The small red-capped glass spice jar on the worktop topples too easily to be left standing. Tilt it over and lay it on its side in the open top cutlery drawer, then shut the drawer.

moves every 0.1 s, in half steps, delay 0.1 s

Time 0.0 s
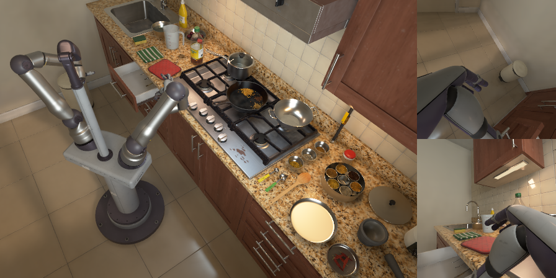C551 R440807607446552566533441573106t516488636i528615637m505616638r482616634 L321806619526552581580441512106t517512636i528385637m505384638r482384634

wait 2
Rr501490502
Rr504459498
Rr506431479
Rr505433459
Rr503461465
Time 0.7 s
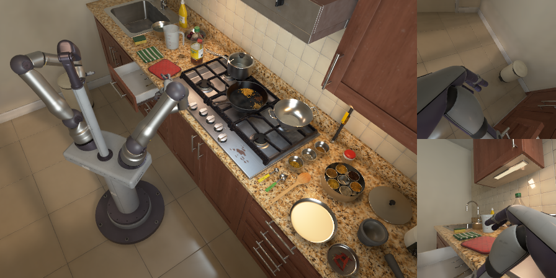C551 R440807607446552566533441573106t516488636i528615637m506616638r486573631 L321806619526552581580441512106t517512636i528385637m505384638r482384634

Rr501484475
Rr500495488
Rr500497492
R510492490500500502500t500503501i500499500m500498500
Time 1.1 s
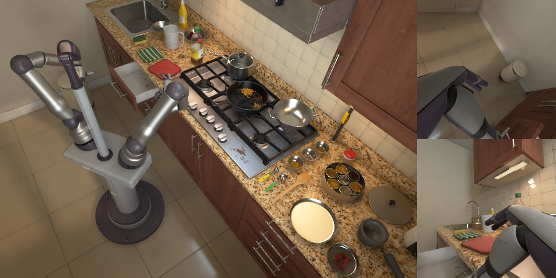C551 R440807607447552566533441573106t516488636i528615637m505616638r489532592 L321806619526552581580441512106t517512636i528385637m506384638r482384634

R526482475497500505500t500507502i500497501m500496500r500498495
R544470454494502509500t500501500m500499500r500499500
R560462435489504512500t500508502i500494501m500495500r500500499
R571462421485506511500t500502500i500498500m500497500r500501502
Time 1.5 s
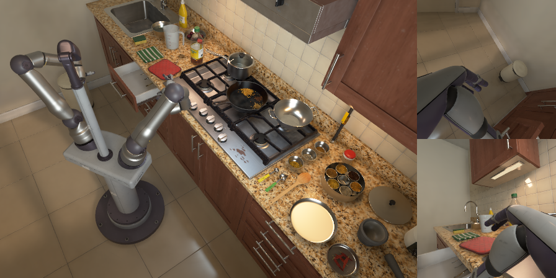C551 R445803601445552566536443574104t517492637i528612638m505613638r489530586 L321806619526552581580441512106t517512636i528385637m505384638r482384634

R575466413482510511500t500503500i500497500m500495500
R576472407478516508500t500502499i500497499m500495500
R574476405476520505500t500503500m500495500
R574478405474524505500t500504500i500497500m500495500
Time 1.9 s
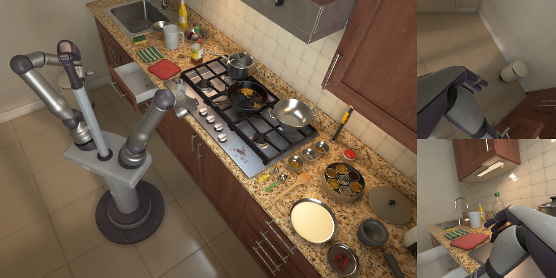C551 R461796583446555563546456577095t517496637i528608638m506608638r489531588 L321806619526552581580441512106t517512636i528385637m506384638r482384634

R572482407474528505500t500502500m500499500
R573486405474532505500t500510501i500495501m500495500r500499497
R573488405474536505500t500501500i500498500m500497500r500499500
R575490403474538507500t500502500i500497500m500495500r500500501
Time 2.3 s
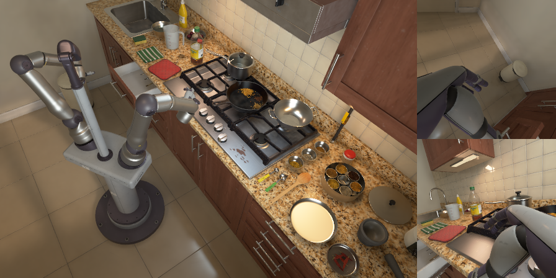C551 R477792562456564563563473572086t517501637i527604638m505604638r489531588 L321806619526552581580441512106t517512636i528385637m506384638r482384634

R573494403474540507500t500500499i500497499m500495500
R575496401476542507500i499492499m500495500
R573494403478542508500t500503500i500496500m500495500
R573494405478542508500t500504500i499494500m500495500
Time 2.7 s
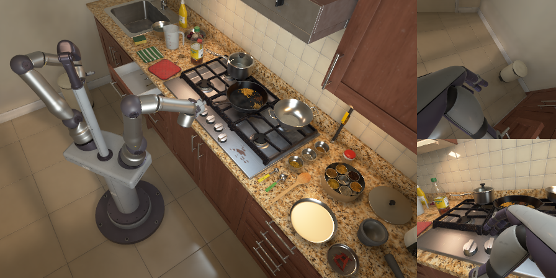C551 R494791540471573562584488554078t517504637i527598638m506597638r489531589 L321806619526552581580441512106t517512636i528385637m505384638r482384634

R571494404480544508500t500505500i500495500m500496500
R571496402482544507500m500497500
R571494400482544507500t500504500i500497500m500497500
R571494400482544507500t500504500i500497500m500497500
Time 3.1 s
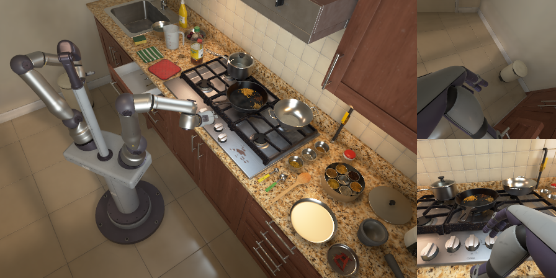C551 R510790519485580558597500525067t517508637i526592638m506592638r489531589 L321806619526552581580441512106t517512636i528385637m506384638r482384634

R569496400485544505500t500504500i500497500m500497500
R569498402487544505500t500504500i500497500m500497500
R569498402487544505500t500502500r500500499
R571502400485542503500t500510499i500494500m500494499r500499497
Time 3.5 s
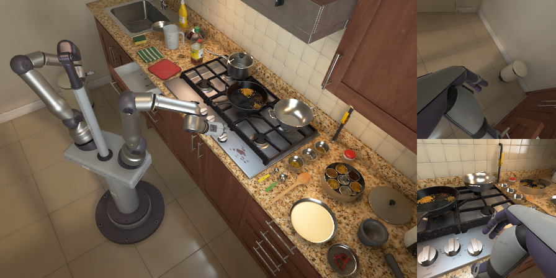C551 R525789497499585552600506492059t517513637i526588638m506588638r489531589 L321806619526552581580441512106t517512636i528385637m506384638r482384634

R571506400487540503500t500504500i500498500m500498500r500500499
R571508400487540503500i500499500m500498500r500500501
R569508400487540502500t500505500i500496500m500496500r500500499
R567508399488540500500t500502500i500498500m500498500r500500501
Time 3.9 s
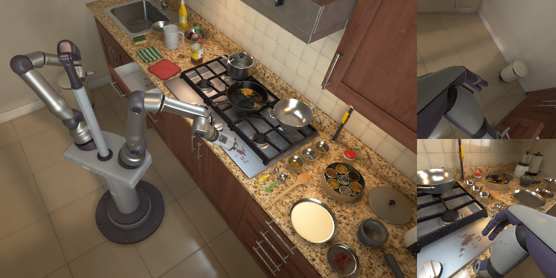C551 R541789475511590542592507462050t517518637i526585638m506585638r489530587 L321806619526552581580441512106t517512636i528385637m505384638r482384634

R568510396488540498500t500504500i500498500m500498500r500501500
R566508395489538494500t500509499i500495500m500495499r500499496
R562506394491536494500t500501500i500499500m500499500r500500501
R558504397491536492500t500506499i500496499m500496499r500499499
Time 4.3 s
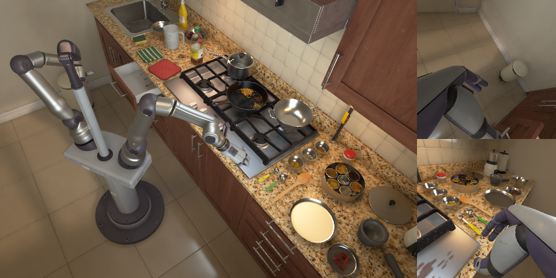C551 R555790452523592531578502437041t517524637i525581638m505581638r489531587 L321806619526552581580441512106t517512636i528385637m506384638r482384634

R552504404490532490500t499498501i500499500m500501501r500501503
R543504417492526490500t500501500m500500501r500501501
R531506439493518493500t500504500i500497500m500498500r500500498
R518504461495512495500t500498500i500500501m500499500r500500501
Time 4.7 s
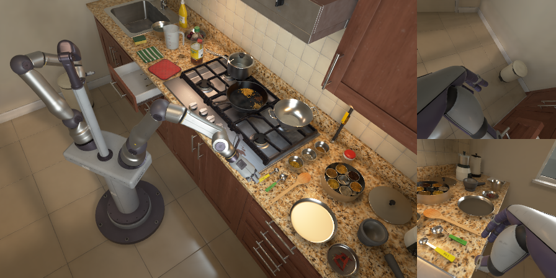C551 R567790431534592519561494421037t517526637i525579638m505580638r489531588 L321806619526552581580441512106t517512636i528385637m505384638r482384634

R509502486i500501500
R503500496
hold
hold
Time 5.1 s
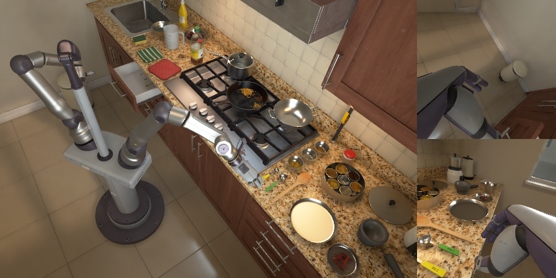C551 R569791426537592516557491418038t517525637i525579638m505578638r489531588 L321806619526552581580441512106t517512636i528385637m506384638r482384634

R513504495500500502500
R535512487497500504500
R559524483495500505500
R575532481494500507500
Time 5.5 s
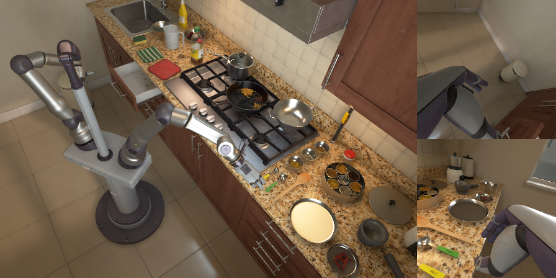C551 R573792425536592515557491418038t517524637i525579638m506578638r489531588 L321806619526552581580441512106t517512636i528385637m505384638r482384634

R582542480494500507500
R581550482493500507500
R570556486493500507500
R559558492495500505500
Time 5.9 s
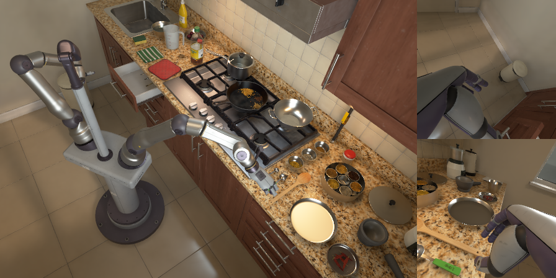C551 R589801421530595511557491419038t517524637i525579638m505578638r489531588 L321806619526552581580441512106t517512636i528385637m506384638r482384634

R542550496497500504500
R531548498497500504500
R519542498
R508542500
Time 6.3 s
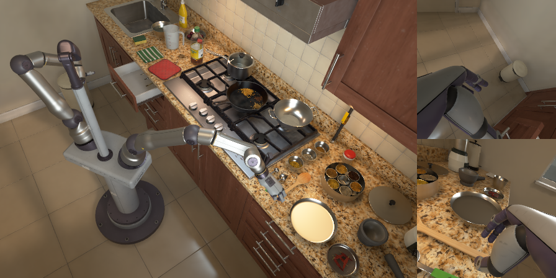C551 R598813419526596509558492419038t517524637i525579638m506578638r489531588 L321806619526552581580441512106t517512636i528385637m506384638r482384634

R502536500
R500526500
R500516500
R500514500
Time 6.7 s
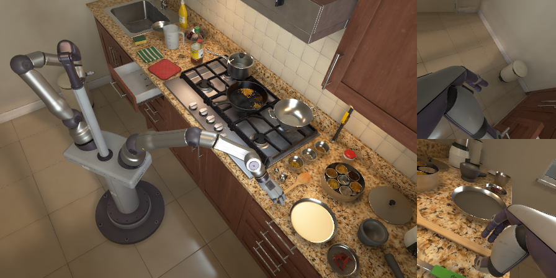C551 R600820419526596508558491419038t517524637i525579638m506578638r489531588 L321806619526552581580441512106t517512636i528385637m505384638r482384634

R500512500
hold
hold
hold
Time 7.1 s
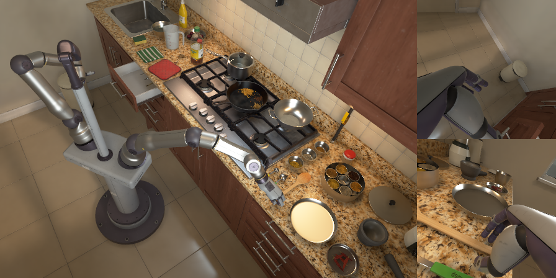C551 R600822419526596508558491419038t517524637i525579638m505578638r489531588 L321806619526552581580441512106t517512636i528385637m505384638r482384634

R500502500
R500504500t500503500i500498500m500497500
R500504500t500508500i499492500m500492500
Rt500512500i499489500m500488500
Rt500512500i499489500m500489500
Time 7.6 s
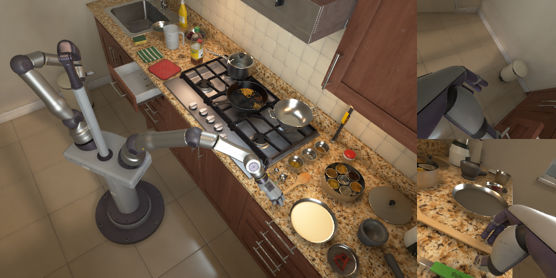C551 R599823419526596508558491419029t517528637i525574638m505573638r489531588 L321806619525552581580441512106t517512636i528385637m506384638r482384634

Rt500504500i500495500m500495500
Ri500496500m500497500
Rt500502499i500500499m500498499r500500499
Rt500506498i500499499m500497498r500498495
R498504500
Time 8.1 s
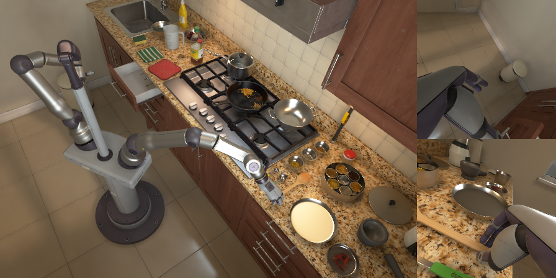C551 R600823419526596508558491419015t517534637i524565638m506566638r489531588 L321806619526552581580441512106t517512636i528385637m506384638r482384634

R489502494t500506499i500498500m500495499r500499495
R480502486m500495499r500499495
R475502481r500499495
R474502478i500499500r500499495
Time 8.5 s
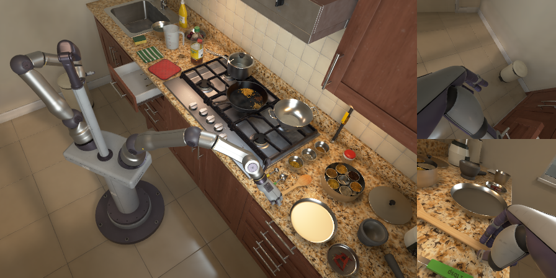C551 R598823418526596508558491419012t517537637i524564637m505566638r489529582 L321806619525552581580441512106t517512636i528385637m506384638r482384634

R473502480i500498500m500495499r500499495
R473502480
R473504480t499505499r500500496
R473504480
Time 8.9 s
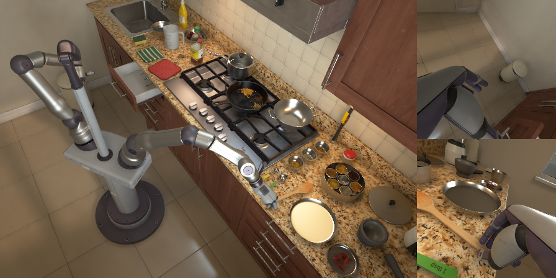C551 R592823414526596508558491419009t518538637i523563637m505564638r489527576 L321806619525552581580441512106t517512636i528385637m505384638r482384634

R473504480
R477504483
R486504489t497503499r500501500
Rt497502499m500496498r500501501
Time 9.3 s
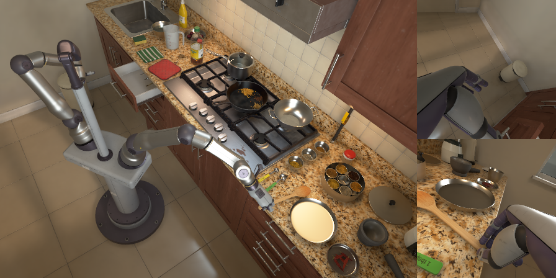C551 R587823410527596508558491419008t518539637i523563637m506565639r489528573 L321806619526552581580441512106t517512636i528385637m506384638r482384634

R498504498500500502500t497501499r500501503
Ri500501500r500500504
Rt497502499
Rt498503500i500499500r500500501
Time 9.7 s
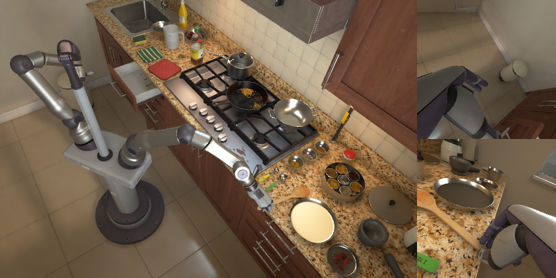C551 R586823409526596508558491419009t518538636i523562637m506564638r489529576 L321806619526552581580441512106t517512636i528385637m505384638r482384634

Rt499501500i500499500m500499500r500500499
Rt500499500i500501500m500501500r500500498
Rt500498500m500501500
Rt500498500i500502500m500502500
Rt500497500i500503500m500503500
Rt499494500i501508501m500507500r500500502
R500502500t499490500i501514501m500510500r500501507
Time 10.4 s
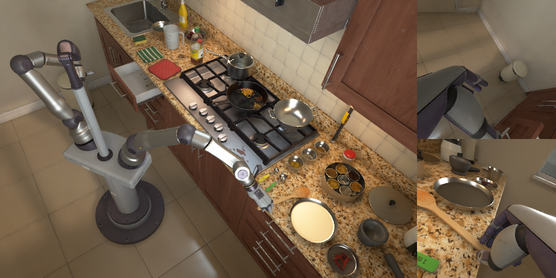C551 R586823409526596508558491419014t518535637i524564637m505567639r489528575 L321806619526552581580441512106t517512636i528385637m506384638r482384634

Rt499491500i501515500m500508499r500502509
Rt498491500i501506500r500502509
Rt498492500r500501506
Rt498493501i500498500
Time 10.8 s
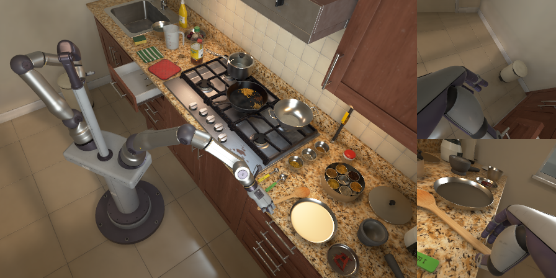C551 R586823409526596508558491419033t518528636i525579637m506577638r489530584 L321806619526552581580441512106t517512636i528385637m506384638r482384634

R498500500t498490501i500502500m500503500r500500502
R485488495502500500500
R472478486504504499500t499491500i500503500m500503500
R467480481509510496500t500499500
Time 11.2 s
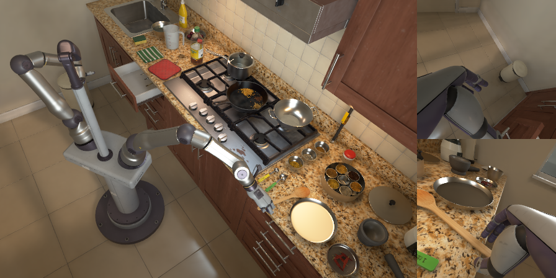C551 R584822409525596509558492419043t516520637i525579638m506579638r489530588 L321806619525552581580441512106t517512636i528385637m506384638r482384634

R465494481515516497500t501504500
R462504478523522497500t501505500
R459506479528526493500
R457510481530528492500t500502500
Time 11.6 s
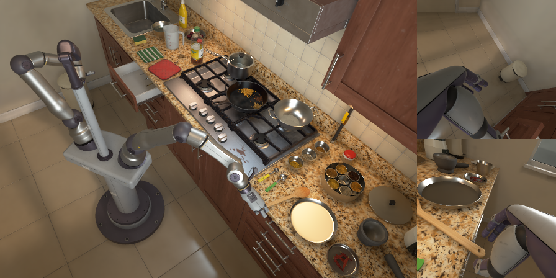C551 R577820405530594517548500412044t516520637i525581638m505581638r489530588 L321806619526552581580441512106t517512636i528385637m505384638r482384634

R458510485535530489500
R462510488537532487500
R467508493537530487500
R472508498537530487500
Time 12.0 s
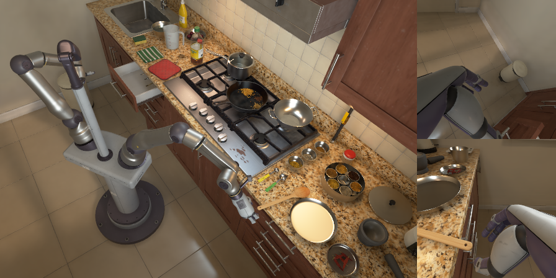C551 R568822402544584531528520406042t516522637i525581638m505581638r489530588 L321806619526552581580441512106t517512636i528385637m506384638r482384634

R477508501535530487500
R483506505536528485500
R489506506538528485500
R492506509540530484500
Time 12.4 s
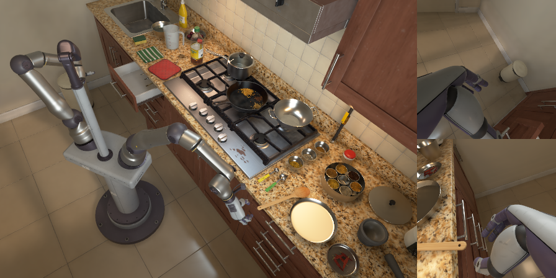C551 R564823403561568540510543410042t516522637i525581638m506581638r489530588 L321806619526552581580441512106t517512636i528385637m506384638r482384634

R496506509538530483500
R496506509540532484500
R500506510540532484500
R502506509540532484500
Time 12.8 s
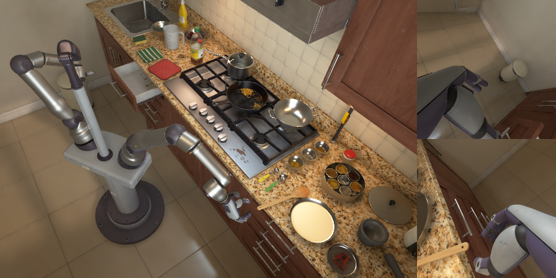C551 R564823405578547541498568426042t516522637i525581638m506581638r489530588 L321806619526552581580441512106t517512636i528385637m505384638r482384634

R505508507540530486500
R505510507540530486500
R505510507540532486500
R504508503540532486500
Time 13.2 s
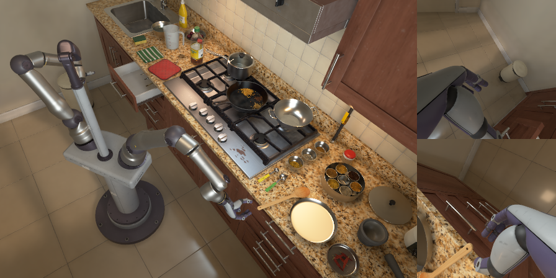C551 R565824406592525530492587451042t516522637i525581638m505581638r489530588 L321806619526552581580441512106t517512636i528385637m505384638r482384634

R506508501540532486500
R506506499537530487500
R506504499535528487500
R507502497527522489500
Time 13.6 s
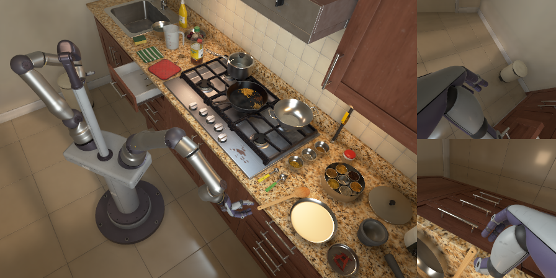C551 R567825406599509512494598480042t516522637i525581638m505581638r489530588 L321806619526552581580441512106t517512636i528385637m506384638r482384634

R509502498518516493500t500501500i500499500m500499500
R512502500513512495500t500503500m500498500r500500499
R518502504511510496500t500502500r500501500
R527502508507506497500t500502500
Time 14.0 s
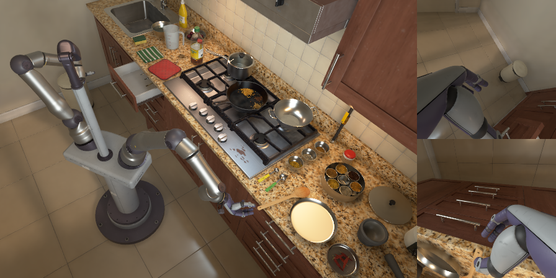C551 R569825405600501498499600497041t516523637i525580638m506580638r489530588 L321806619526552581580441512106t517512636i528385637m506384638r482384634

R534500513t500505499i500498500m500498499r500499497
R534500513t500502500i500497500m500498500r500500501
R530498512t500502500i500499500r500499500
R519498508t500500501i500499501r500500502
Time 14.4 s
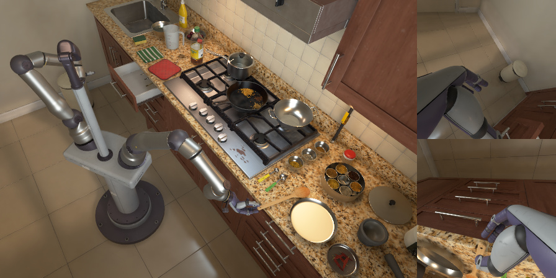C551 R576825407600500496500600500035t517527636i525578638m505577637r489530586 L321806619526552581580441512106t517512636i528385637m506384638r482384634

Rt500501500i500499500
Rt500506499i500497499m500497499r500499496
Rt500499500i500499500m500500501r500501500
Rt500501500i500498500m500498500r500501501
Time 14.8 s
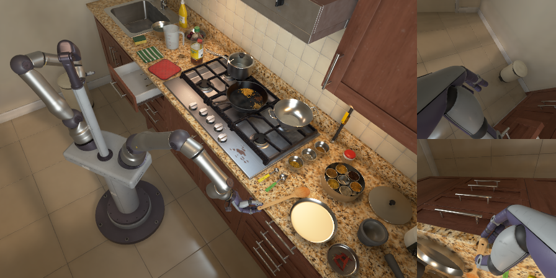C551 R578825408600500496500600500031t517528636i525576638m506576637r489530587 L321806619526552581580441512106t517512636i528385637m505384638r482384634

R501504496500498500500t500502501i500497501m500496501
R503506495i500496500m500495500r500500501
R503504495500498500500t500504500i500495500m500495500
Rt500505500i499494500m500494500
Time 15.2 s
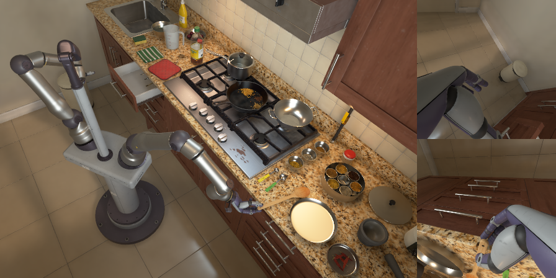C551 R578825408600500497500600500026t517531637i524573638m505572638r489531588 L321806619526552581580441512106t517512636i528385637m506384638r482384634

Rt500505500m500495500
Rt500505500i500495500m500495500
Rt500505500i499494500m500495500
Rt500505500i499494500m500495500
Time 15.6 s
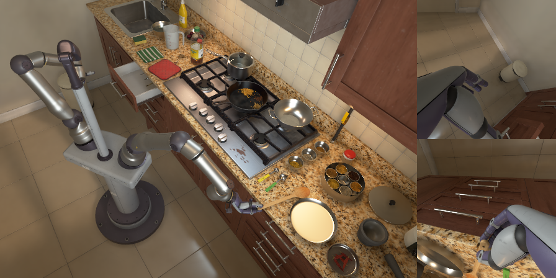C551 R578825407600500497500600500014t517536637i524567638m505566638r489531588 L321806619526552581580441512106t517512636i528385637m505384638r482384634

Rt500505500i499494500m500495500
Ri499494500m500494500
Rt500506498i500496499m500497499
Rt501518493i499492496m500493495r500499496
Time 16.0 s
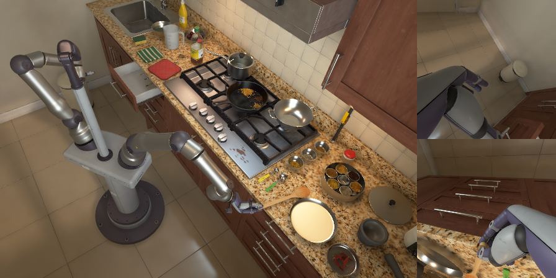C551 R578825407600500497500600500005t517539638i523561639m506561639r489531588 L321806619526552581580441512106t517512636i528385637m506384638r482384634

Rt503529487i499487493m500489492r500498495
Rt503530486i499485493m500486492r500499495
Rt503529487i499484493r500499495
Rr500499495
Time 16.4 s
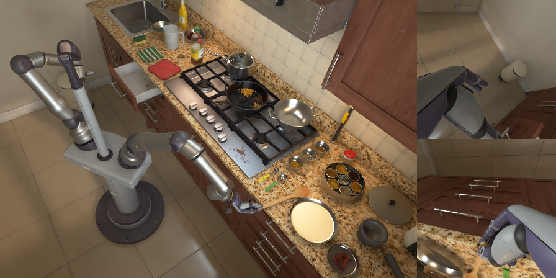C551 R578825407600500497500600500002t517542636i523561638m506560637r489529584 L321806619526552581580441512106t517512636i528385637m506384638r482384634

Rr500499495
Rr500499495
R498496500r500499495
R496478497503500496500r500499495
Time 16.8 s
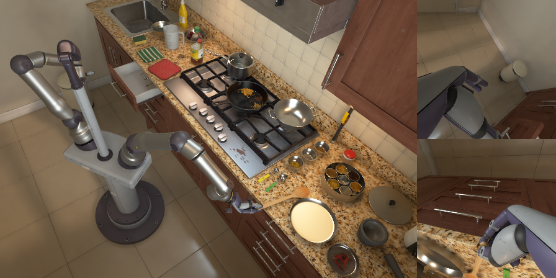C551 R578825407600500497500600500002t517542636i523561638m506560637r489528577 L321806619526552581580441512106t517512636i528385637m506384638r482384634

R494460499504500493500r500500495
R497450505502500492500
R501448515500498492500
R509452528500496492500
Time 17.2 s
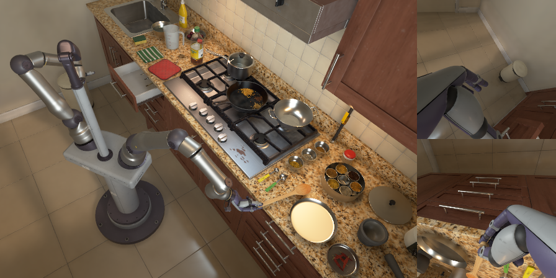C551 R578818407600496497504600501002t517542636i523561638m506560637r489528571 L321806619525552581580441512106t517512636i528385637m505384638r482384634

R512460541497496493500
R516462552495496495500
R518458561495496495500
R520454580493494494500
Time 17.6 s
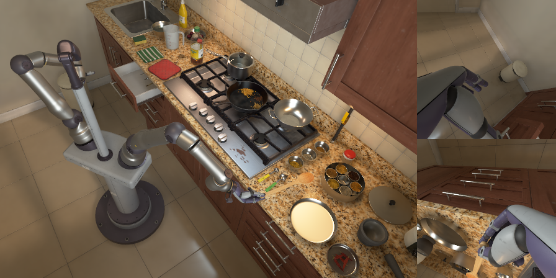C551 R580808416600491500509600499002t517542636i523561638m505560637r489528571 L321806619525552581580441513106t517512636i528385637m505384638r482384634

R519446596491492492500
R516444603491492492500
R511444604491492492500
R506444609491492492500
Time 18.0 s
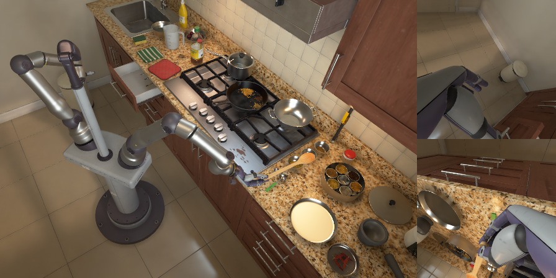C551 R584797435599487505514599494002t517542636i523561638m506560637r489528571 L321806619525552581580442513106t517512636i528385637m506384638r482384634

R500448610491490494500
R494452611491490494500
R487456612493490494500
R483460613495488495500
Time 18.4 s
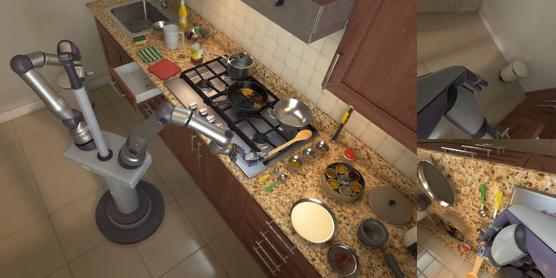C551 R584786460598483513519597488002t517542636i523561638m505560637r489528571 L321806619525552581580442513106t517512636i528385637m505384638r482384634

R479462612495486495500
R473466611497486495500
R467468612496484497500
R463470609496484497500
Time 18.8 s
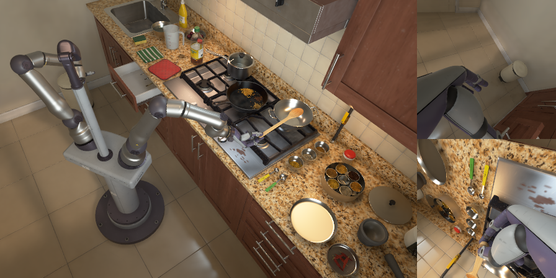C551 R580777485595480522523596486002t517542636i523561638m505560637r489528571 L321806619525552581580442513106t517512636i528385637m506384638r482384634

R460470608496484497500
R454474607496482497500
R448474604496482497500
R445476601496482497500
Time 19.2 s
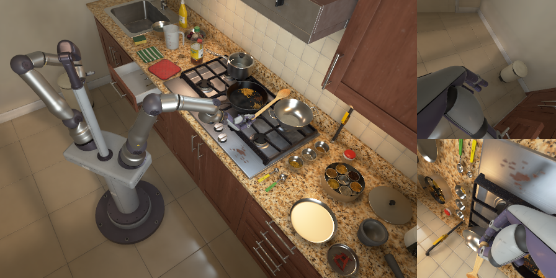C551 R570771509592479534527595486002t517542636i523561638m506560637r489528571 L321806619525552581580442513106t517512636i528385637m505384638r482384634

R441478600496480497500
R435480597496480497500
R430480594496480497500
R426484591496478497500
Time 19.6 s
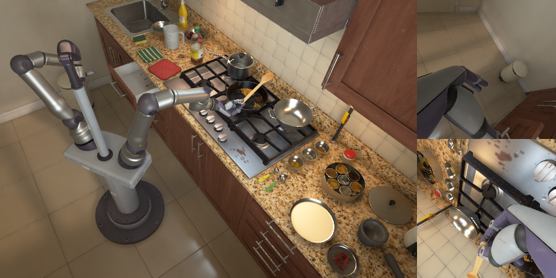C551 R557767532586479547530594487002t517542636i523561638m505560637r489528571 L321806619525552581580442513106t517512636i528385637m506384638r482384634

R423488586496478497500
R418492583494478499500
R414498582492478498500
R414504580490480498500
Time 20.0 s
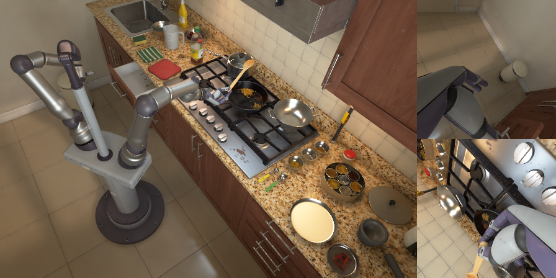C551 R540764552577480561533594488002t517542636i523561638m505560637r489528571 L321806619525552581580441513106t517512636i528385637m506384638r482384634

R413510578488480500500
R411520574487480502500
R410530571485480501500
R414540570482482500500
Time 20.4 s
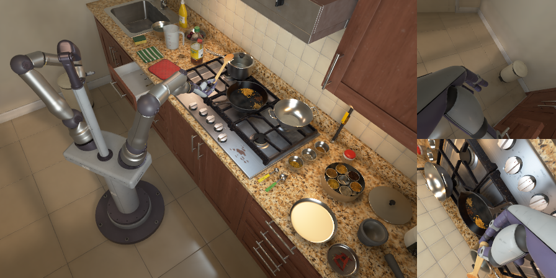C551 R520766569567486573535592485002t517542636i523561638m506560637r489528571 L321806619525552581580441513106t517512636i528385637m505384638r482384634

R416548571479484502500
R426548564480486500500
R439544557482488498500
R454540554486490499500
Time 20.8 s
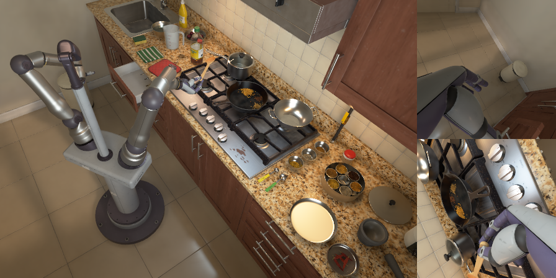C551 R502776584558498581537590476002t517542636i523561638m506560637r489528571 L321806619525552581580442513106t517512636i528385637m505384638r482384634

R473534552490494498500
R495530552494496499500
R514528552
R521526545t502528488i499483493m500487493
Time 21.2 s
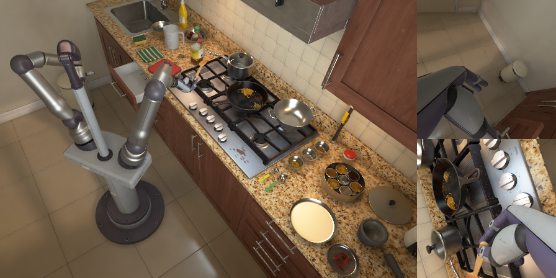C551 R495785596554505584539587470002t517542637i523561638m506560637r489528571 L321806619525552581580441513106t517512636i528385637m506384638r482384634

R519522539
R512512519
hold
hold
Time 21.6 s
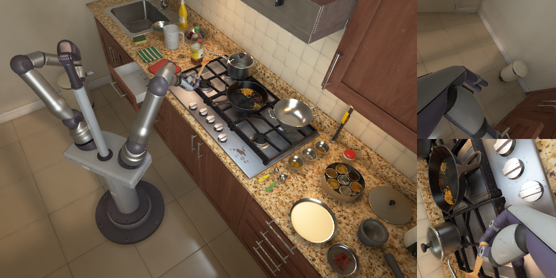C551 R499789604554505584539587470002t517542637i523561638m505560637r489528571 L321806619525552581580441512106t517512636i528385637m506384638r482384634

hold
R502500511
R503500523498498500500
R507500538
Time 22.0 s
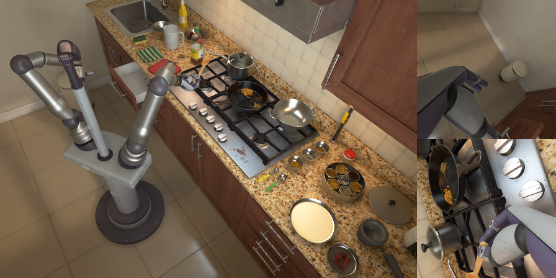C551 R500789605554505584539587470002t517542637i523560638m506560637r489528571 L321806619526552581580441512106t517512636i528385637m506384638r482384634

R509500547498498502500
R510502553496498501500
R511502555
R511502557496498499500
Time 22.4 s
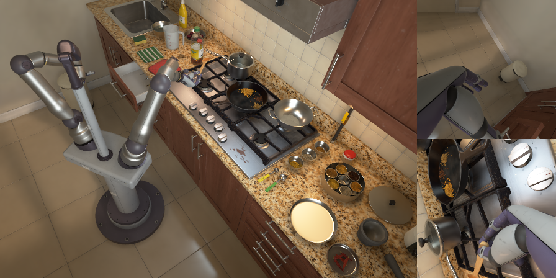C551 R501789614553507585539586468002t517542637i523560638m506560637r489528571 L321806619525552581580441512106t517512636i528385637m505384638r482384634

R511502557494498501500
R511502557494498501500
R511502557494498501500
R509502557494498501500
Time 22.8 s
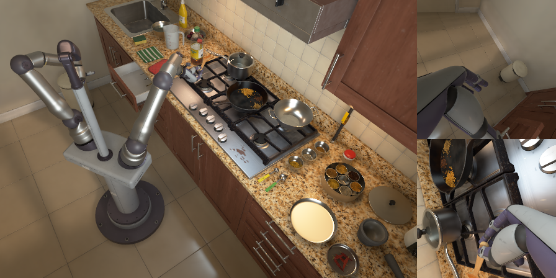C551 R504790627552511585539585465002t517542637i523560638m506560637r489528571 L321806619525552581580441512106t517512636i528385637m506384638r482384634

R509504557494498501500
R506504558494498501500
R503506558494500501500
R501506557494500501500
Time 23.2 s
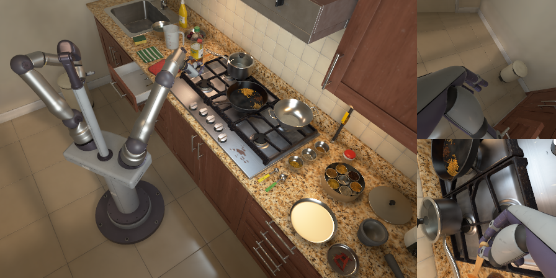C551 R506791640551517584538583460002t517542637i523560638m506560637r489528571 L321806619525552581580441512106t517512636i528385637m505384638r482384634

R499508555494498501500
R499506545
R499506533498500500500
R501504527498500500500
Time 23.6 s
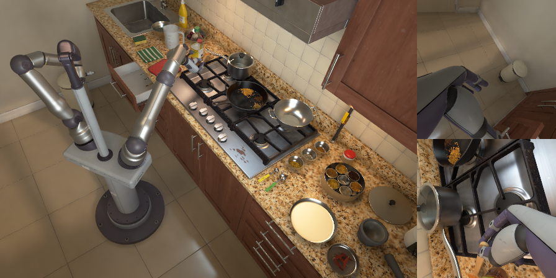C551 R506793651550521584538582457002t517542637i523560638m506560637r489528571 L321806619525552581580441513106t517512636i528385637m505384638r482384634

R501504527498500500500
R501502527
R500504529498498500500
R501504527
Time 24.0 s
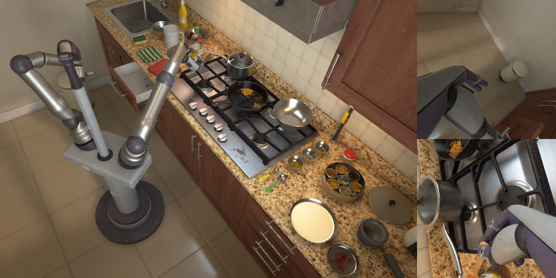C551 R506794657550523583538581455002t517542637i523560638m506560637r489528571 L321806619525552581580441512106t517512636i528385637m506384638r482384634

R503504525498498500500
R505502524500496498500
R505502524500494498500
R508500520500490500500
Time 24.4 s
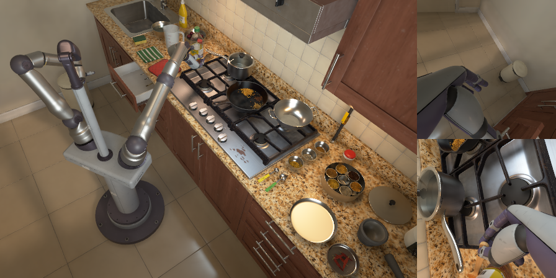C551 R506795663549524584539580455002t517542637i523560638m506560637r489528571 L321806619525552581580441512106t517512636i528385637m505384638r482384634

R511500518500484500500
R516498511502480500500
R519500508504476503500
R520500502504474503500
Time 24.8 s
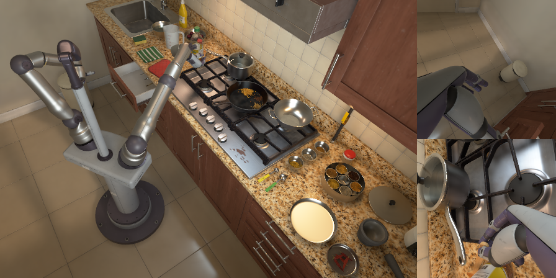C551 R508795667539524589543580459002t517542637i523560638m506560637r489528571 L321806619526552581580441512106t517512636i528385637m506384638r482384634

R520502500502474500500
R520502500502476498500
R520504500502478500500
R520504500500480500500
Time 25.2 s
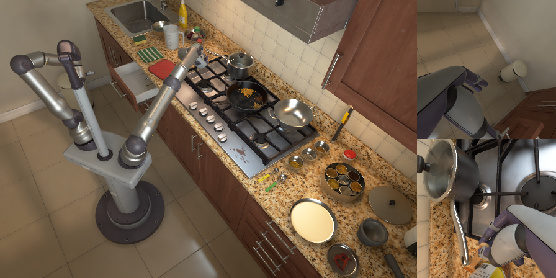C551 R512796667523523595549581469002t517541637i523560638m505560637r489528571 L321806619526552581580441512106t517512636i528385637m505384638r482384634

R520502502500480498500
R516500503502484498500
R514500501502488500500
R506500501
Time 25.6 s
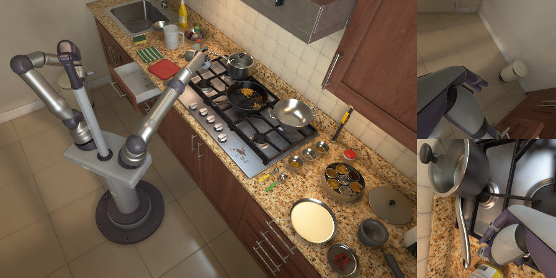C551 R516796668510522597553581476002t516541637i523560638m505560637r489528571 L321806619526552581580441512106t517512636i528385637m505384638r482384634

hold
hold
hold
R498500502500498500500
R498500502500496500500
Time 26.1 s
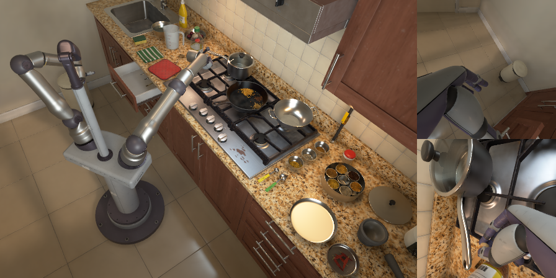C551 R516796668507522597554581478002t516541637i523560638m505560637r489528571 L321806619526552581580441512106t517512636i528385637m506384638r482384634

R495500503502494500500
R495500505502494498500
R493500505501492496500
R493500503501492496500
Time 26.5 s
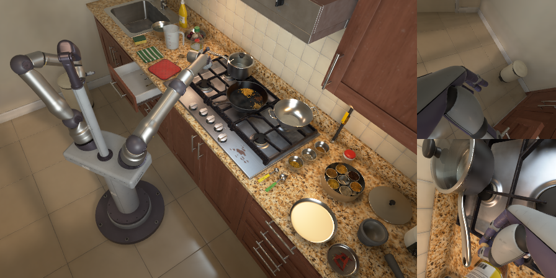C551 R515796669504521598555581480002t516541637i523560638m505560637r489528571 L321806619526552581580441512106t517512636i528385637m506384638r482384634

R496500501503492496500
hold
hold
R498500500500498500500
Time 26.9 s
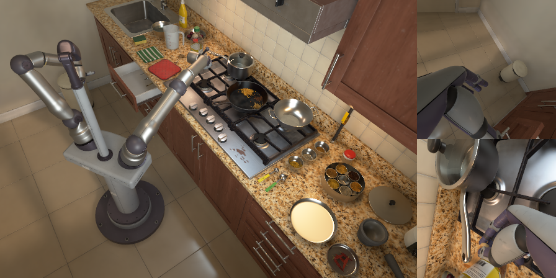C551 R514796669500520598558580484002t516541637i523560638m505560637r489528571 L321806619526552581580441512106t517512636i528385637m506384638r482384634

hold
hold
R504500493500504500500
R507500487500510498500
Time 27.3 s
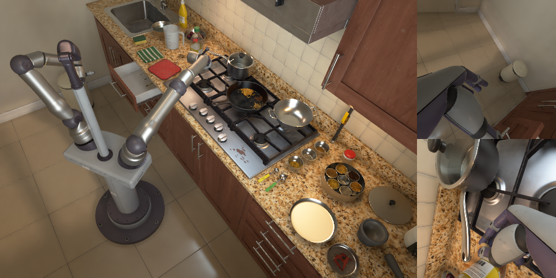C551 R514796669500520598558580484002t516541637i523559638m505560637r489528571 L321806619525552581580441512106t517512636i528385637m505384638r482384634

R508498483502512498500
R506496481502512498500
R506496481503510496500t503530487m500488494
R506494481505510497500
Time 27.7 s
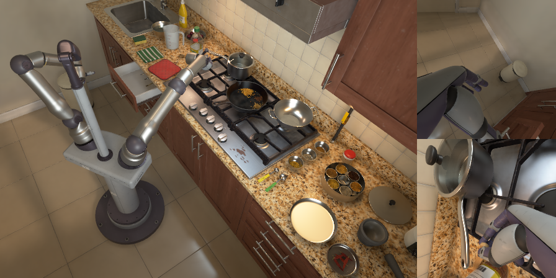C551 R516796665508519598558579480002t517541637i523560638m505560637r489528571 L321806619525552581580441512106t517512636i528385637m505384638r482384634

R506494479504510499500
R502492478504510499500
R500492478506510501500
R497492475505512503500
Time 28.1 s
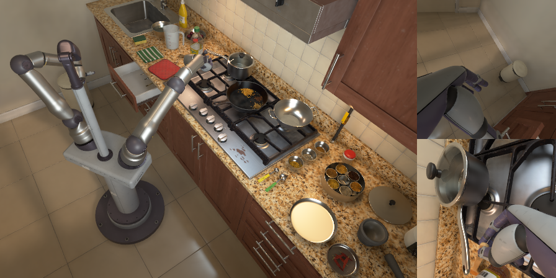C551 R517794661515515598558579478002t517541637i523560638m505560637r489528571 L321806619526552581580441512106t517512636i528385637m505384638r482384634

R494492470505512505500
R491492463507514507500
R490494459508514510500
R486494456508514512500
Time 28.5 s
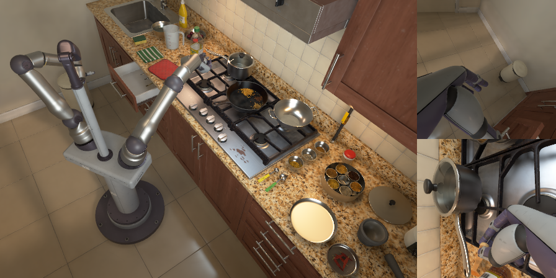C551 R517792654524511596553582477002t517541637i523560638m505560637r489528571 L321806619526552581580441512106t517512636i528385637m505384638r482384634

R485492452507514514500
R482494447507514514500
R479494441508514512500
R475492432508514510500
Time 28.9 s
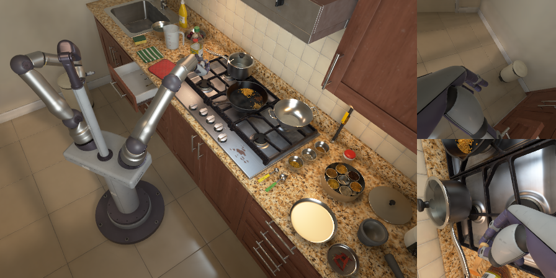C551 R514791644533508594543587477002t517541637i523560638m506560637r489528571 L321806619526552581580441512106t517512636i528385637m506384638r482384634

R474492425506512509500
R471492421504510509500
R461492423501508504500
R451488431498506502500
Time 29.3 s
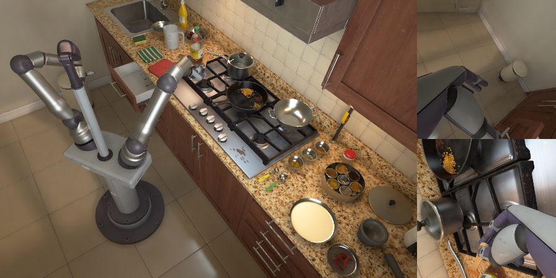C551 R508789627541506591535591478002t517541637i523560638m506560637r489528571 L321806619526552581580441512106t517512636i528385637m505384638r482384634

R435480438493504496500
R428474444489502492500
R419466449487502485500
R414462450486502481500
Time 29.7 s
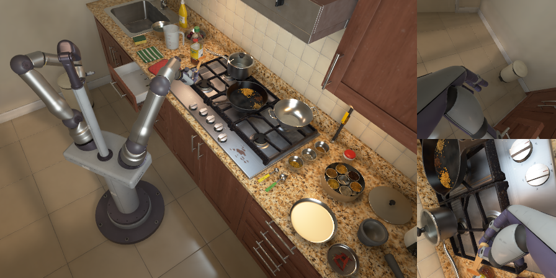C551 R495785613544508589537589474002t517541637i523560638m505560637r489528571 L321806619525552581580441513106t517512636i528385637m506384638r482384634

R412456449486502479500
R419454449484500476500
R419456457482500468500
R426460475481500461500
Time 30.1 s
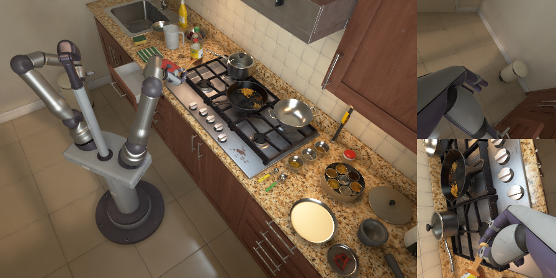C551 R477776601546511588550579464002t517541637i523560638m505560637r489528571 L321806619525552581580441513106t517512636i528385637m506384638r482384634

R432470502480500459500
R441480529478500457500
R447496559479498455500
R452512574479498455500
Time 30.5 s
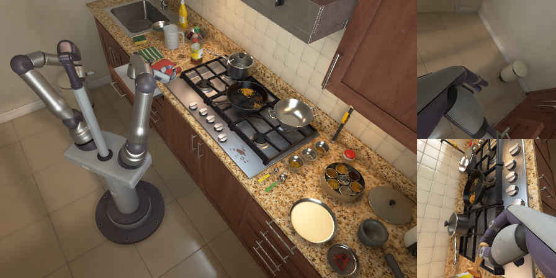C551 R462769601549510587570554454002t517541637i523560638m506560637r489528571 L321806619525552581580442513106t517512636i528385637m506384638r482384634

R447526587478498457500
R448536585482496460500
R447544581482496460500
R448544573485496462500
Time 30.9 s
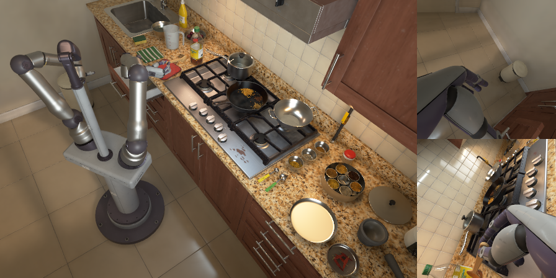C551 R452773618549508587584522450002t517541637i523560638m506560637r489528571 L321806619525552581580442513106t517512636i528385637m506384638r482384634

R453540558488498471500
R466530536492498480500
R482518519496498489500
R494506507
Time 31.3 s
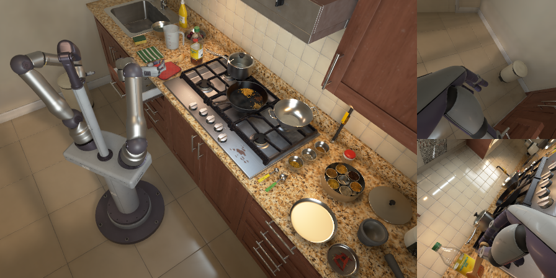C551 R442781631550506587587498450002t517542637i523560638m505560637r489528571 L321806619525552581580441513106t517512636i528385637m505384638r482384634

hold
hold
R504508511500500498500
R509516526503502496500
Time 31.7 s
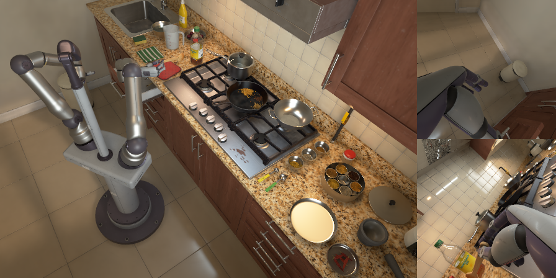C551 R442782632549506587587496451002t517542637i523560638m505560637r489528571 L321806619525552581580441512106t517512636i528385637m506384638r482384634

R514524540503504496500
R516528550503506496500
R519530555503506496500
R521530559503506496500
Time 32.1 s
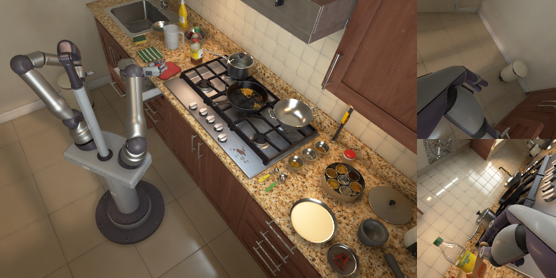C551 R445787640552503585585495448002t517542637i523560638m505560637r489528571 L321806619525552581580441512106t517512636i528385637m505384638r482384634

R523528558503506495500
R523526556503504495500
R528524553
R529520547500500498500
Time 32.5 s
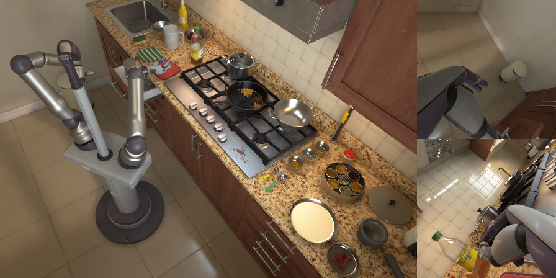C551 R450793652556500583583493444002t517542637i523560638m505560637r489528571 L321806619525552581580441512106t517512636i528385637m505384638r482384634

R530516543500500498500
R529512539
R527508536
R522504531502500498500
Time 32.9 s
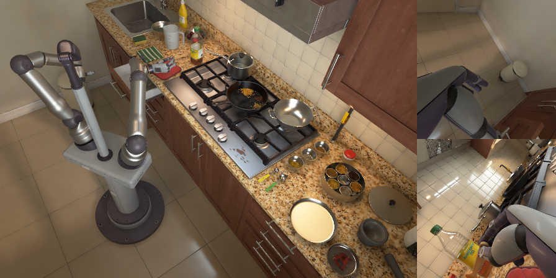C551 R456797662557499582582492444002t517542637i523560638m506560637r489528571 L321806619525552581580441512106t517512636i528385637m505384638r482384634

R522502531
R520500531
R519500528
R517502528
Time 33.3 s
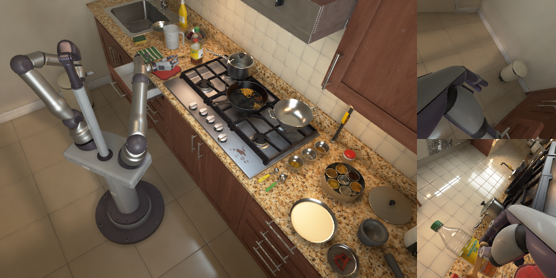C551 R461797669557498582582492443002t517542637i523560638m506560637r489528571 L321806619525552581580441512106t517512636i528385637m505384638r482384634

R517500526
R516500524
R510500520500498500500t504529487m500489495
R505498513502494502500
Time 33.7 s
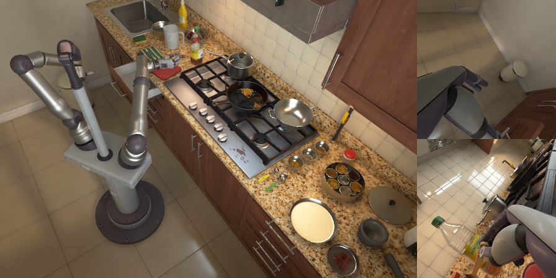C551 R465798675557498582582492443002t517542637i523560638m505560637r489528571 L321806619525552581580441512106t517512636i528385637m506384638r482384634

R505494503503488507500
R509490494502482509500
R515490489502478511500
R517492485502476511500
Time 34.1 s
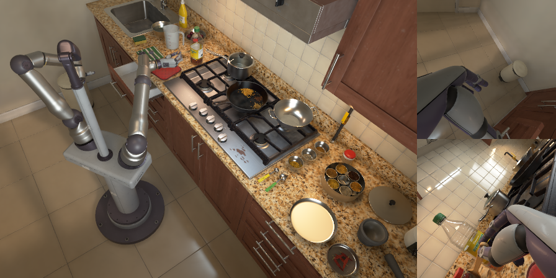C551 R467796676550499587587496450002t517541637i523560638m506560638r489528571 L321806619526552581580441512106t517512636i528385637m506384638r482384634

R520492484502474511500
R522490484500470510500
R522490484498468508500
R524490484499468506500
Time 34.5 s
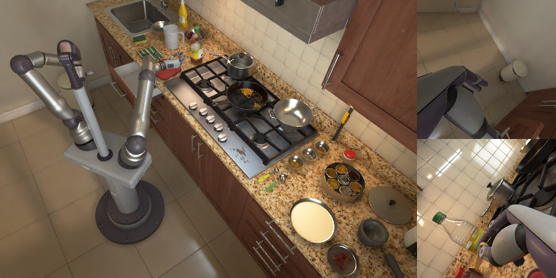C551 R470795673532501595595504468002t517541637i523560638m506560638r489528571 L321806619526552581580441512106t517512636i528385637m506384638r482384634

R528492485499468504500
R529496486500470502500
R527500489498474500500
R526500493500476500500
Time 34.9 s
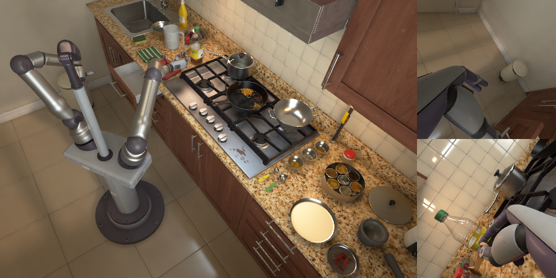C551 R475793670509503600599507491002t517541637i523560638m505560638r489528571 L321806619526552581580441512106t517512636i528385637m506384638r482384634

R521500496500482500500
R515500499500486500500
R506500499
hold
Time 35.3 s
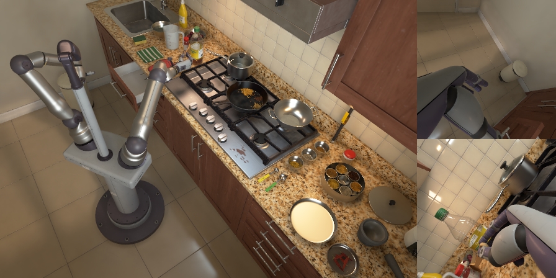C551 R478793669495503600600507505002t517541637i523560638m505560638r489528571 L321806619526552581580441512106t517512636i528385637m505384638r482384634

hold
hold
R502500502500502500500
R505502503500504498500
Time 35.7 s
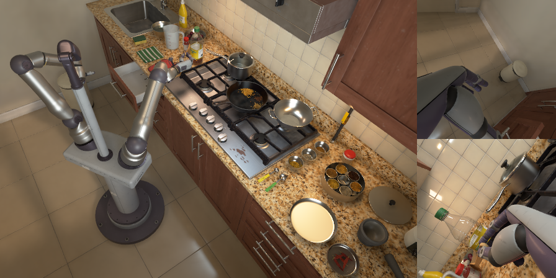C551 R479794669495503600600507505002t517541637i523560638m506560638r489528571 L321806619525552581580441512106t517512636i528385637m505384638r482384634

R507506506501506494500
R508506510502506492500
R509506516501506494500
R510506522501508496500
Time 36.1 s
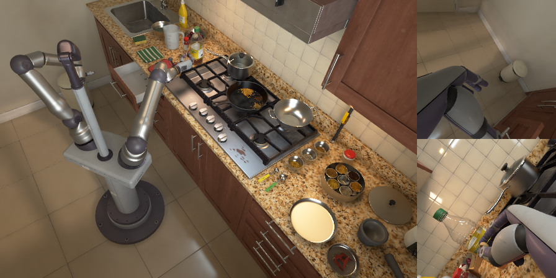C551 R481794671499503600600502501002t517541637i523560638m506560638r489528571 L321806619525552581580441512106t517512636i528385637m506384638r482384634

R506506530
R505504534500502498500
R505502534500498498500
R506502532500496500500
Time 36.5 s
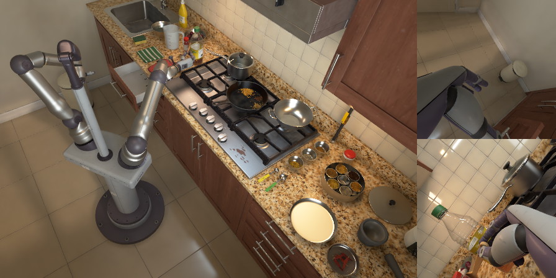C551 R482796677502503600600500498002t517542637i523560638m505560638r489528571 L321806619525552581580441512106t517512636i528385637m506384638r482384634

R505500524500492502500
R503502513501490504500
R503498505501488504500
R504498499499486504500
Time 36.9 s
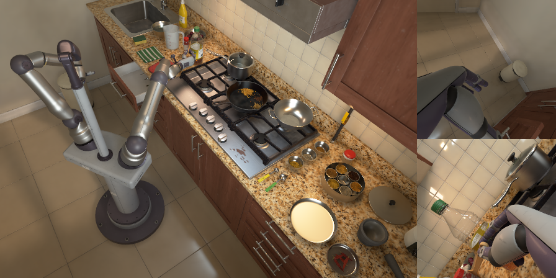C551 R483796682496503600600502504002t517541637i523560638m505560638r489528571 L321806619526552581580441512106t517512636i528385637m505384638r482384634

R506498489499486504500
R506502483499486504500
R504500480500488502500
R504500480500490502500
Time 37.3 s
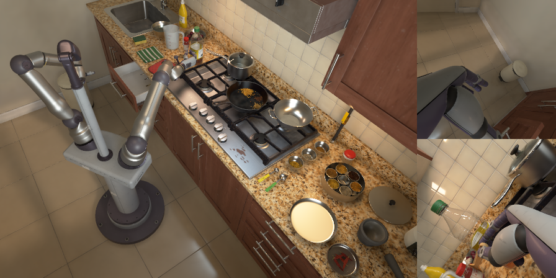C551 R484796679486503599599505514002t517541637i523560638m506560638r489528571 L321806619526552581580441512106t517512636i528385637m505384638r482384634

R506500481500492502500
R506502481500492502500
R508500481500492500500
R508498483500490500500
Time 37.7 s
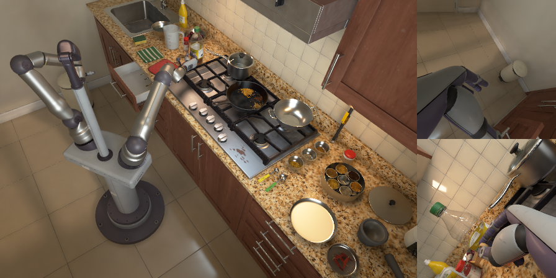C551 R485796675481503598598506519002t517541637i523560638m505560638r489528571 L321806619526552581580441512106t517512636i528385637m506384638r482384634

R507500485502490502500
R509500487502492502500
R506500491500492500500
R504500493500494500500
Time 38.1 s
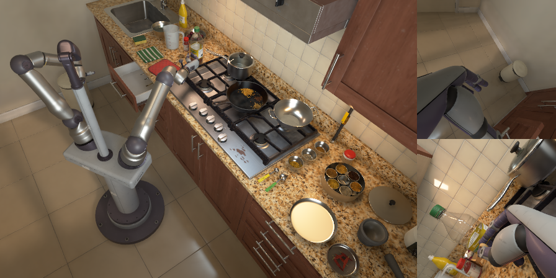C551 R486796672475503597597506525002t517541637i523560638m505560638r489528571 L321806619526552581580441512106t517512636i528385637m506384638r482384634

hold
R502500498500498502500
hold
R500498500
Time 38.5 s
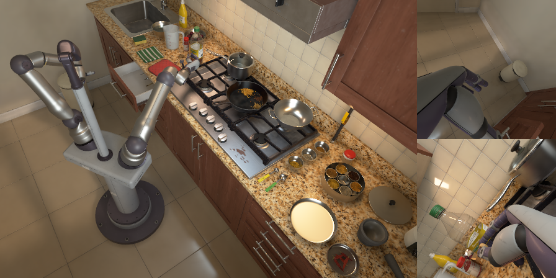C551 R487796671473503596596507527002t517541637i523559638m506560638r489528571 L321806619526552581580441512106t517512636i528385637m505384638r482384634

hold
hold
R494496507499504504500
R489494514498512510500
R481492523495518515500
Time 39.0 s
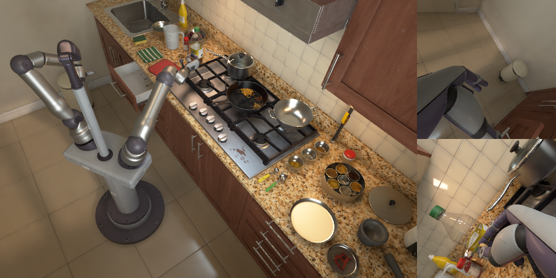C551 R486795672476503597597508524002t517541637i523559638m505560638r489528571 L321806619525552581580441512106t517512636i528385637m505384638r482384634

R478490530494522519500
R476492536495522525500
R480496539496520530500
R485498536496516532500
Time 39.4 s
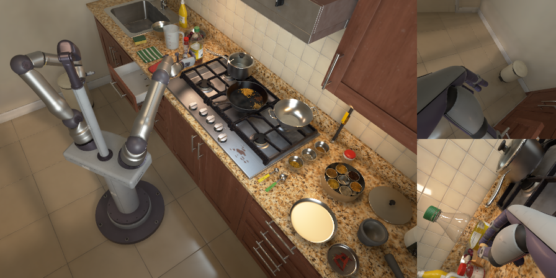C551 R483794679492504600597524507002t517541637i523559638m506560638r489528571 L321806619525552581580441513106t517512636i528385637m506384638r482384634

R489500534498512532500
R493500525499504524500
R497502514501498516500
R502500502502494511500
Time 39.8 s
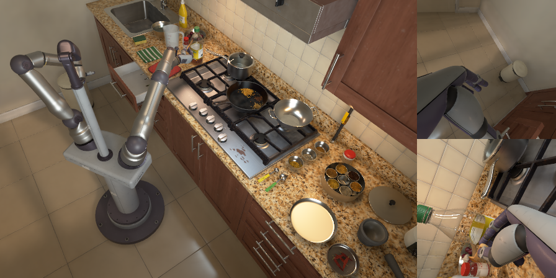C551 R481794685499504600590543499003t517540637i523559638m505560638r489528571 L321806619525552581580441512106t517512636i528385637m505384638r482384634

R502502498501490506500
R504500491500490500500
R503500486500492498500
R504500482501492496500t503531486i499485493
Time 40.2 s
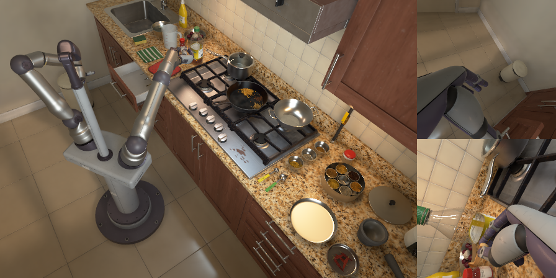C551 R481794684493504600589546504002t517541637i523559638m505560638r489528571 L321806619526552581580441512106t517512636i528385637m506384638r482384634

R508500479502492492500
R509500477500490488500
R509500477501490486500
R509500475501488484500
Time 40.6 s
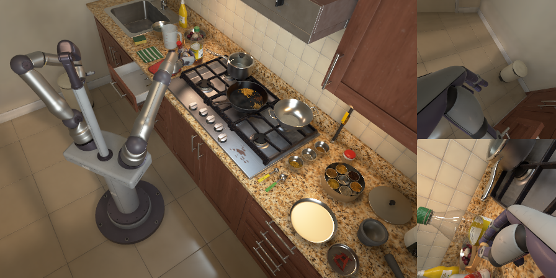C551 R482794679486504599591539511002t517541637i523560638m505560638r489528571 L321806619526552581580441512106t517512636i528385637m506384638r482384634

R511500478502486482500
R512498480504486480500
R511498484504484480500
R511498486504486482500
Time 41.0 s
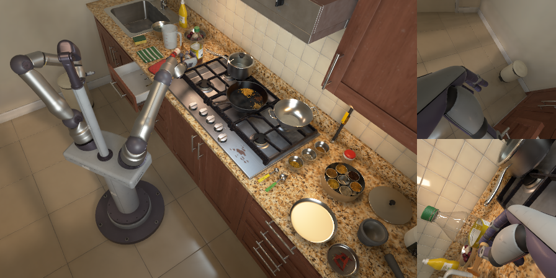C551 R484794675477505597594526521002t517541637i523560638m506560638r489528571 L321806619526552581580441512106t517512636i528385637m506384638r482384634

R513500488503488484500
R508498489503490486500
R506498491504492491500
hold
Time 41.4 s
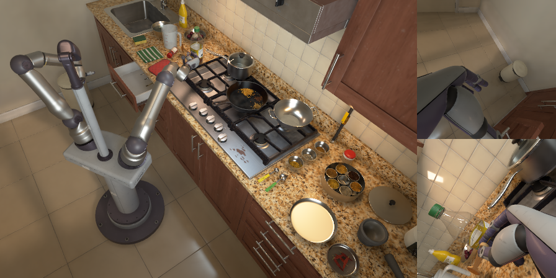C551 R486793672469506595594515530002t517541637i523560638m505560638r489528571 L321806619526552581580441512106t517512636i528385637m505384638r482384634

hold
hold
hold
hold
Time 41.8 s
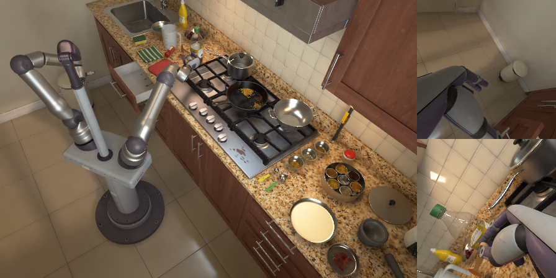C551 R486794672468506595594514531002t517541637i523560638m505560638r489528571 L321806619526552581580441512106t517512636i528385637m505384638r482384634

hold
R500500500500498500500
hold
Lr500501500
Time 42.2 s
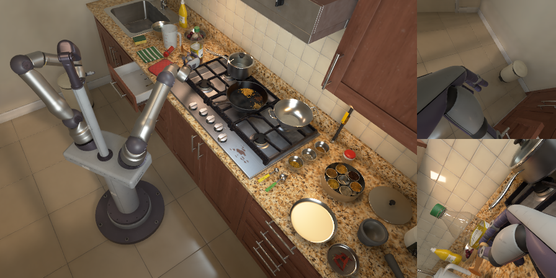C551 R486794672467506594594514532002t517541637i523560638m505560638r489528571 L321806619526552581580441512106t517512636i528385637m506384638r482384634

Lr501514502
Lr504548496
Lr506571474
Lr505565456
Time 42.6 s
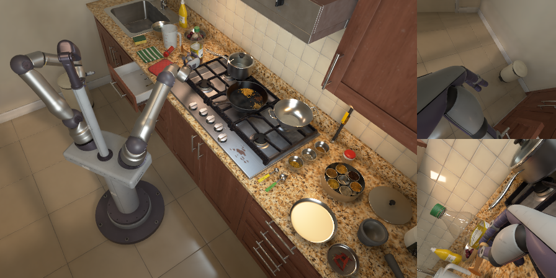C551 R486794672467506594594514532002t517541637i523560638m506560638r489528571 L321806619525552581580441512106t517512636i528385637m505384638r485418634

Lr502534466
hold
Lr500504491
R500500498 Lr500503493
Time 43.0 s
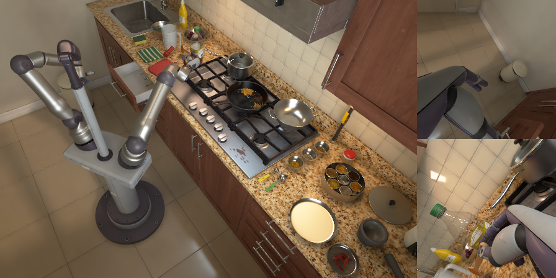C551 R486794672467506594594514532002t517541637i523560638m506560638r489528571 L321806619525552581580441512106t517512636i528385637m506384638r489467595

R503494484 L502494511504502499500
R509486467 L505488524508504500500
R511478455 L509482537515508499500r500500499
R510474453m500488493 L515476546519510498500
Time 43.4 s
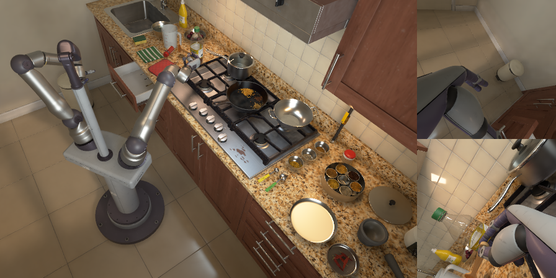C551 R487792667467506594594514532002t517542637i523560638m505560638r489528571 L322804622528549583580441508106t517512636i528385637m505384638r489469589

R506462448 L518468553521512498500t500499500i500501500m500501500
R506452442 L524462560525514497500
R503444433500500502500 L528460563525518497500
R500446429496500507500 L530458561525520497500t500499500m500501500
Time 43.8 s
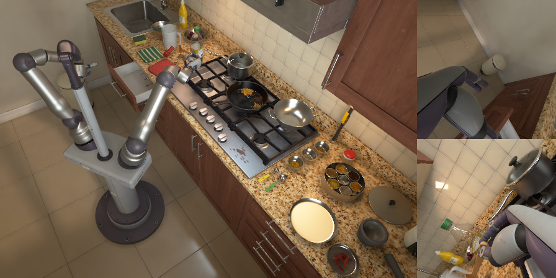C551 R489783655467506594594514531002t517542637i523560638m506560638r489528571 L327796635537533587579439490106t517511636i528386637m505385638r489469588

R493446423495498515500 L533456558525520497500
R489448416493498523500 L537456557524520495500t500499501i500501501m500502500
R481448404491496533500 L542456554521522496500m500501500
R479452394490496539500 L545456552521526498500m500501500
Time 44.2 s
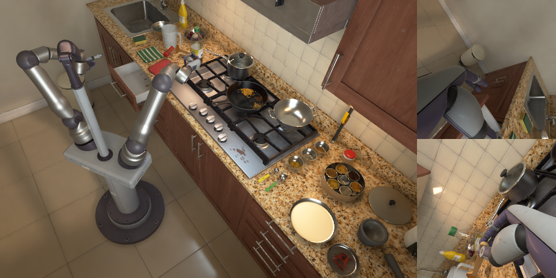C551 R487771637467505594591528531002t517542637i523560638m506560637r489528571 L336786647551517584574441467106t516510636i528386638m506386638r489469588

R508464391492502541500 L549454549521528498500i500501500m500501500
R545478401496510540500 L550458545519528498500t500499500i500501500
R573486405497516536500 L557458542518532500500i500501500m500501500
R585494411498518530500 L557462540516534501500t500498500i500501500m500502500
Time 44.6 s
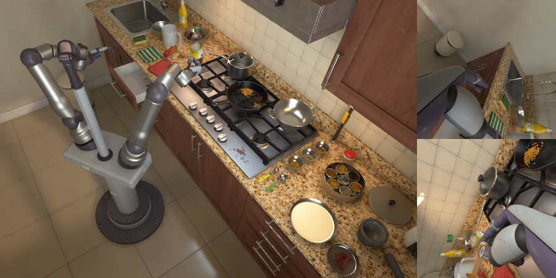C551 R492764614471499596579555525002t517542637i523560638m505560637r489528571 L347776658568505573563446444105t517509636i528388638m506387638r489469588

R591496416501522527500 L558466534511532504500i500501500
R591496416503524523500 L559472530509532506500i500501500
R589498416504524521500 L558478526509532508500i500501500m500501500
R589500414504524519500 L558486524506532511500t500499500i500501500m500501500
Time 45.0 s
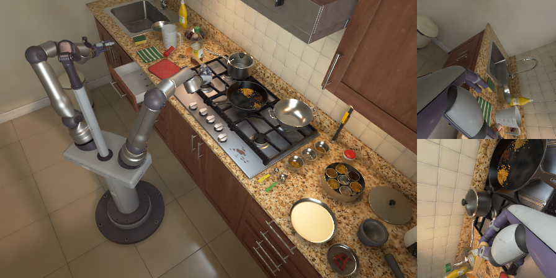C551 R511762595488494599570570513002t517542637i523560638m506560637r489528571 L361770664584502554549454426102t517508636i528389638m505389638r489469588

R585496411503526517500 L555494521501530515500i500501500m500501500
R582496409503526515500 L553500521499528516500t500498500i500502500m500502500
R578494406505526513500 L551506523498526518500i500501500
R574496407505526513500 L549512522496524520500i500501500m500502500
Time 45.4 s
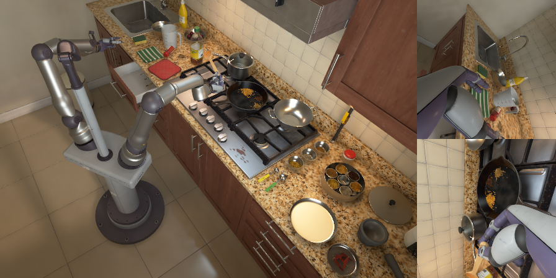C551 R531761575508490599562578503002t517542637i523560638m506560637r489528571 L373769668593512534535459416098t517506636i528391638m506391638r489469588

R569492404506528511500 L542518523494520519500t500499500i500501500
R565492399504528509500 L540524524496518522500t500499500m500502500
R553494413505522507500 L532524523496512522500i500501500m500501500
R544494425505520507500 L527522520496508520500
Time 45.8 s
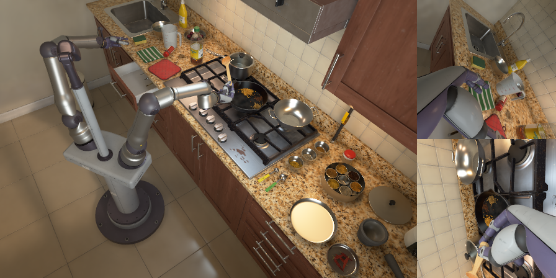C551 R546760554528488595556583494002t517542637i523560638m506560638r489528571 L383774672594528518528461412095t517505637i528393638m505393638r489469588

R539494428505520507500 L523522519496504520500t500499500i500501500m500501500
R541494419505520507500 L525528526498504522500
R547494401507524507500 L530532533497504526500t500498500m500502500
R547494389507528507500 L533536539496502528500i500501500m500501500
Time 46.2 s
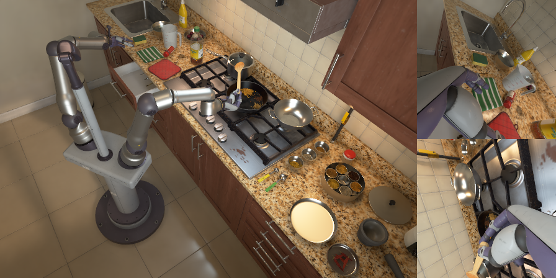C551 R556758536543486589550586489002t517542637i523560638m506560637r489528571 L389781677589544513531463412093t517503637i528394638m505393638r489469588

R543496388507528507500 L532536541500498529500m500501500
R539498388507526507500 L536538544503496527500i500501500m500501500
R538500385509526508500 L540538545505494527500t500499500m500502500
R536506385509526508500 L546538546507492526500i500501500
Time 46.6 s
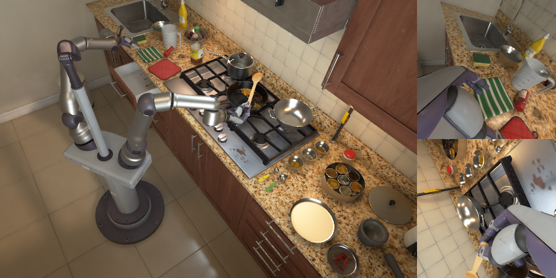C551 R565757510561485578542589485002t517542637i523560638m505560637r489528571 L396790686578562513539470413091t517502637i527395638m506395638r489469588

R536512385509526508500 L552538545509490524500t500498500m500502500
R533516386509526508500 L556536544514490523500t500496501
R531524388511524508500 L563532541518490520500t500498500
R529532389511522508500 L568528538521490517500t500497500m500501500
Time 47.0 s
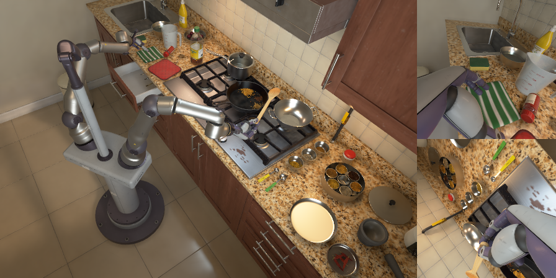C551 R573760484575484564533593484002t517542637i523560638m506560638r489528571 L407799696563574524549485414086t517499637i527396638m506397638r489469588

R529542389510522510500 L572526535525490515500t500494500i500502500m500503500r500501497
R528554393512520511500 L576520530528490512500t499500500i500503500m500502500r500501500
R525562397513520509500 L577516524531490508500i500501500r500500501
R520568400513518509500 L571510514529494506500i500502500
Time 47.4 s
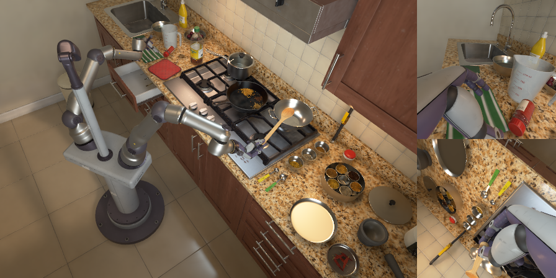C551 R580770460585485550524596488002t517542637i523560638m505560638r489528571 L422804704553574542556507417081t517496637i527398638m506399638r489470587

R518572402512516511500 L562508508526496503500t500501500
R512576402514516509500 L548504504520498500500
R505572405515518507500 L533504501515500499500
R500572402513518507500 L516502499508500500500
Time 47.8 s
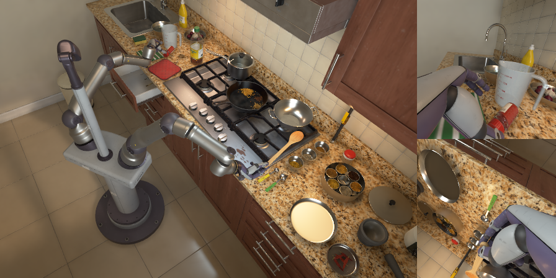C551 R583786438592487537516599495002t517542637i523560638m505560638r489528571 L434805706550567555558522421082t516498637i527399638m505399638r489469588

R493570403513516507500 L506500499
R489568406513516507500
R484564409511516504500
R484548429510512502500
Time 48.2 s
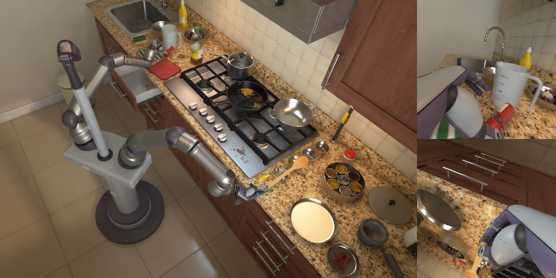C551 R581801416596489525511599503002t517542637i523560638m506560638r489528571 L435805705550565557558524422082t516498637i527399638m505399638r489469588

R486534448508508502500
R493518474
R498508489500504500500
hold
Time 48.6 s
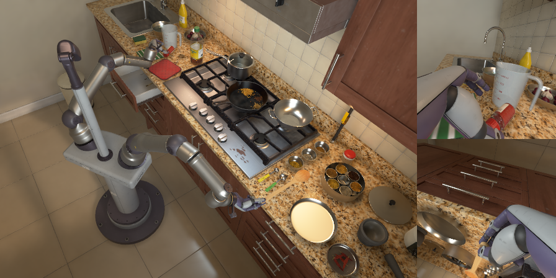C551 R579807406598489519510599507002t517542637i523560638m506560638r489528571 L435805705550565557558524422082t516498637i527399638m505399638r489469588

hold
R500516500497500504500 L507514507t500499500m500501500
R500534500494500507500 L513526515t500497500m500502500r500500499
R502544502494500509500 L515532517t500491500i500504500m500505500r500501496
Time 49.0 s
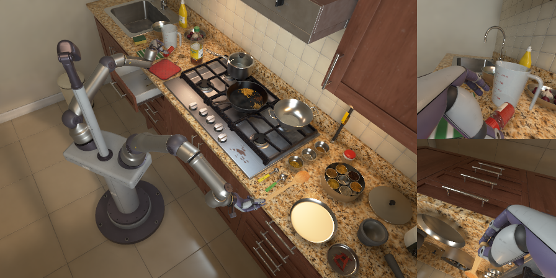C551 R579810406598491518508600505002t517542637i523560638m505560638r489528571 L436807707550566557558524422082t516497637i527399638m506399638r489469588

R500544500494500509500 L514530519t501500500i500499500m500501500r500499500
R500540500494500509500 L514532519t500496500i500502500m500503500r500500499
R500536500496500507500 L515530517t500502500i500502500m500501500r500500502
R500528500 L513526515t500497500i500501500m500502500r500500501
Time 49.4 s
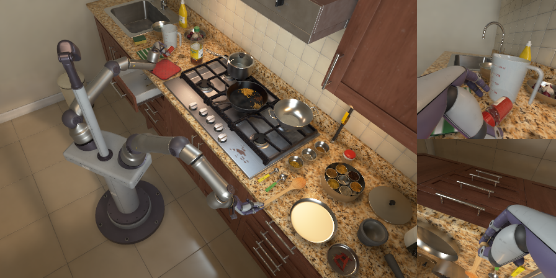C551 R579820406598498519502600501002t517542637i523560638m505560638r489528571 L439814711550566557558524422075t517493637i527401638m506403638r489469587

R500520500500500502500 L512520511t500501500i500501500
R500516500 L508518510t500499500m500501500
R500514500 L508516510t500501500i500502500
R500508500 L508516510t500498500i500500499m500501500
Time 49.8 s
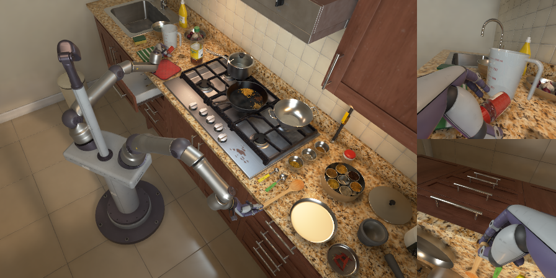C551 R579824406598500519500600500002t517542637i523560638m505560638r489528571 L441818713550566557558524422073t517492637i527402638m505404638r489469588

Rt502522491i499488495m500491496 L509514508t500493500i500502500m500504500r500501497
Rt501508498i500496499m500497499 L505508505t500496500i500503500m500505500r500500501
Rt500499500i500501500m500501500 Lt500496500i499506500m500505500r500500501
Rt500499500i500501500m500501500 Lt500497500m500505500
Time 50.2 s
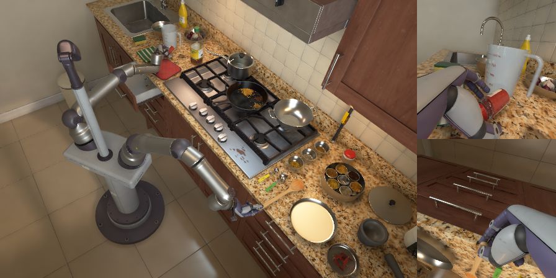C551 R579825407598500519500600500004t517541637i523561638m506561638r489528571 L443820714550565557558524422065t517488637i526405638m506408638r489470587

Rt500499499i500502499m500502499 Li500505500m500505500
Rt500498500i500502500m500502500 Lt500497500i500505500m500505500
Rt500495500i501505500m500506500r500500503 Lt500497500i500505500m500505500
Rt500492500i501507500m500508500r500501509 Lt500496500i500505500m500505500
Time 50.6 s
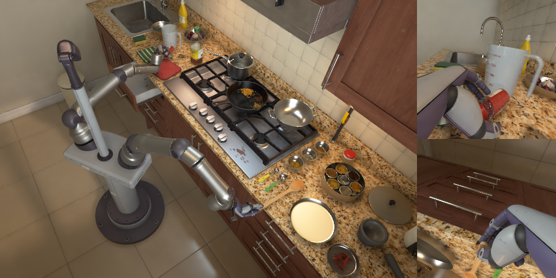C551 R579825407598500519500600500009t517538637i524564638m505563638r489528571 L443820714550565557558524422055t517485637i526411638m506414638r489470588

Rt500494500r500501512 Lt500496500i500499500m500505500
Rr500502510 Lt500496500m500505500
Rr500502508 Lt500496500m500501500
Ri500501500 Lt500496500m500499500
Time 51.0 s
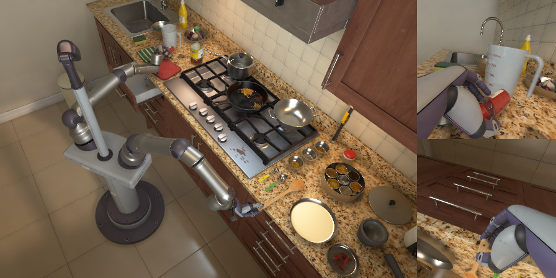C551 R579825407598500519500600500022t517532637i524570638m506571638r489529583 L443820715550565557558524422048t517480637i526411638m505420638r489470588

Rr500501503 Lt500496500
Lt500496500
Rr500500501 Lt500495500
Rr500500501 Lt500493499i500504500m500505499r500500499
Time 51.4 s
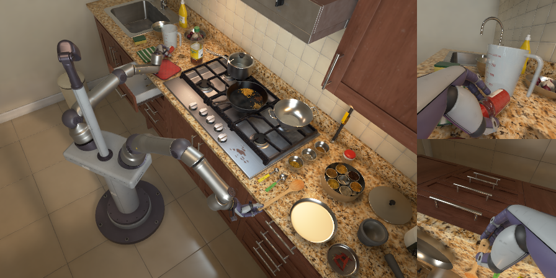C551 R579825407598500519500600500023t517532637i524571638m506571638r489531587 L443821714550565557558524422045t517476637i526411638m506418638r489470588

Lt501483496i499510499m500511497r500501496
Lt502474491i499515498m500516494r500502495
L500498500t502473491i499514498m500516494r500501495
L498488498t502472491i499516498m500518494r500501495
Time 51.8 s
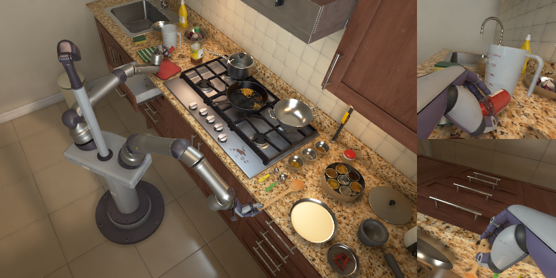C551 R579825407598500519500600500023t517532637i524571638m506571638r489530588 L443821714550565557558524422039t517472636i526414638m506420638r489471584

L497478493r500501495
L496470491i499514498r500501495
L492466490r500501495
L489464485i499512498r500501495
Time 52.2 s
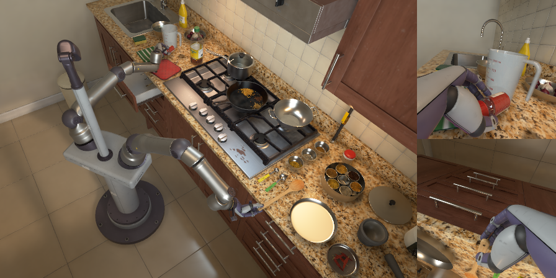C551 R579825407598500519500600500023t517532637i524571638m506571638r489530588 L442816713550565557558524422038t517472636i525416638m505420638r489472578

L485462483r500500495
L487462485
L488468487r500500497
L494482491
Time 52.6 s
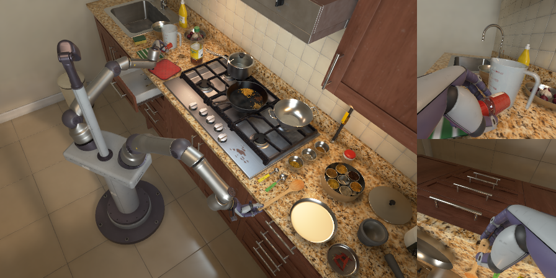C551 R579825407598500519500600500023t517532637i524571638m506571638r489530588 L439808710550565557558524422038t517472636i525416638m505420638r489472572

hold
hold
hold
R489500492497500505500 L476494507492498498500
R478498485494500509500 L451488512484498499500
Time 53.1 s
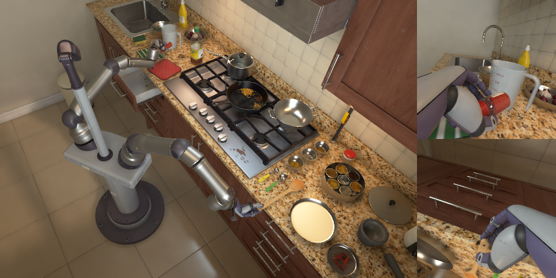C551 R579825407598500519500600500023t517532637i524571638m505571638r489530588 L439807709550565557558524422038t517472636i525416638m505420638r489473571

R473496482492500511500 L430482514476498499500
R475500483492500511500 L423478509472500496500
R478498485492500511500 L426472501471506492500
R484500491494500511500 L431472496471510490500
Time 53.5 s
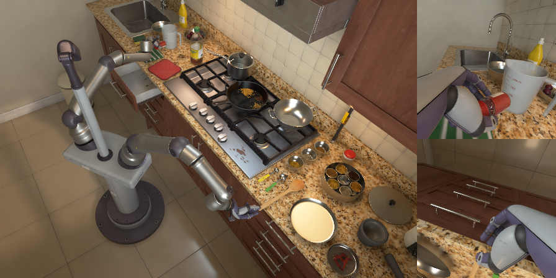C551 R574825403598508519493600495023t517532637i524571638m505571638r489530588 L426804711551573546559510420038t517472636i525416638m506420638r489473571

R491502496494500511500 L445474489476514487500
R495504497493502513500 L457476481481520484500
R496502497491502513500 L468484477486528481500
R496502497492500511500 L475492474492532478500
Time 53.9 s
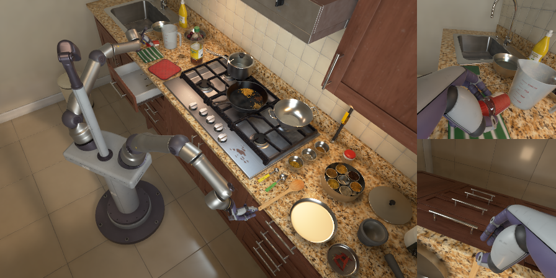C551 R571826402597518518484598490023t517532637i524571638m506571638r489530588 L414798708562574527549489414038t517472636i525416638m506420638r489473571

R496504499494500511500 L477502473502532478500
R498504500494500511500 L472510476511530478500
R498502498494500509500 L468516485516518483500
R498502498494500507500 L472520486517512487500
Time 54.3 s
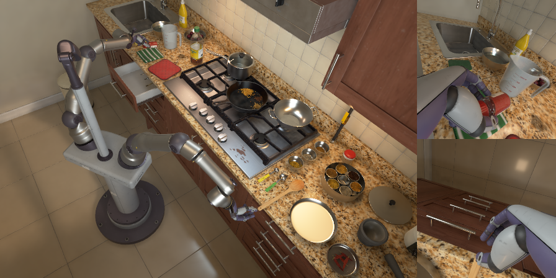C551 R570827401595527517476596485023t517532637i524571638m506571638r489530588 L409798703578562510525484405038t517472636i525416638m505420638r489473571

R498502500494502507500 L475524483515510489500
R498502500494502507500 L466524485518504489500
R498502500494500509500 L458522487522496490500
R502502502494500509500 L453520488526488491500
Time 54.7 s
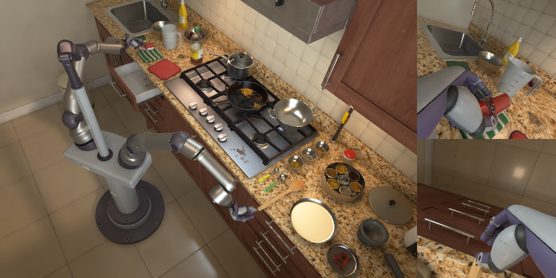C551 R570827401593532516471594481023t517532637i524571638m505571638r489530588 L403802700584553513518495402038t517472636i525417638m506420638r489473571

R511502508497500505500 L446512495527480489500
R518502512497500504500 L438504502527470489500
R523500515 L439494508524462491500
R527500516 L443490511520458494500
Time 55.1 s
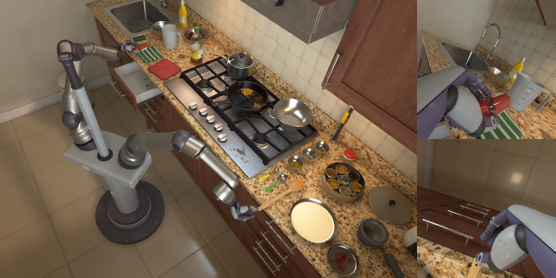C551 R571828402591538515466591478023t517532637i524571638m505571638r489530588 L391804700584541535533512406038t517472636i525417638m506420638r489473571

R525502515 L451492508513456495500
R525502517 L456494503509454494500
R525500517t499501500 L464494499505452495500
R523500515 L471496494499452494500
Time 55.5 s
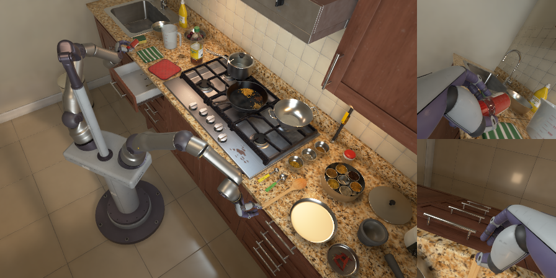C551 R577828406591538515466591478024t517531637i524571638m506571638r489530588 L378802703568532565563520425038t517472636i525417638m506420638r489473571

R522498515t499502500 L482502486493454493500
R514498509 L493510476489456492500
R507496506 L501518465486456491500
R495494497 L507528456481458492500
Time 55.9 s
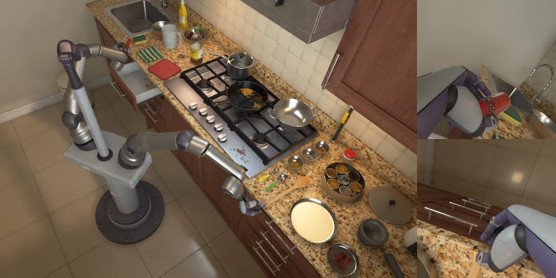C551 R581828408591538515466591478023t516532637i524571638m506571638r489530588 L371803700543533584586514451038t517472636i525417638m506420638r489473571

R477490485 L515538448475460493500
R462488474 L522544441473464492500
R457484471t500499500 L528548440473470494500
R457480471t500495500i500504500m500504500 L528550451476478495500
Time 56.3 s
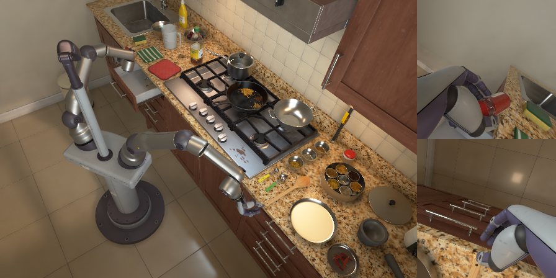C551 R577826406592538514466591478022t516533637i524571638m505571638r489530588 L372812689518547587597503477038t517472636i525417638m506420638r489473571

R450474467t500491500i501508500m500509500 L528556463480484496500
R444466462t500496500i500503500m500503500 L528566475486490497500
R441462461t500494500i501506500m500506500 L522570492494496499500
R441458461t500497500i500502500m500502500 L515570505
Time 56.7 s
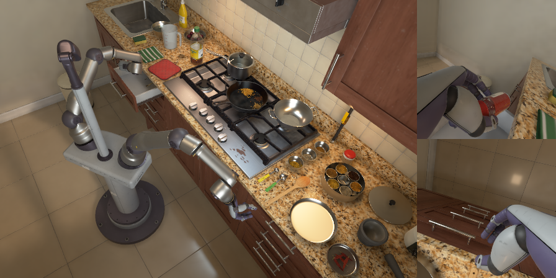C551 R566820398592538514466591478035t516526637i525577638m506577638r489530588 L377825679508559580600499491038t517472636i525417638m506420638r489473571

R437456459t501492500i501508500m500508500 L512566511
R442460462t501498500i500502500m500502500 L513560509
R455468470t500494500i501506500m500506500 L513554507
R469478479t500490500i501510500m500510500 L511550506
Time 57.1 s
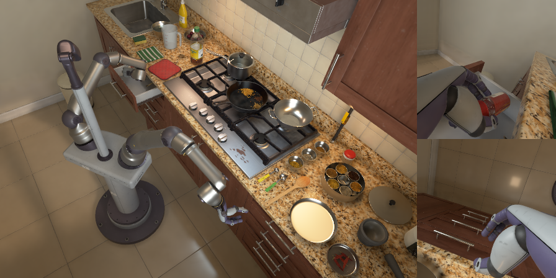C551 R553811390592537514466591478046t517520637i525583638m506583638r489530588 L380840681508559580600499491038t517472636i525417638m506420638r489473571

R486490489t500485500i501515500m500515500 L507540506
Rt500482500i502517500m500517500 L505528503
Ri501512500m500512500 L504522501
R500500500 L502518500
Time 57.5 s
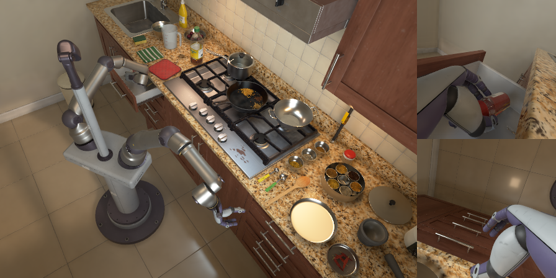C551 R549808387592538515466591478076t516506637i527598638m505598638r489530588 L382849682508559580600499491038t517472636i525417638m505420638r489473571

L502516502
Rm500501500 L502516502
L502518500
L500516500
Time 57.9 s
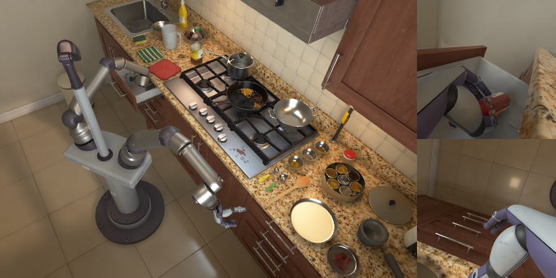C551 R549808387592538515466591478089t516499637i527604638m506604638r489530588 L382853682508559580600499491038t517472636i525417638m505420638r489473571

hold
L500502500
L500500498498500500500
hold
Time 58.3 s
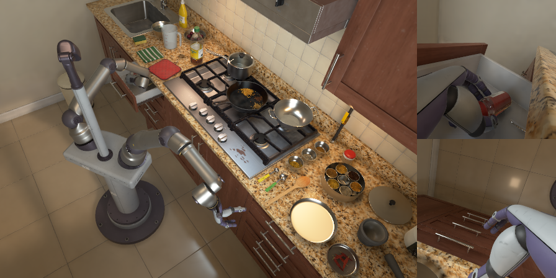C551 R549808387592538515466591478089t516499637i527604638m505604638r489530588 L382855682508559580600499491037t517472636i525416638m505420638r489473571

hold
L500504500t502473492i500512498
L502508500t501480494i500509498m500513495
Lt500493499i500503500m500505499
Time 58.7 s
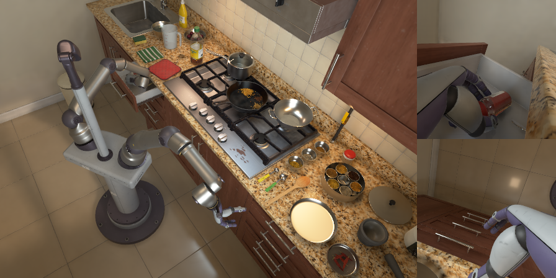C551 R549808387592538515466591478089t516499637i527604638m505604638r489530588 L382855682508560580600499491037t517472636i525416638m506420638r489473571

Lt500501500i500499500m500499500
Lt500501500i500499500m500498500
Lt500501500i500498500m500498500
Lt500502500i500498500m500498500
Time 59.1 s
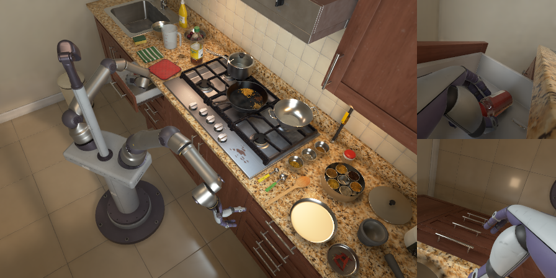C551 R549808387592538515466591478089t516499637i527604638m505604638r489530588 L382856682508560580600499491042t516475637i526415638m506418638r489473571

Lt500507500i501494500m500495500r500500503
Lt500513500i501490500m500491500r500499510
Li501493500r500499510
Li500498500r500498510
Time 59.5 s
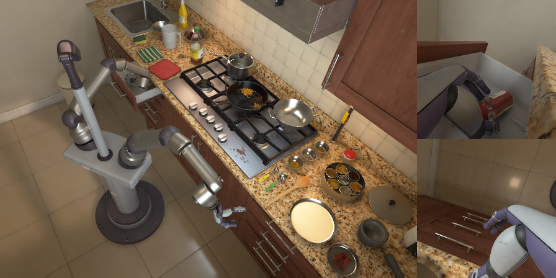C551 R549808387592538515466591478089t516499637i527604638m505604638r489530588 L382856682508560580600499491059t516484637i526407638m506411638r489472577

Li500503500r500498508
Lr500498506
L498498500
L498484500i500501500
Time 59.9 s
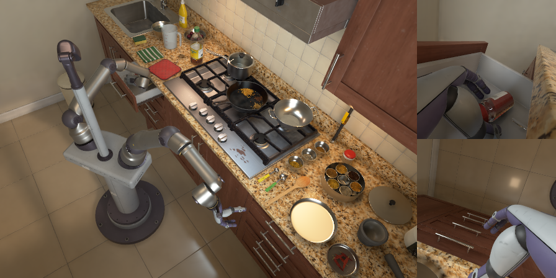C551 R549808387592538515466591478089t516499637i527604638m505604638r489530588 L382856682508560580600499491063t516488637i526408638m506409638r489470587

L498468500
L496458497r500500501
L493454494
L489444492
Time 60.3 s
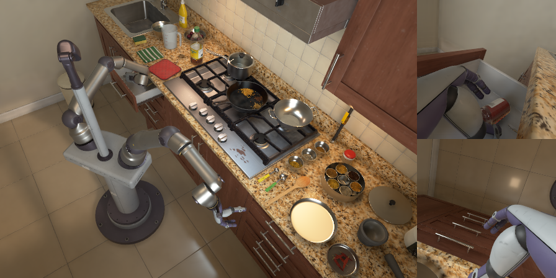C551 R549808387592538515466591478089t516499637i527604638m505604638r489530588 L382849682508560580600499491063t516488637i526409638m505409638r489470588

L486430489
L482422486
L477416481
L467420473
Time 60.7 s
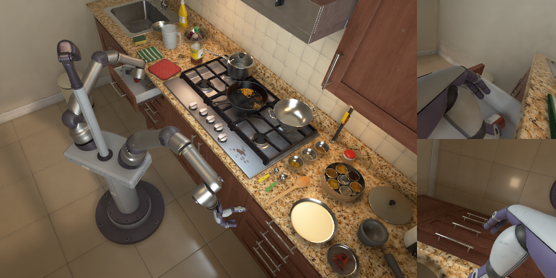C551 R549808387592538515466591478089t516499637i527604638m506604638r489530588 L378833679508560580600498491063t516488637i526409638m506409638r489470588

L455426462t500499500m500501499
L439452449i500501500
L425480436498498502500t500498500i500502500m500502500
L418496432496498501500t500496500i500502500m500502500r500500499
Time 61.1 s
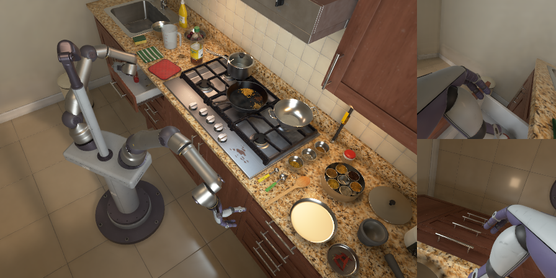C551 R549808387592538515466591478089t516499637i527604638m505604638r489530588 L367820669508560580600499491062t516488637i526409638m506410637r489470588

L418500430t500498500i500502500r500499500
L416504430498498502500t500496500i500502500m500502500r500500499
L420512433496498501500t500499500m500501500r500500501
L429534437496498501500
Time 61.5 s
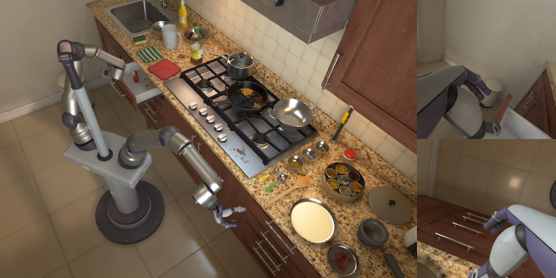C551 R549808387592538515466591478089t516499637i527604638m505604638r489530588 L349820654508562578600499491056t516484637i526412638m505412638r489469588

L443558441t500501500
L464582458498500502500
L479598471496500501500
L492604480
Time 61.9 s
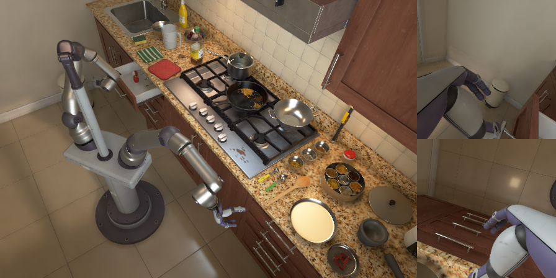C551 R549808387592538515466591478089t516499637i527604638m505604638r489530588 L338834643508563577600499491056t516485637i526412638m506412638r489469589

L497598483498498502500
L507570495
L515542505
L513518505
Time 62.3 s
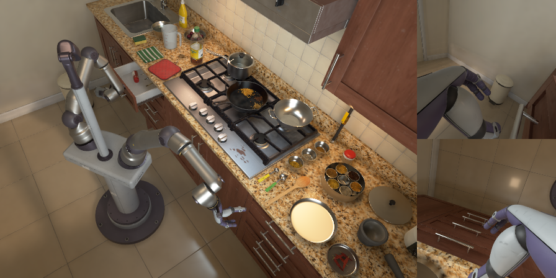C551 R549808387592538515466591478089t516499637i527604638m506604638r489530588 L338852641507564577600500491056t516485637i526412638m506412638r489469589

hold
hold
hold
L511500508
L521500517
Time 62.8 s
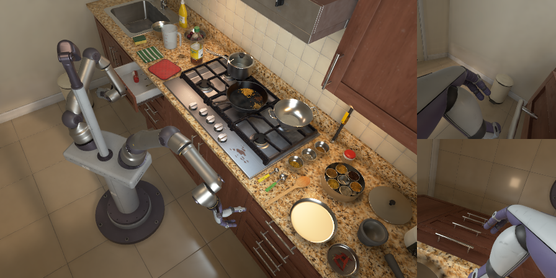C551 R549808387592538515466591478089t516499637i527604638m506604638r489530588 L339854641506564576600500492056t516485637i526412638m506412638r489469589

L527500520
L530500522
L541500531
L550500537t503505501
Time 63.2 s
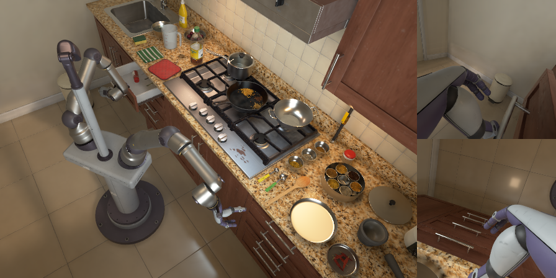C551 R549808387592538515466591478089t516499637i527604638m506604638r489530588 L344854645506564576600500492052t514481636i526412638m506412638r489469589

L552500537t504506501
L552500537t504507500
L552500537t504507500
L552500537t504507500
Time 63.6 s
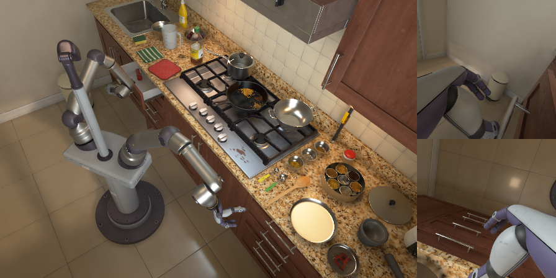C551 R549808387592538515466591478089t516499637i527604638m505604638r489530588 L355854652506564576600500492053t515482637i526412638m505412638r489469589

L552498537
L552498537t504507501
L552498537t504507501
L552498537
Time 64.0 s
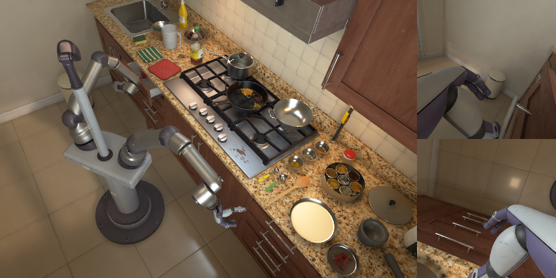C551 R549808387592538515466591478089t516499637i527604638m506604638r489530588 L366854660506564576600500492055t516484637i526412638m506412638r489469589

L548498534t504506500
L545498532
L538498526
L534498523
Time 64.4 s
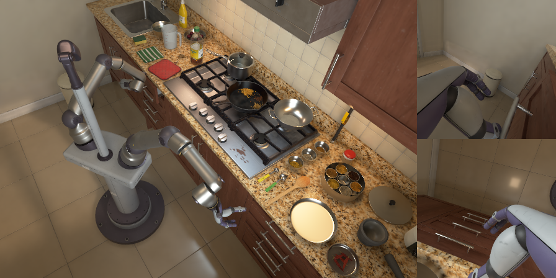C551 R549808387592538515466591478089t516499637i527604638m505604638r489530588 L376854667506564576600500492058t517486637i526412638m505412638r489469589

L531500521
L527500518t504504500
L523498517
L520498514t503503500
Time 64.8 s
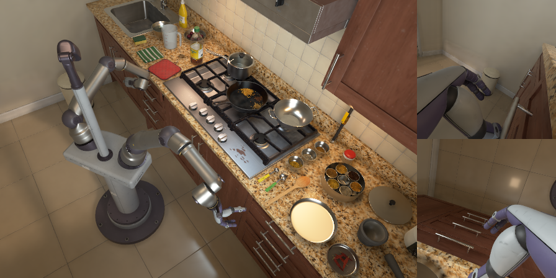C551 R549808387592538515466591478089t516499637i527604638m505604638r489530588 L382854672506564576600500492058t517486637i526412638m505412638r489469589

L518498512
L516500509
L509502506t498498500
Lt499500500
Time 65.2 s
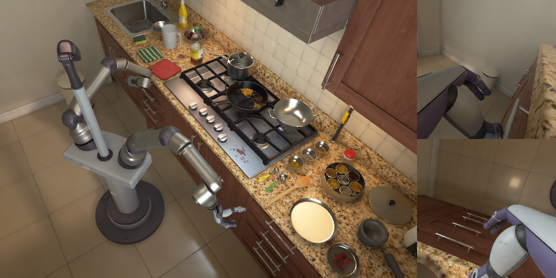C551 R549808387592538515466591478089t516499637i527604638m506604638r489530588 L386854674506564576600500492058t518486637i526412638m505412638r489469589

L502500502
Lt500501500
hold
hold
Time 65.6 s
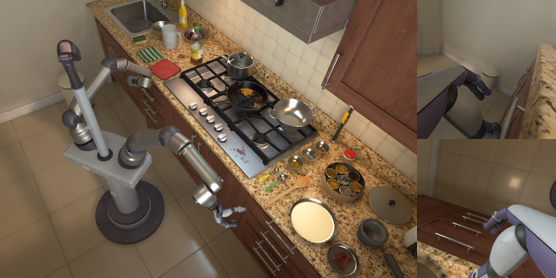C551 R549808387592538515466591478089t516499637i527604638m505604638r489530588 L387854675507564576600500491056t516485637i526412638m505412638r489469589

hold
hold
hold
hold
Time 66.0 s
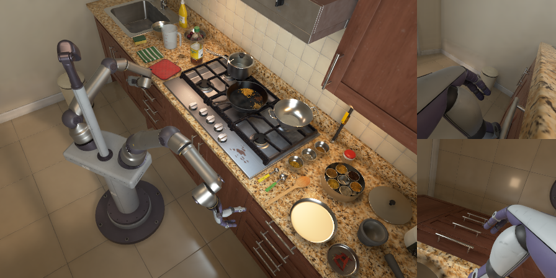C551 R549808387592538515466591478089t516499637i527604638m505604638r489530588 L387854675507564576600500491056t516485637i526412638m506412638r489469589

L486498489
L468494477t501504500i500497500m500497500
L453490468t500507500i501494500m500493500
L446486463t500502500i500498500m500497500
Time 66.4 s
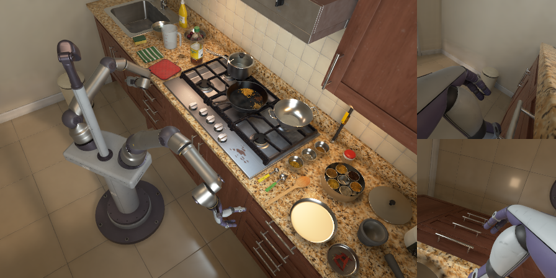C551 R549808387592538515466591478089t516499637i527604638m506604638r489530588 L383853672507564576600500491058t517486637i526411638m505412638r489469589

L441484459t500505500i501494500m500494500
L437482457t500502500i500498500m500498500
L441482457t500507500i501492500m500493500
L443482460t500502500i500498500m500498500
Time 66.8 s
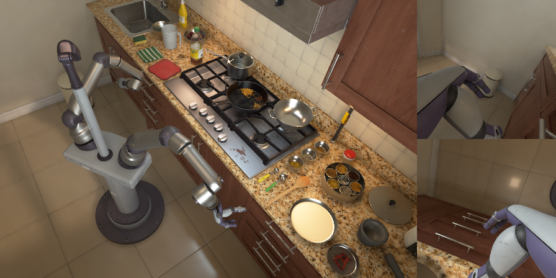C551 R549808387592538515466591478089t516499637i527604638m506604638r489530588 L371850664507564576600500491070t517492637i526405638m505405638r489469589

L453486468t500506500i501494500m500494500
L468490477t500510500i501490500m500490500
L482494486t500513500i501486500m500485500
Lt500513499i501491500m500486500
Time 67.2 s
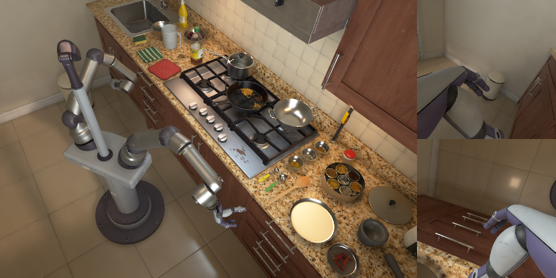C551 R549808387592538515466591478089t516499637i527604638m505604638r489530588 L361847657507564576600500491085t517499637i527398638m506398638r489469589

Lt500508499m500492500
Lt500504499i500496499
hold
hold
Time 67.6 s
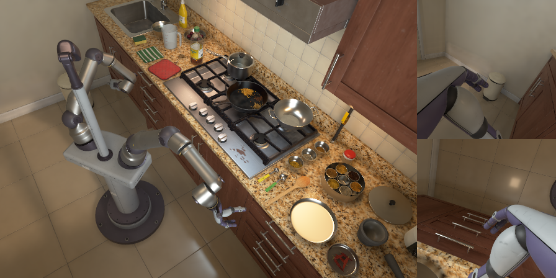C551 R549808387592538515466591478089t516499637i527604638m505604638r489530588 L360846656507564576600500491106t516512636i528388638m506385638r489469589

hold
hold
hold
hold
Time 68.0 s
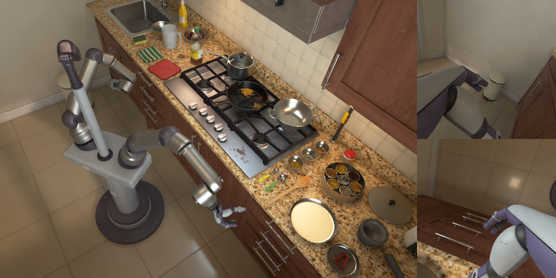C551 R549808387592538515466591478089t516499637i527604638m506604638r489530588 L360846656507564576600500492106t516512636i528385637m506385638r489469589

hold
hold
hold
hold
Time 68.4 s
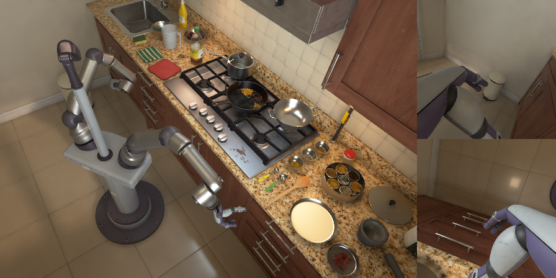C551 R549808387592538515466591478089t516499637i527604638m505604638r489530588 L360846656507564576600500492106t516512636i528385637m506385638r489469589

done
